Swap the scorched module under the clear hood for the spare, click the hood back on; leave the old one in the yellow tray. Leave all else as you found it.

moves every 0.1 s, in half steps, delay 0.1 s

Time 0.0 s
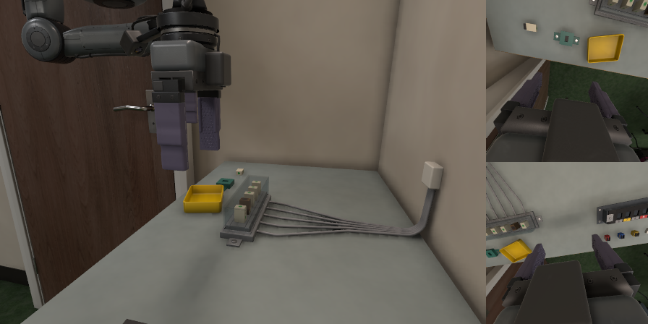C515 R484523335500600500475500403094e394462321 L470523434500600500475500403094e380474434

hold
B504501503
B515504512
B530507524
B542511534
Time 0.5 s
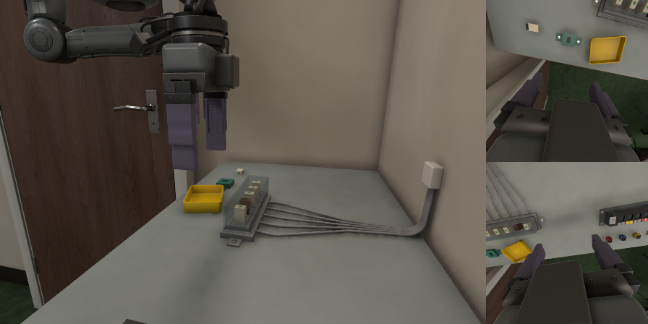C515 R488523338500600500477500403094e398462322 L472523437500600500477500403094e381474435

B550514540
B554515543
B554514543
B549513539
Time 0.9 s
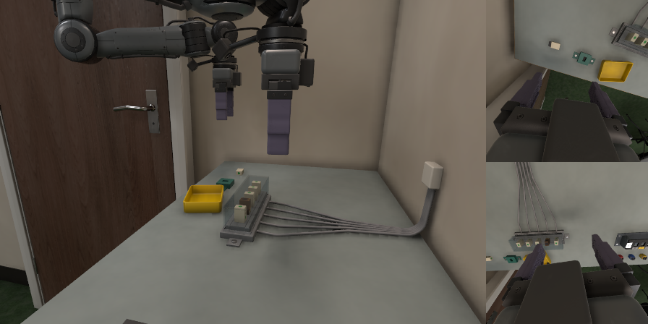C515 R516523356500600500490500401094e426462328 L488523452500600500490500401094e396474438

B540511532
B527507522
B513503511
hold
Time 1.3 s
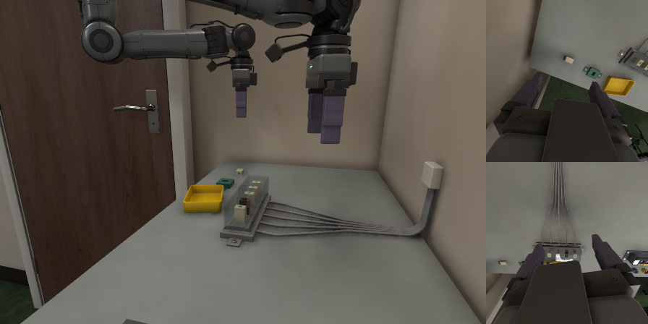C515 R534523370500600500498500400094e449462335 L498522464500600500498500400094e409474442

hold
hold
hold
hold
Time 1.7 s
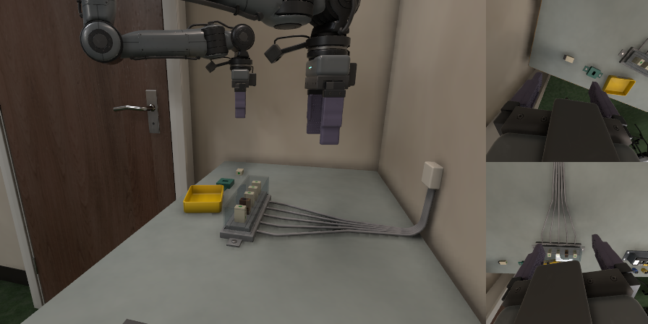C515 R533523370500600500498500400094e450462336 L497523463500600500498500400094e409474442

hold
R494504502500492500500
R487510506500484500496
R476518509500474500500
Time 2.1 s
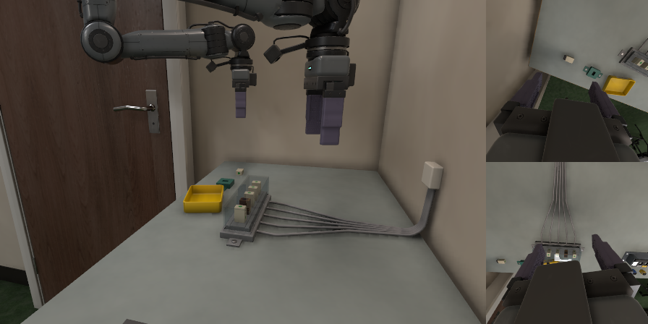C515 R533523370500600500502500400094e449462336 L497523463500600500498500400094e409474442

R469522512500464500492
R461528515500454500500
R455532518500446500495
R451536519500444500500
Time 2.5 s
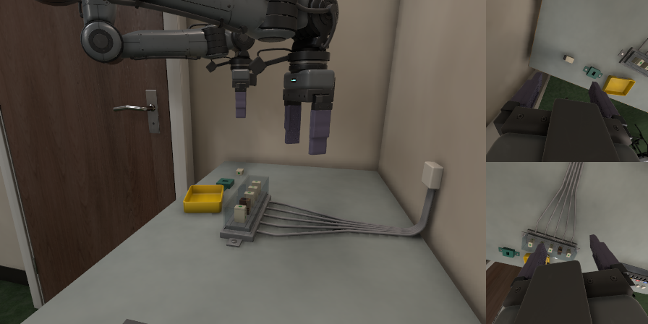C515 R525529373500600500532500405081e445464334 L497523463500600500498500400094e409474442

R452536517500444500496
R451536519500442500500
R451536519501442502495
R451536519501442502500
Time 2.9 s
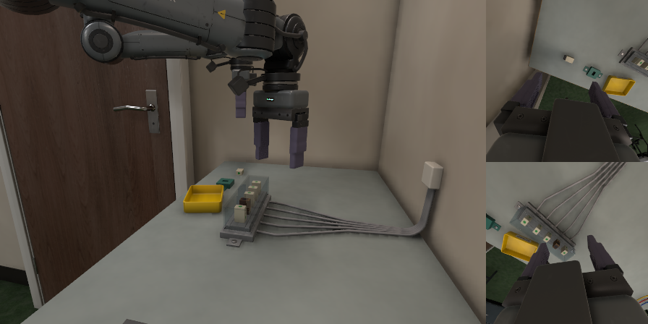C515 R514537377500600500570500429072e439467332 L497523463500600500498500400094e409474442

R454534516500446500500
R460530514500452500500
R469524512500462500496
R477516510500472500500
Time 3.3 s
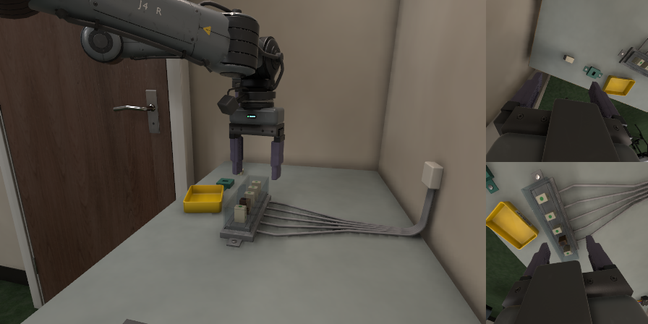C515 R505544381500600500592500462068e436469329 L497523463500600500498500400094e409474442

R482510506501480502500
R490506503501488502500
R496504501500494500500
R498502501
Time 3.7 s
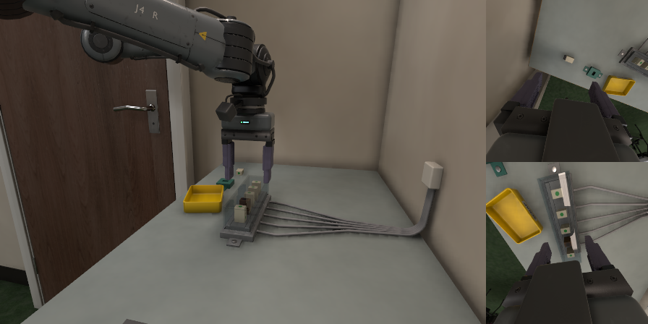C515 R501546382500600500597500475068e435469328 L497523463500600500498500400094e409474442

hold
hold
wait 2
R505514509
R506530518
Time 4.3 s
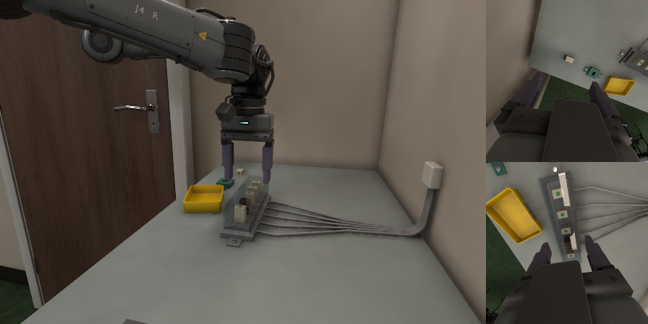C515 R501547382500600500597500475068e436469328 L497523463500600500498500400094e409474442

R505544519
R503554513
R501548504
R501534502
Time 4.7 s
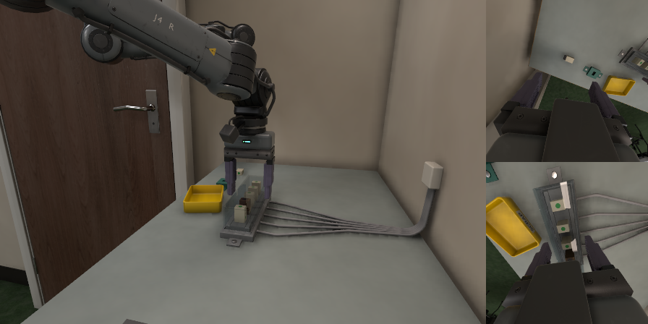C515 R502557386500600500597500475068e442467331 L497523463500600500498500400094e409474442

R500524500
R500514500500500500460
R500508500500500500460
R498504501500500500460
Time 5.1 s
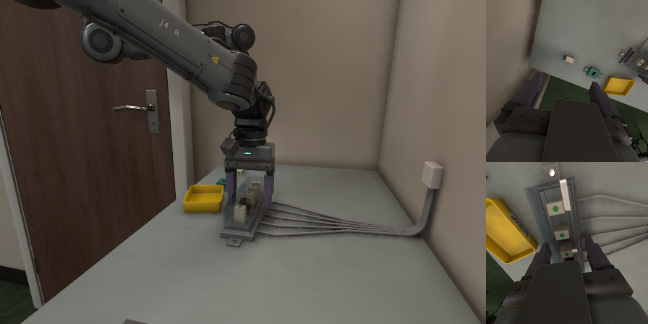C515 R502562386500600500597500475068e444465333 L497523463500600500498500400094e409474442

R500502500500500500460
R502502499502500499490
R502502499502500499490
R502502499500500500490
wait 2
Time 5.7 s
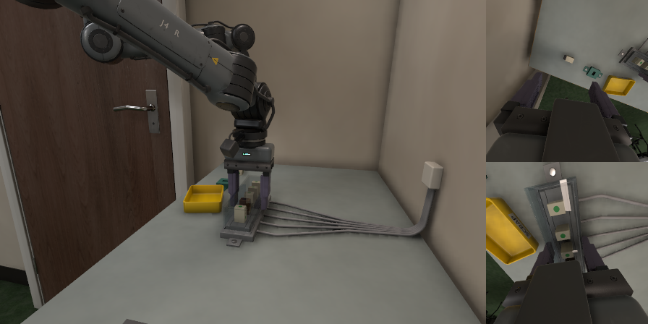C515 R502562386500600500597500475056e444465333 L497523463500600500498500400094e409474442

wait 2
R500490500
R500476500
R501456502
R500450497
R504442482
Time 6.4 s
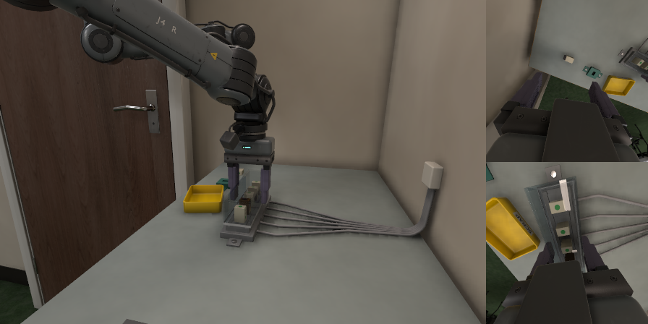C515 R502557386500600500597500475056e442466331 L497523463500600500498500400094e409474442

R508440458
R514464430
R518494410500500500500
R517508400
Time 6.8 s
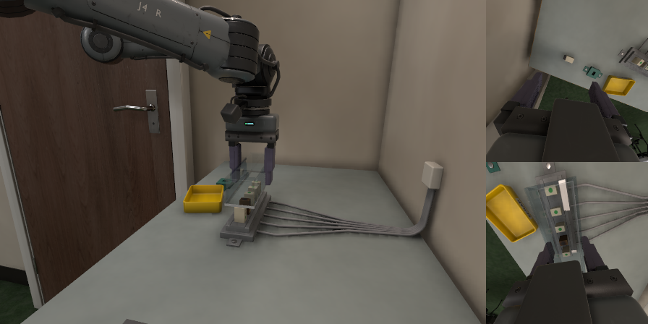C515 R504546377500600500597500475056e436469326 L497523463500600500498500400094e409474442

R517510400
R519510401
R520508403
R519512401
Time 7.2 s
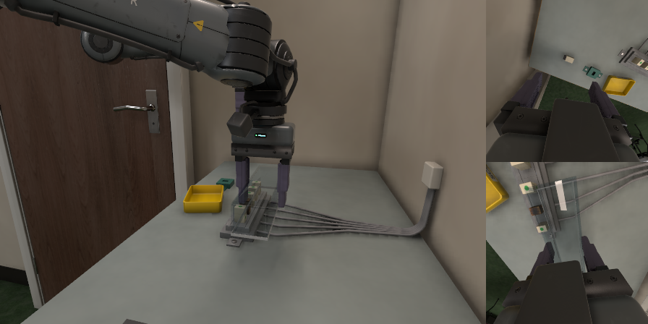C515 R508548355500600500597500475056e434470316 L497523463500600500498500400094e409474442

R517520405
R512542432
R509562460
R504558482
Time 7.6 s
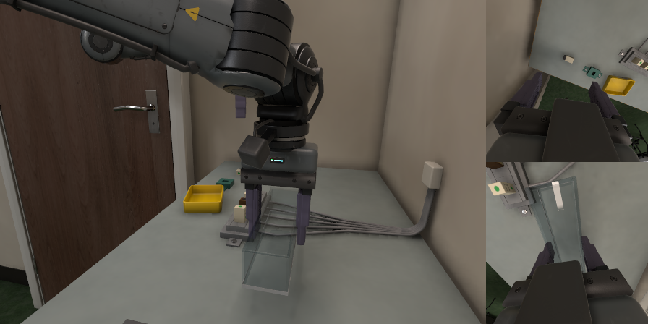C515 R511554335500600500597500475056e435469308 L497523463500600500498500400094e409474442

R502542493
R499526498
R500516500500500500512
R500510500
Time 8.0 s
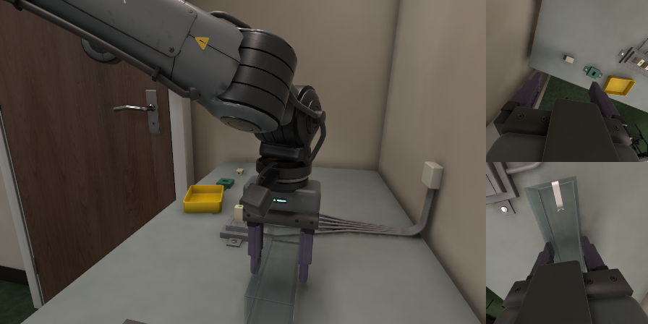C515 R512564333500600500597500475056e440467307 L497523463500600500498500400094e409474442

R501504502
hold
hold
hold
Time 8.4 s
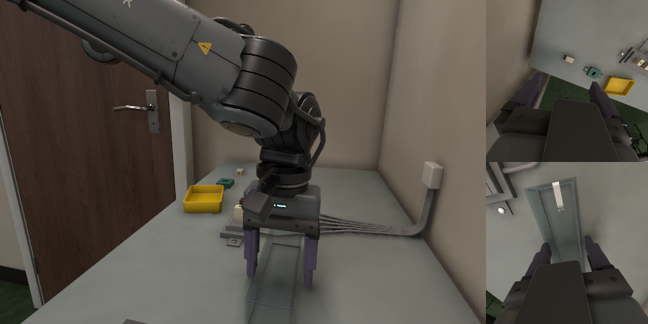C515 R512566333500600500597500475068e440467307 L497523463500600500498500400094e409474442

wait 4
R497500500
hold
hold
hold
R500480500
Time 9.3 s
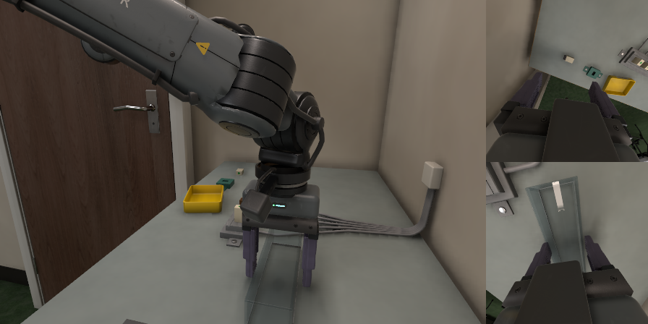C515 R512566333500600500597500475068e440467307 L497523463500600500498500400094e409474442

R500456503500500500468
R498430507
R495418519
R487440551
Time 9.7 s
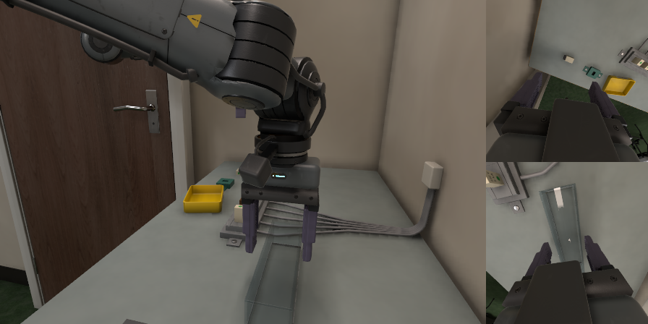C515 R511554334500600500597500475059e436468307 L497523463500600500498500400094e409474442

R477470584
R472490604
R470496608
R472498606
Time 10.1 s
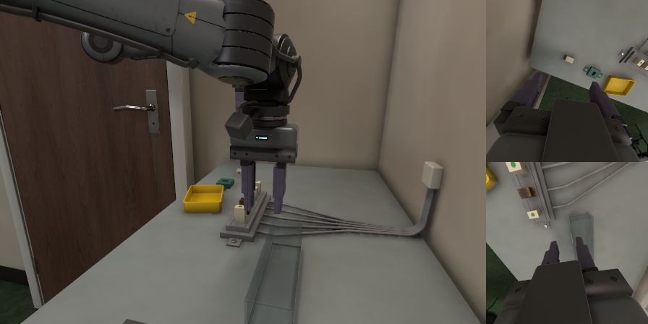C515 R506548353500600500597500475036e432471314 L497523463500600500498500400094e409474442

R472502604
R477518590
R482536571
R490544539
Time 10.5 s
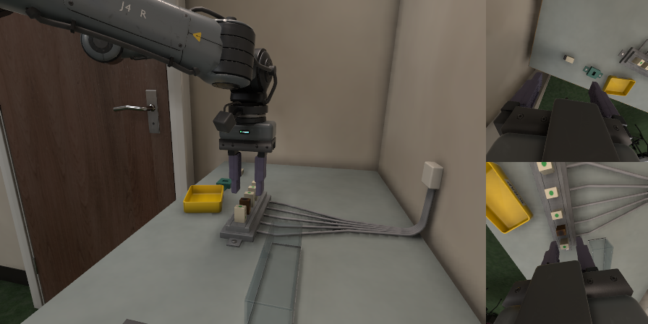C515 R501550374500600500597500475036e434470322 L497523464500600500498500400094e409474442

R496544511
R500532500
R500518500502500499464
R501510502
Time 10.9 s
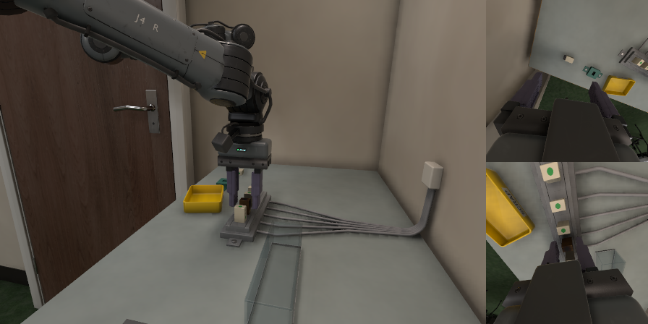C515 R500558377500600500597500475036e438469324 L497523463500600500498500400094e409474442

R499506498
R500502500
hold
hold
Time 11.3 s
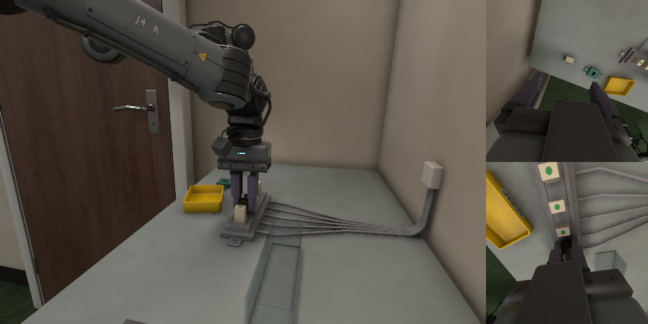C515 R500560377500600500597500475019e438469324 L497523463500600500498500400094e409474442

R500500500
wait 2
R500488500
R500476500
R501458502
R500446503
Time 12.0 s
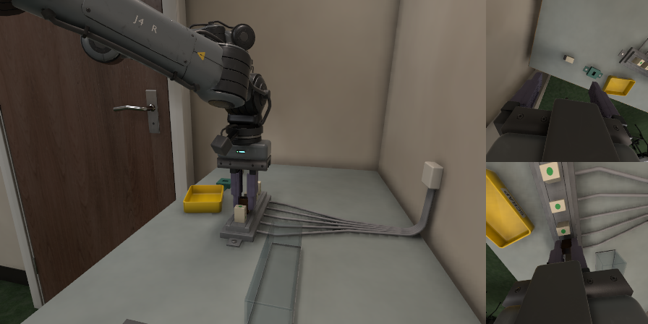C515 R500558377500600501597500475019e437469324 L497523463500600500498500400094e409474442

R487444513
R473440527
R453464547
R440494563
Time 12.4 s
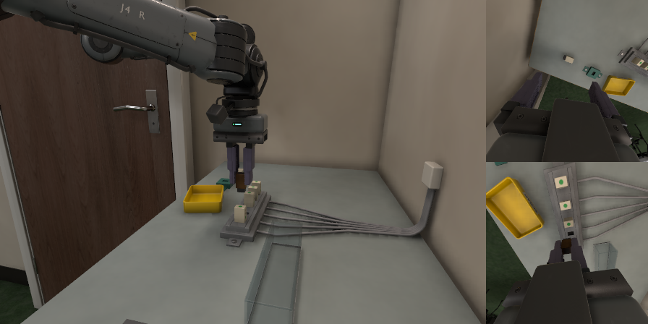C515 R497545380500600501597500475019e431471325 L497523463500600500498500400094e409474442

R435506572
R435508572
R440516566
R450526553
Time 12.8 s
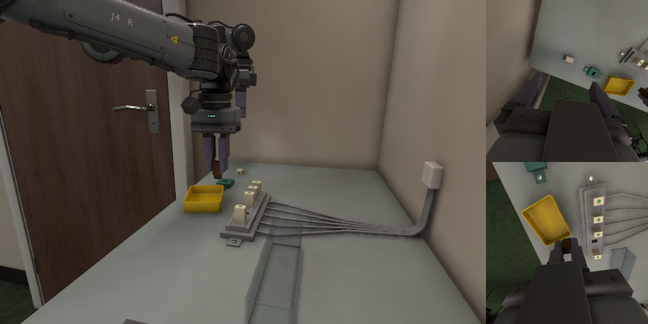C515 R483545395500600500597500475019e427471329 L497523463500600500498500400094e409474442

R471530531
R487532513
R497526502
R500516500
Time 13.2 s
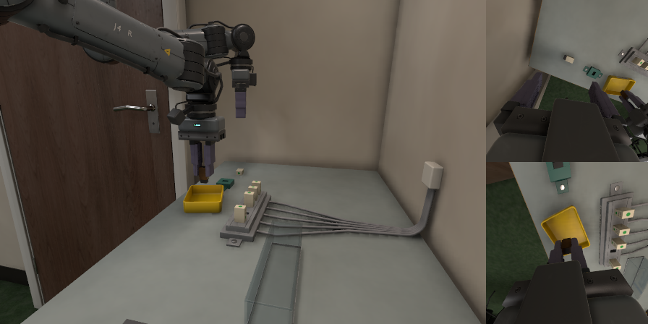C515 R476551403500600500597500475019e429471332 L497523463500600500498500400094e409474442

hold
hold
hold
R502516499
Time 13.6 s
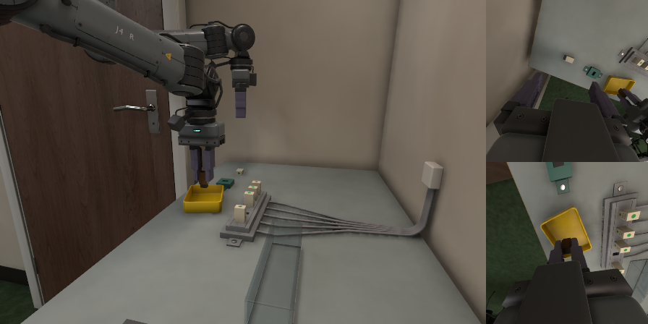C515 R476553403500600500597500475019e429470332 L497523463500600500498500400094e409474442

R500532497
R500534497
R502530499
R500522500
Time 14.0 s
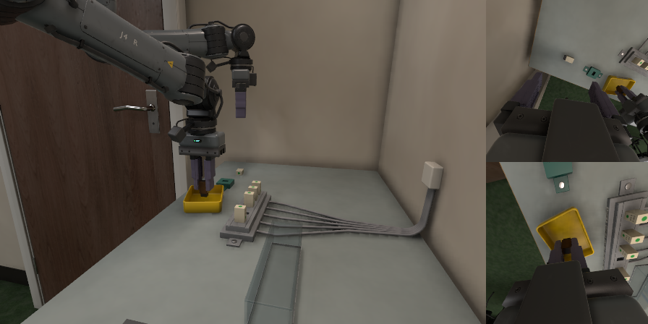C515 R476560403500600500597500475019e431470333 L497523463500600500498500400094e409474442

R500512500500500500517
R500508500
hold
hold
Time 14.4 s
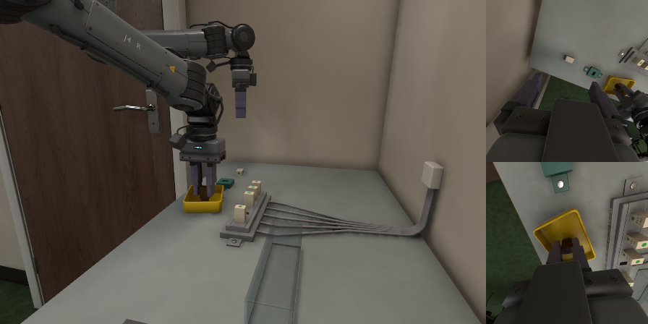C515 R476563402500600500597500475030e433469334 L497523463500600500498500400094e409474442

hold
hold
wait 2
R500480500 L500504500500506500500
R500460500 L500506500500514500494
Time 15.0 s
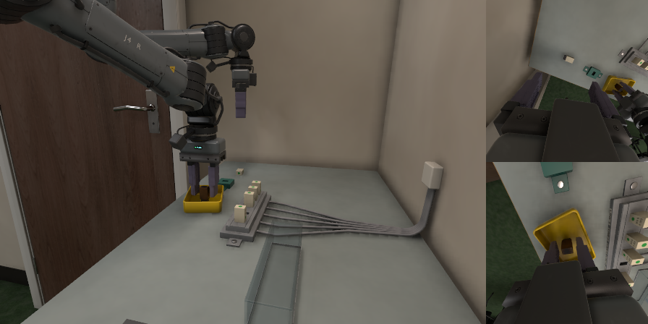C515 R476562403500600500597500475036e433469334 L497523463500600500498500400094e409474442

R499456498 L500510500500524500500
R499460498 L498514501500532500488
R500470500 L500520503500542500500
R500482500 L500524503500550500480
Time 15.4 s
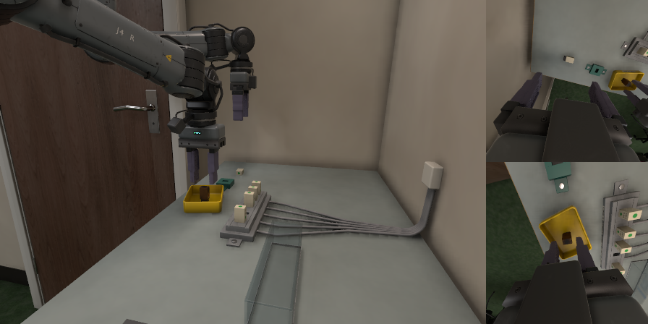C515 R476553402500600500597500475036e429471331 L497525463500600500481500402094e409474441

L501528502500558500500
R500498500 L500530503500564500492
L500530503500566500500
L500532503500566500492
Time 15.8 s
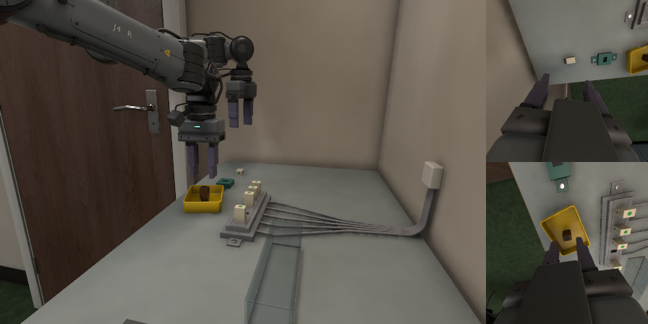C515 R476551402500600500597500475036e428471331 L497531464500600500441500419066e410474441

L501532502500566500500
L501530502499566498492
L500530503499566498500
L497532502500564500495
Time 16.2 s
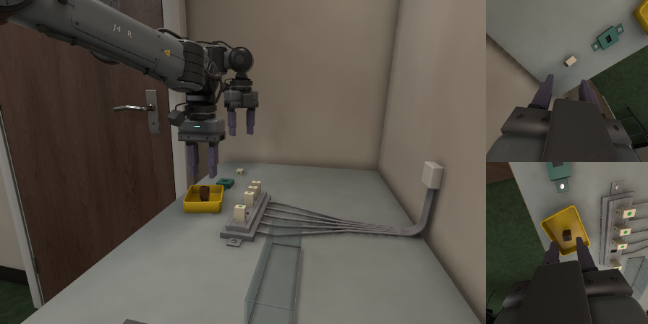C515 R476551402500600500597500475036e428471331 L497538464500600500409500459050e412474443

L498532501500558500500
L501532502500550500496
L501534502500542500500
L500536503500532500500
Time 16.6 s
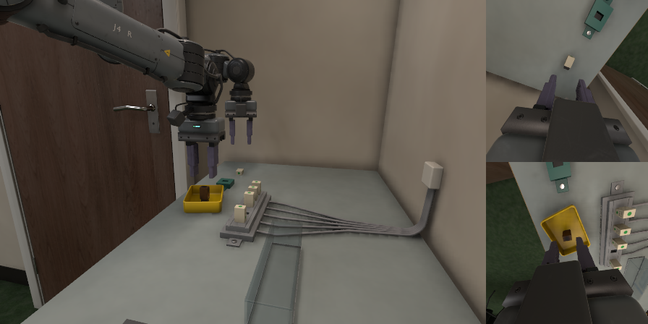C515 R476551402500600500597500475036e428471331 L497545465500600500400500503041e413473450

L498538501500520500500
L500536500499510498500
L500526500499504498500
L500516500
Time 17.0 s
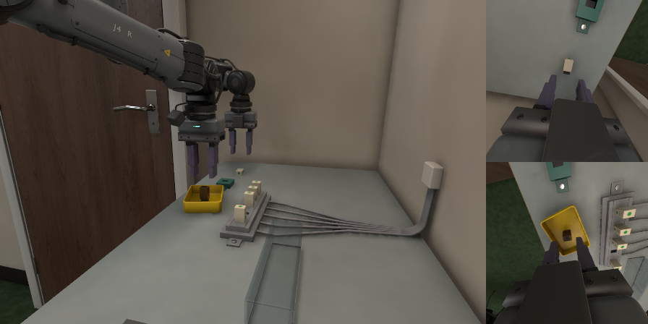C515 R476551403500600500597500475036e428471331 L497554465500600500402500521041e414472457

hold
L500502500
hold
hold
hold
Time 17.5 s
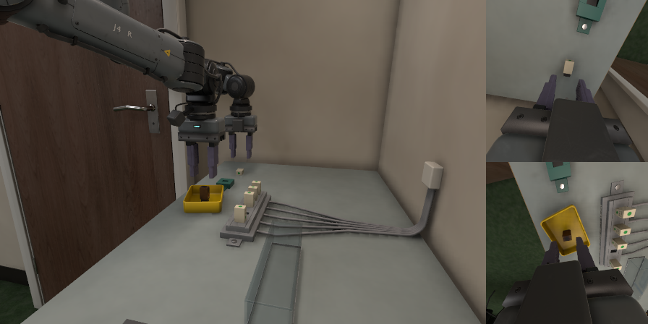C515 R476551402500600500597500475036e428471331 L497556465500600500402500521041e415472458

L500520500
L500540500
L500546503
L501542502
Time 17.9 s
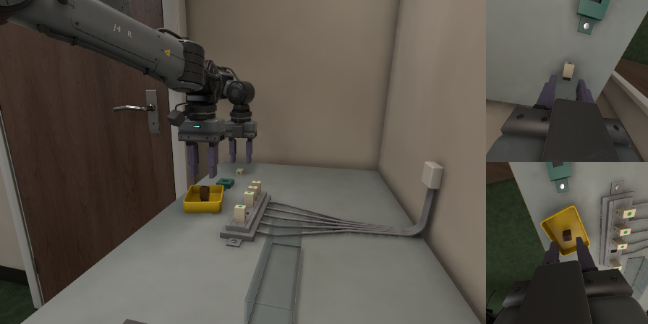C515 R476551403500600500597500475036e428471331 L497562465500600500402500521041e416472460

L501530502
L498518501500498500460
L500510500
L502506499
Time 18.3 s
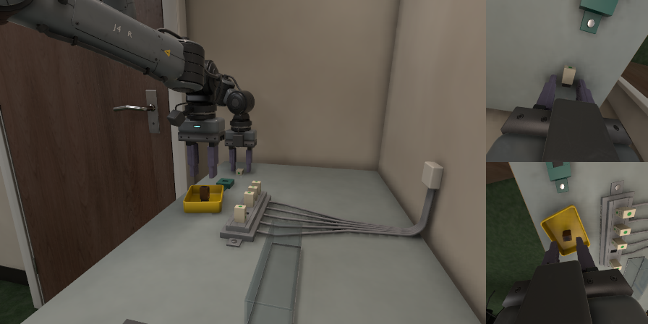C515 R476551403500600500597500475036e428471331 L497568466500600500402500520041e419471462

hold
hold
hold
hold
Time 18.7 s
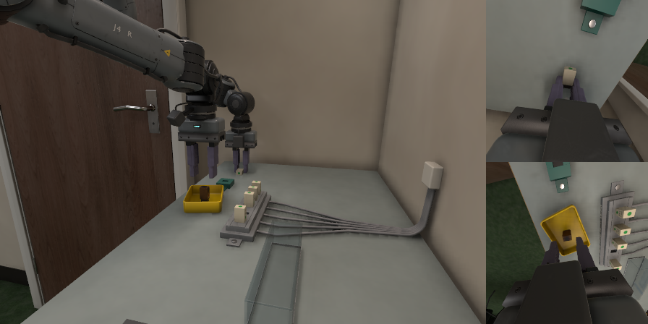C515 R476551402500600500597500475036e428471331 L497568465500600500402500520019e419471462

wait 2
R505496496506498498500 L499482498
R509492493513494497500 L500460497
R514488486519490495500 L502440486499500498500
R522482483527486492500 L503428472498496497500e472510458
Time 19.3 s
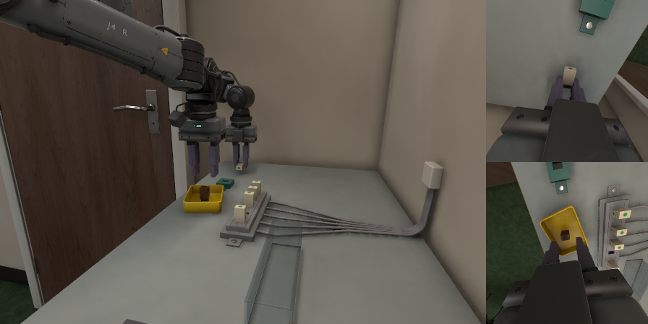C515 R477550402502600507598500478036e427471329 L497562465500600500402500520019e417471461

R527476479535482490500 L508438443495492497500e477510445
R530474474538480487500 L513458413492490493500
R533470471540478483500 L516470401488490489500
R534468473542478482500 L515476399486492486500
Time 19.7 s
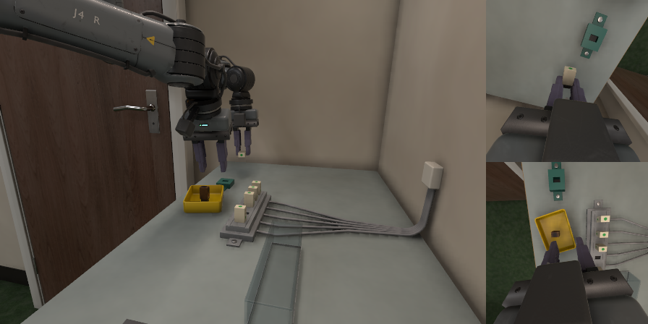C515 R484544396508594533600495491036e422473318 L499550450505600495401506514019e412473451

R532468472542480479500 L518478397484494482500
R533466474541482478500 L519480395481496479500
R533464471541482478500 L518484394478498479500e475498466
R533464471541482475503 L518486397477500477500e477498467
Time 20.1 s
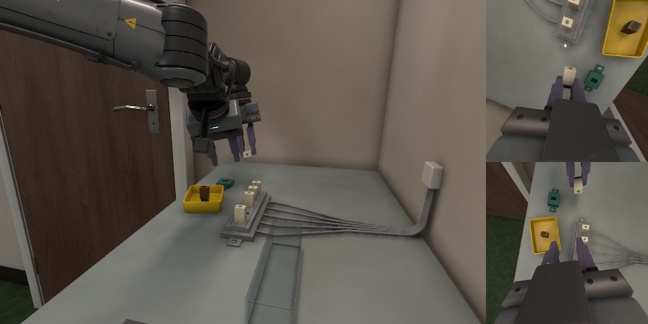C515 R491537390514577562598480503036e419472305 L503545427520597483403521508019e407474444

R533464471540486473500 L520484393479500476500e477498475
R530466474537488476500 L518484397479500476500e481498479
R527470476534490478500 L515486404480500478500e484496480
R524474479528492480500 L516486414481500479500e487496477
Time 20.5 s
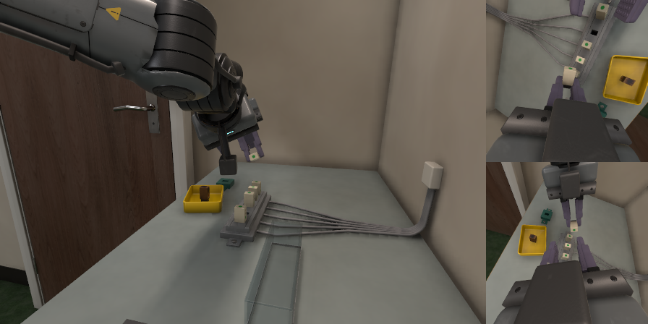C515 R498529384519552583592460505039e420470297 L507542404536587467408539503019e402473438

R514480486520494487500 L512488432486500483500e492498481
R510488490513498490500 L507492454491500489500
R506492495508500494500 L503496472492500493500
R503496498505498496500 L502498483
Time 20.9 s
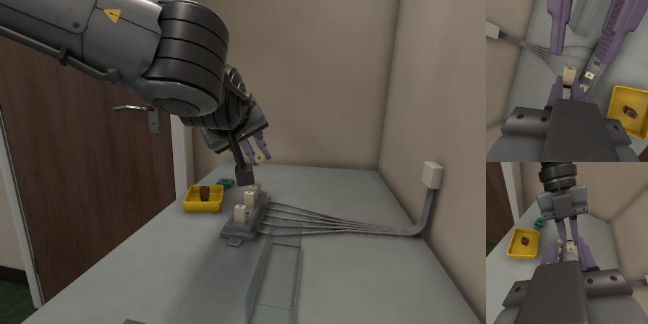C515 R501525381520538590587450502039e423469295 L509539390545579459413549499019e400473434

L502498493499500498500
R502500499 L503498498
hold
hold
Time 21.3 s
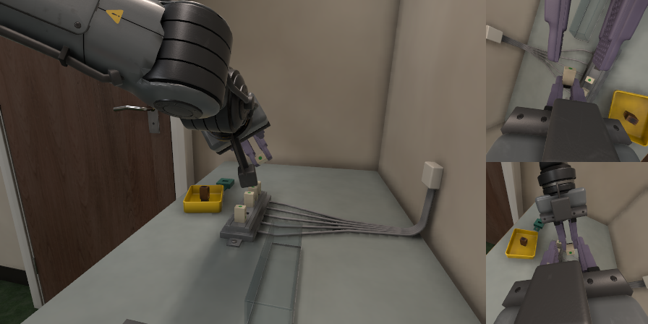C515 R501525380520537591586450502039e424469294 L510539389546578458413550498019e401472433

hold
R507512502
R515526506
R525538509
R526544510
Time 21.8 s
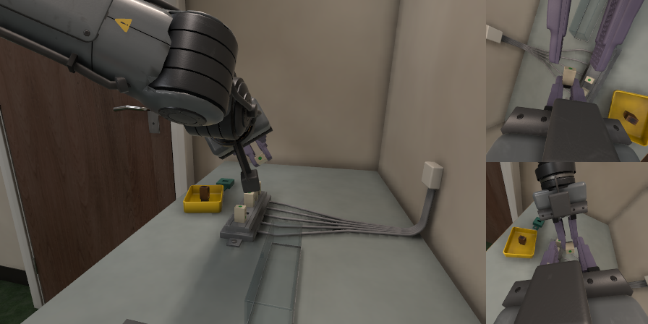C515 R503528381520537591586450502039e426469296 L510539389546578458413550498019e401473433

R520534512
R514522514
R507514512
R503508510498500501461
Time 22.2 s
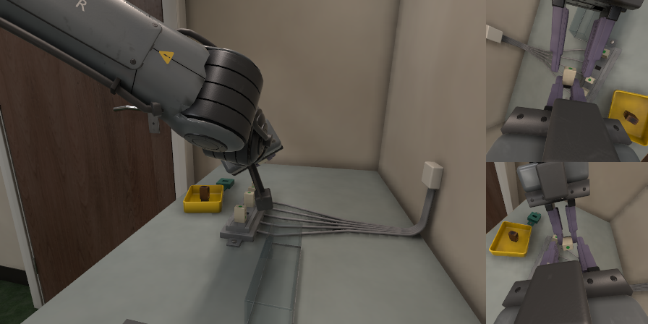C515 R507535383520537591586450502039e435468301 L510539389546578458413550498019e400472433

R503502508
R502502506
hold
hold
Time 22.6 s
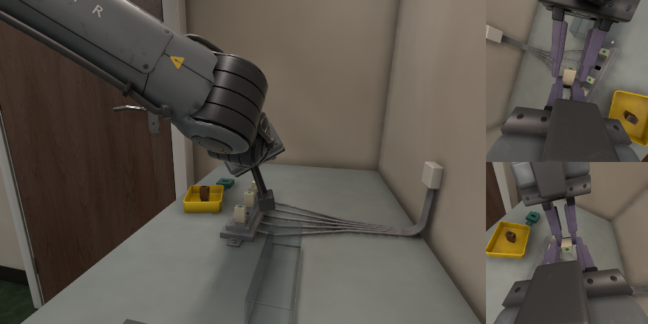C515 R508536385520537591587450502028e436468303 L510539389546578458413550498019e401472433

R499500498
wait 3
L500500500500500500521
hold
hold
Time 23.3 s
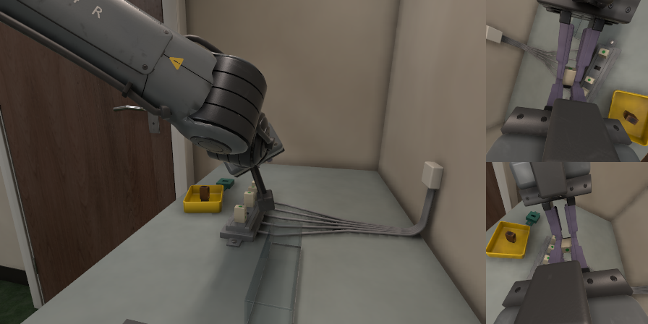C515 R508536385520537591587450502019e436468303 L509539389546578458413550499019e400472433

hold
hold
hold
R499496493 L495494504
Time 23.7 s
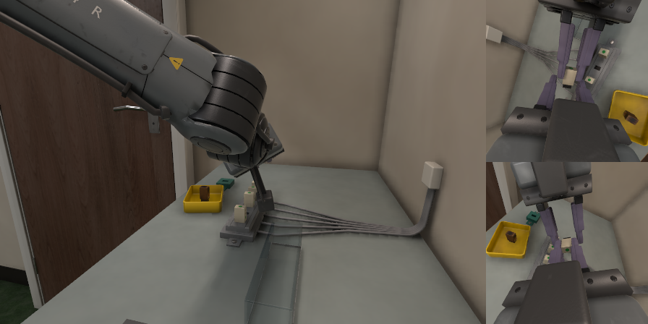C515 R508536385520537591587450502019e436468303 L510539389546578458413550499040e401472433

R495492481497502502500 L489480512
R493496478491504507500 L487474528504502502509
R492502483481504515500 L491478553509504505500
R493506491473508521500 L502486577516506510523e515504516
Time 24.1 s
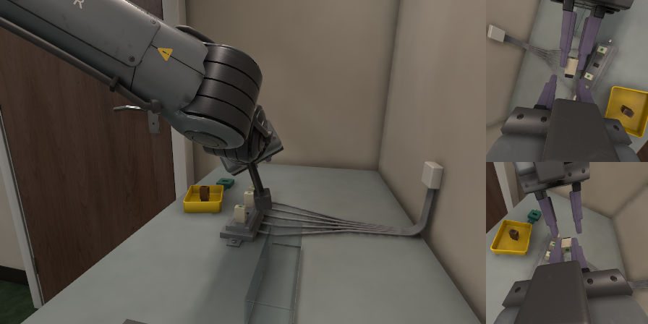C515 R507536382520541589588453502019e433468300 L508536392545579459413550500040e398472434

R493508495467510523500 L515494590520508515500
R491510495465512523500 L519502595521510517531
R493510495463514524500 L521504598521510517500
R492512496461516525500 L519502592520508515513
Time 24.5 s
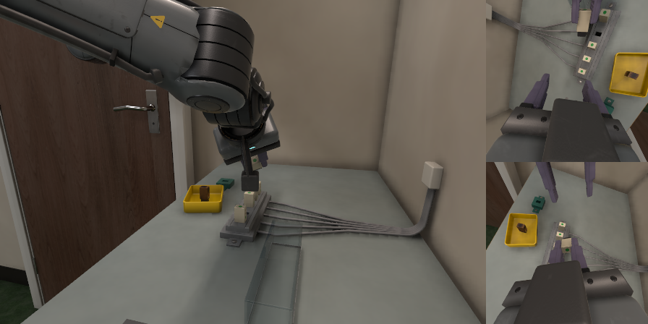C515 R505537380517564575595469505019e429469298 L510534411535588468409540511074e404473439

R492512496460516524500e512502528 L516502582518508514500e551500506
R490512497459518522500 L512502567516508513505
R492514496459518519500 L509502547510506510500
R492514493460518517500 L506500531508502507500
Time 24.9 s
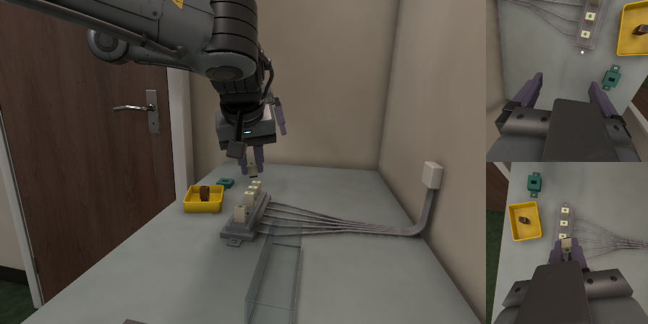C515 R503540379511585551599488498019e432469304 L513534429523595479406528522092e415474441

R491512495460520517500 L503500520
R491514495461520515500 L502500512501500502500
R491516495462518513500 L501500504501502502500
R491522495467516510500
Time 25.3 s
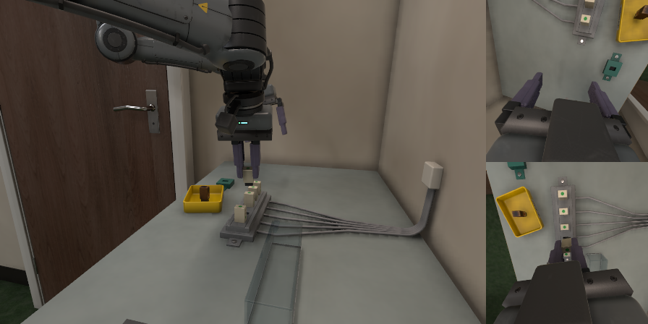C515 R501543378505598522599498485019e437469313 L514535434520596482406524524092e419473442

R495532497472514507500
R495538497481510505500
R499538498
R499532498
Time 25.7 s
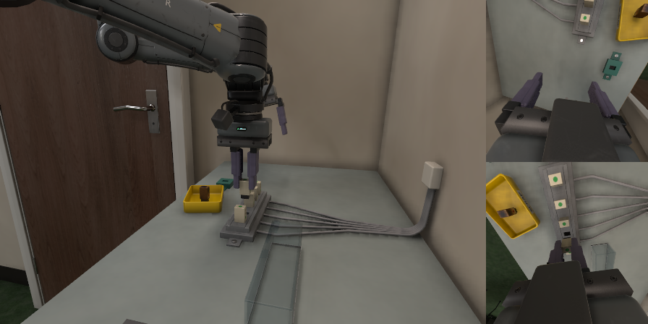C515 R500549377500600500597500475019e442467321 L514535434519596482406524525092e419473442

R500522500
R500512500500500500500
R500504500
hold
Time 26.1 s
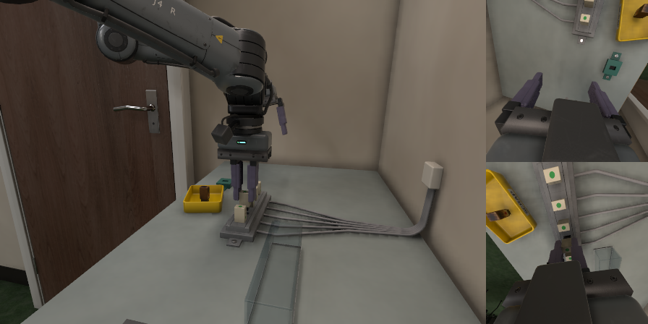C515 R500555377500600500597500475019e444466321 L514535434519596482406524525092e419473442

hold
R500508500
R500514500
R500514500
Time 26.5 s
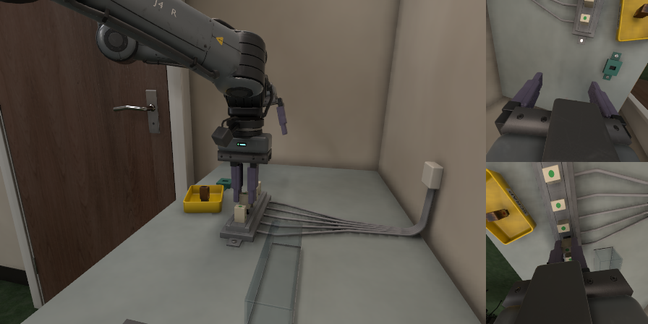C515 R500556377500600500597500475019e444466321 L514535434519596482406524525092e419473442

R500514500
R500514500
R500514500
hold
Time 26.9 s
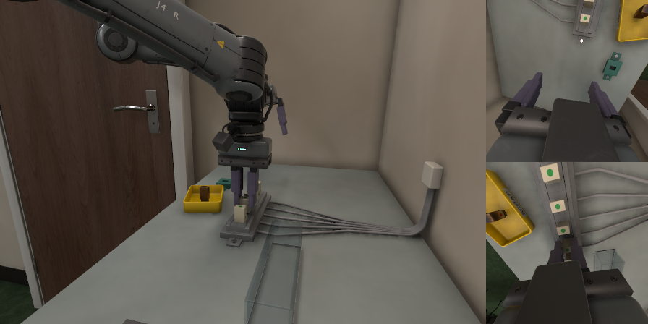C515 R500558377499600500597501475019e445466322 L514535434520596482406524524092e419473442

hold
hold
R500512500
R500516500
R500518500
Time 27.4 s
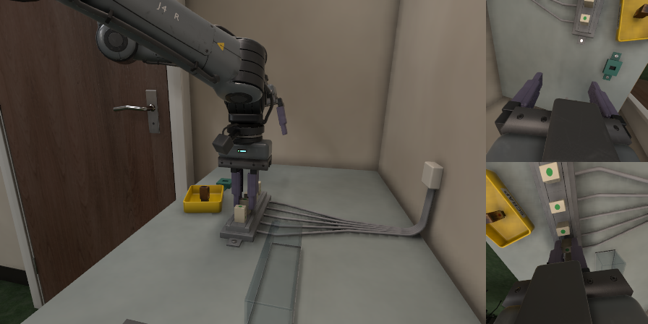C515 R500559377499600500597501475019e445466322 L514535434519596482406524525092e419473442

R500520500
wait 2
R500512500
R500506500
R500500500
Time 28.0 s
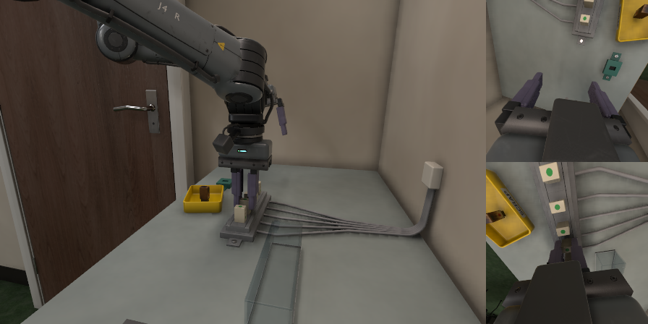C515 R500559377499600500597501475019e445466322 L514535434519596482406524525092e419473442

R500496500
hold
hold
R500496500500500500517
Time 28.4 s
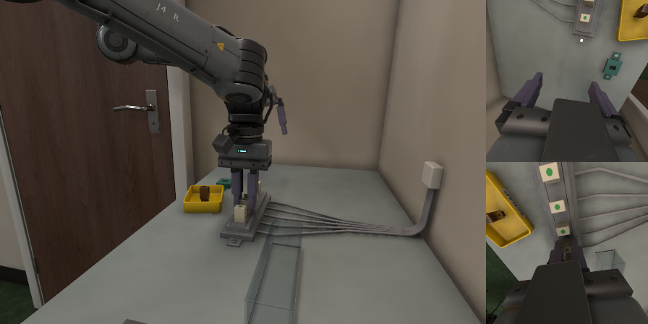C515 R500559377500600500597500475019e445466322 L514534434519596482406524525092e419473442

hold
hold
hold
hold
hold
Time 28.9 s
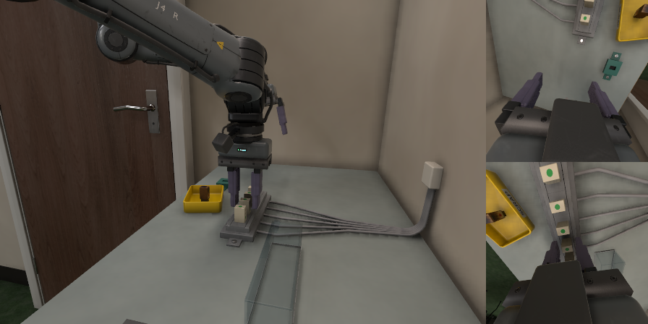C515 R500558377500600500597500475036e445466322 L514534434520596482406524525092e419473442

R500498500
R500480500
R501462494500500500507
R507458467
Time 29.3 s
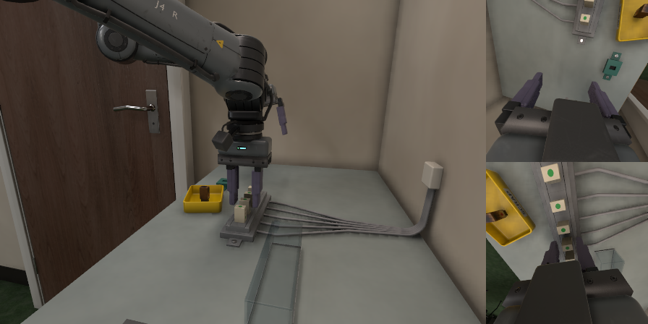C515 R500556377500600500597500475036e444466321 L514535434519596482406524525092e419473442

R512464434498500501517
R518482410
R522498399500500500516
R524504395
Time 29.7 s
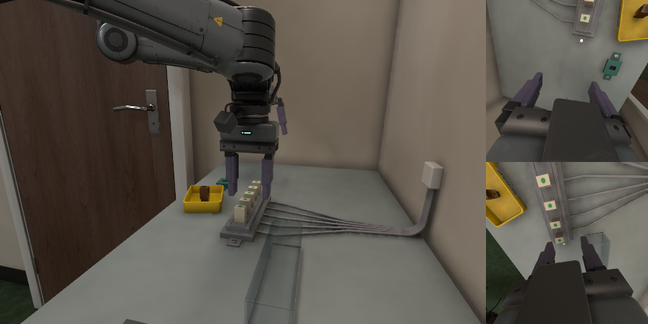C515 R502549364500600500597500475053e440468315 L514535434519596482406524525092e419473442

R522502396500500500509
R520502400
R521504407500500500504
R516504426
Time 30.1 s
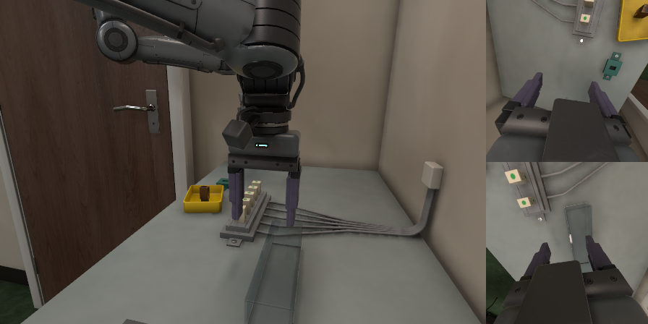C515 R507549341500600500597500475071e440466303 L514535434520596482406524525092e419473442

R511500450
R506500469
R504502482
R501502492
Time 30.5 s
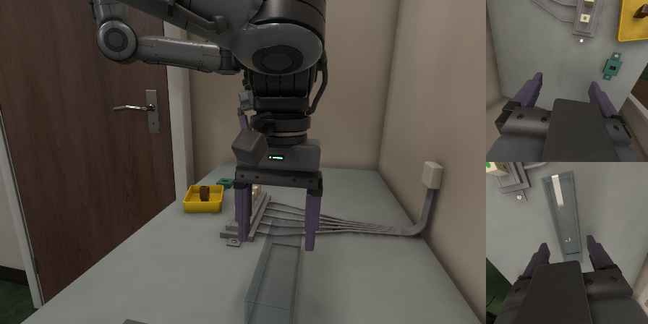C515 R510550329500600500597500475075e441464297 L514535434520596482406524524092e419473442

hold
hold
hold
hold
R506510513
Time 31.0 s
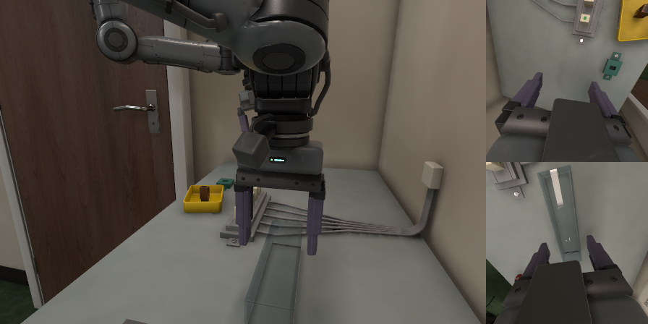C515 R510550328500600500597500475075e441464296 L514535434519596482406524525092e419473442

R507524525
R508542527
R505556519
R503550510
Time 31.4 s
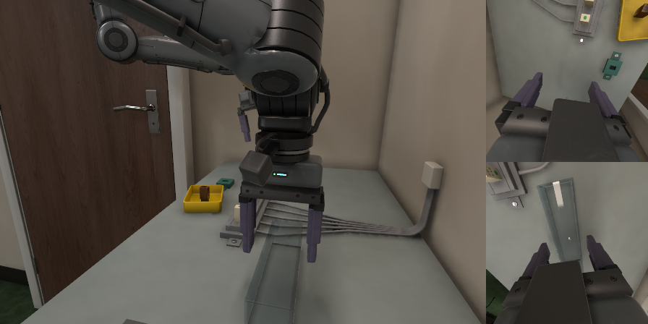C515 R512557332500600500597500475075e443464299 L514535434519596482406524525092e419473442

R502536503
R502524499
R499516498502500499460
R498510501500500500460
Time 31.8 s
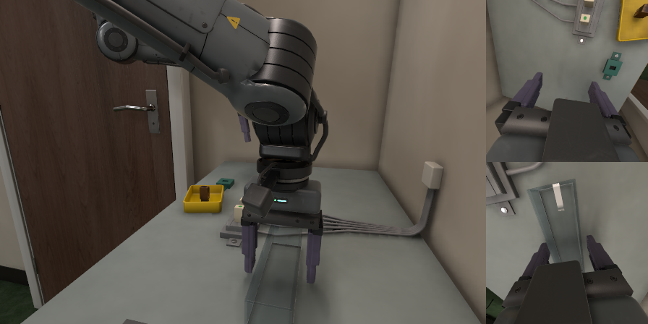C515 R512564333500600500597500475075e447463302 L514535434520596482406524525092e419473442

R500506500500500500460
L500500500
hold
R500500500500500500460
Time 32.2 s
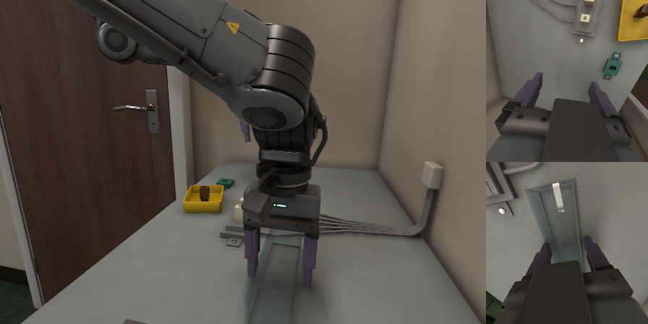C515 R512566333500600500597500475059e447463302 L514535434519596482406524525092e419473442

R500500500500500500460
R500500500500500500490
R500500500500500500490
R500500500500500500490
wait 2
R498480501
R498456501
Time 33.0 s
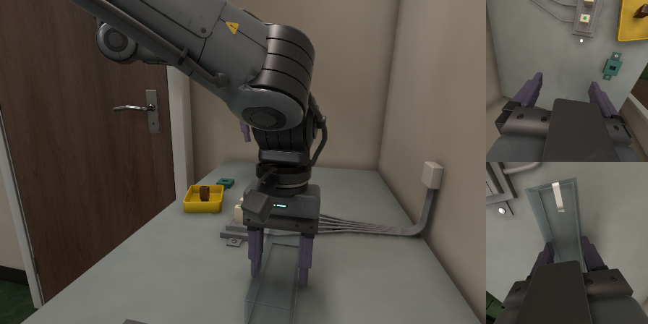C515 R512565333500600500597500475056e447463302 L514535434519596482406524525092e419473442

R499432506
R498418514
R492434545
R485462578
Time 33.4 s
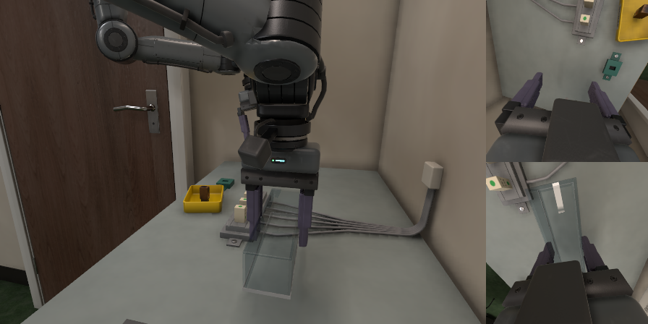C515 R511550336501600500597499475056e443464300 L514535434519596482406524525092e419473442

R483484600
R481494605
R482496603
R480498603
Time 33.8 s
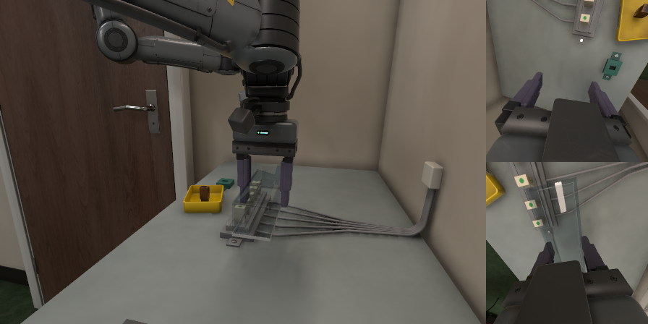C515 R507547357500600500597500475056e442467311 L514535434519596482406524525092e419473442

R480498603
R483500600
R486520582
R488540563
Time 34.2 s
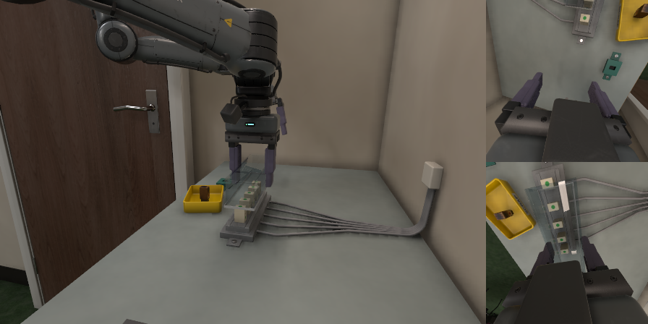C515 R503547380500600500597500475056e444466323 L514535434519596482406524525092e419473442

R494544531
R499540508
R502530499
R499518498
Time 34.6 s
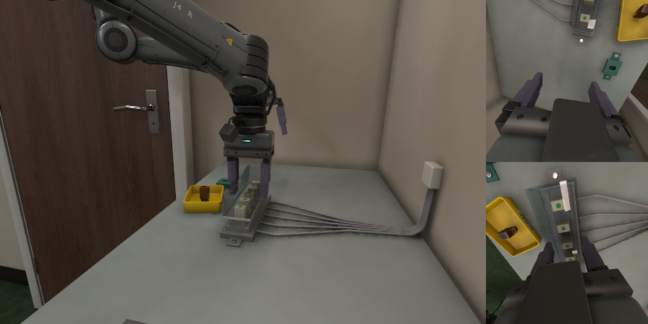C515 R502557386500600500597500475056e448464328 L514535434520596482406524525092e419473442

hold
hold
R502500499
hold
hold
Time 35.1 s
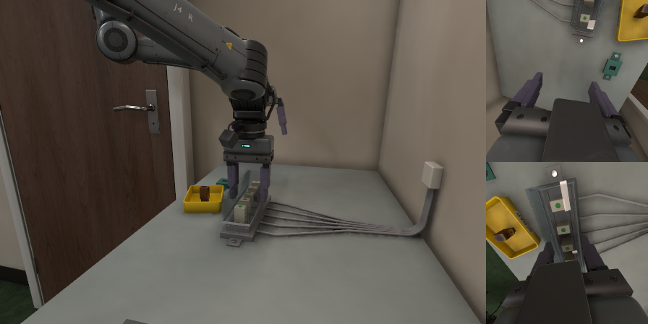C515 R502558386500600500597500475056e449463329 L514535434519596482406524525092e419473442

R500504500
R500512500
R501514502
R501514502
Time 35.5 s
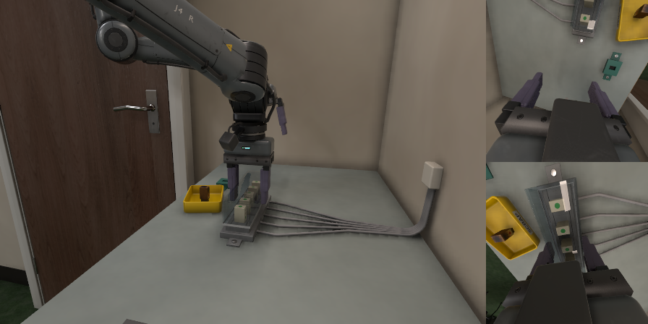C515 R502560386500600500597500475056e449463329 L514535434519596482406524525092e419473442

R499514498
R499510498
R499506498
hold
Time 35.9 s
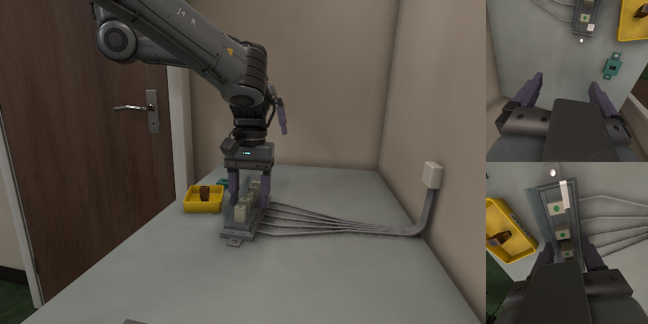C515 R502562386500600500597500475056e450462331 L514535434519596482406524525092e419473442

hold
R499512498
R499518498
R499522498
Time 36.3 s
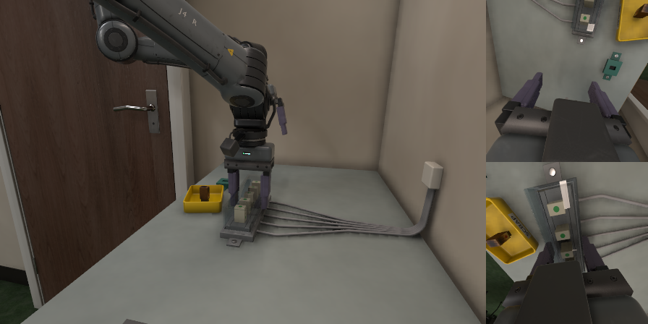C515 R502562386500600499597500475056e451462332 L514535434519596482406524525092e419473442

R499526498
hold
hold
R499516498
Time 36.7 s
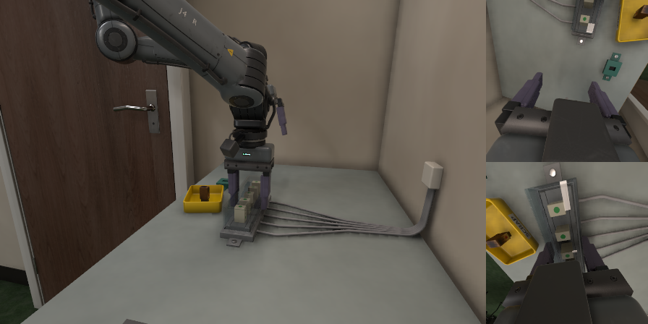C515 R502562386500600500597500475056e451462332 L514535434519596482406524525092e419473442

R500506497
R500500497
R500496497
R500494497
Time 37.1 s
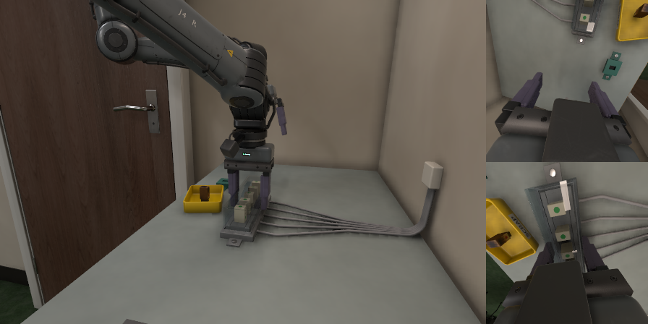C515 R502562386500600500597500475056e451462332 L514535434519596482406524525092e419474442

hold
hold
R500494497500500500512
hold
hold
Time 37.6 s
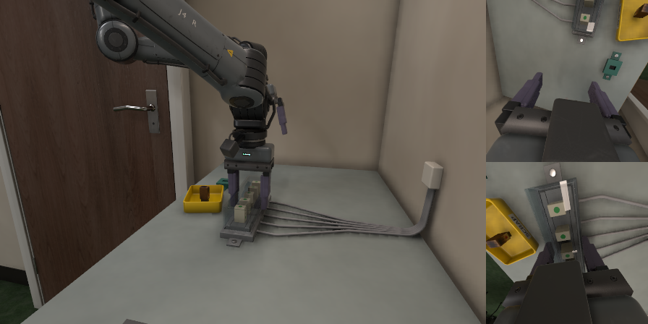C515 R502562386500600500597500475056e451462332 L514534434520596482406524525092e419473442

hold
hold
hold
R498492501
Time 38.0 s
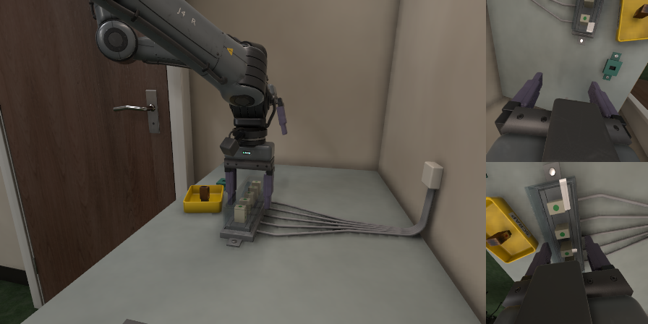C515 R502562386500600500597500475068e450462331 L514535434519596482406524525092e419473442

R498474501
R497452500502500499503
R498430497
R487424487499500496517
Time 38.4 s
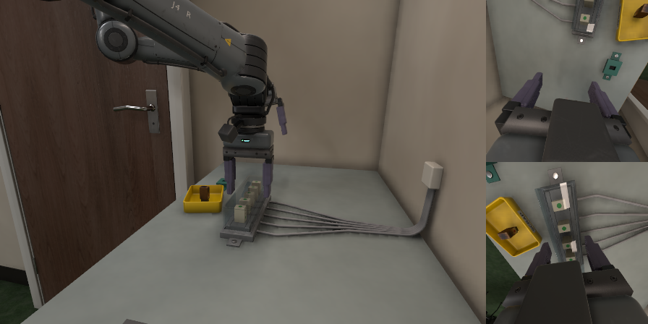C515 R502554386501600500597500475068e448464328 L514535434519596482406524525092e419473442

R476430476498500488500
R468448469499502486511
R473464473500502490500
R485476484499500493503
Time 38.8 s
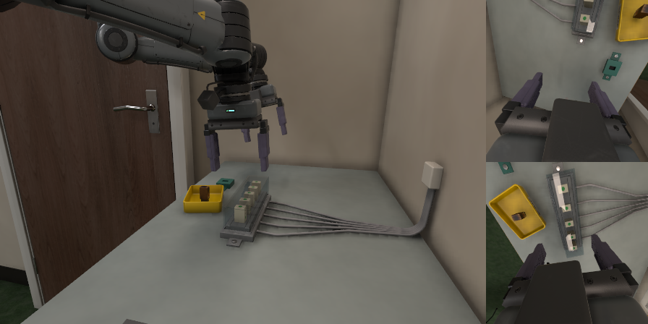C515 R496540381509600500596491474091e437469320 L514535434519596482406524525092e419473442

R491486492
R493494495
R496498498500500500500
hold
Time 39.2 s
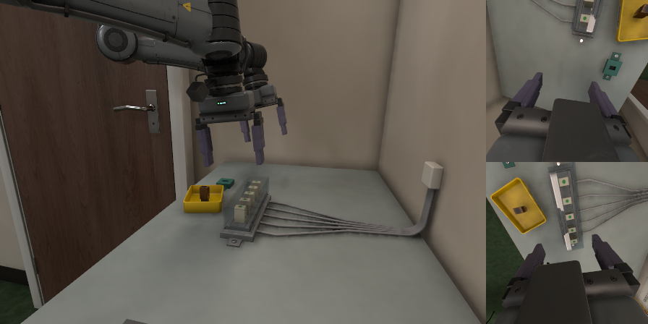C515 R495537379511599500596489474094e433470317 L514535434519596482406524525092e419473442

hold
hold
hold
hold
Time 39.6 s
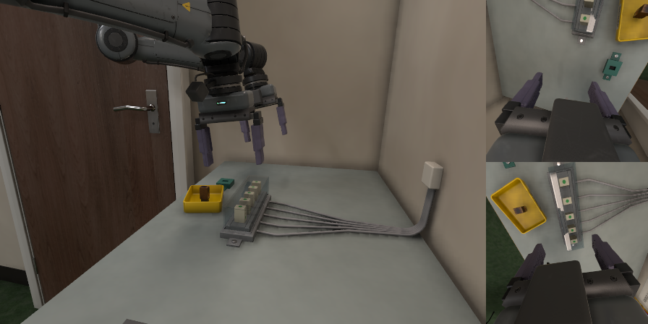C515 R494537379511599500596489474094e433470316 L514535434519596482406524525092e419473442

hold
hold
hold
hold
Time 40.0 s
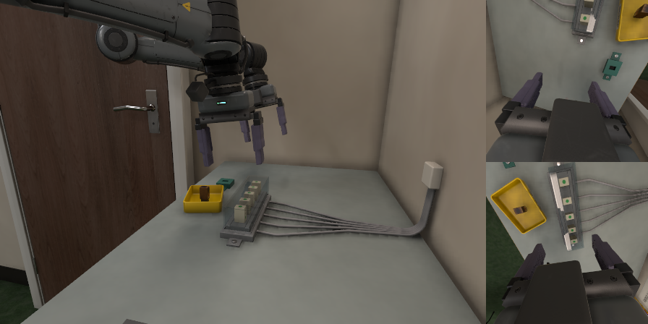C515 R495537379511599500596489474094e433470316 L514535434519596482406524525092e419473442

done
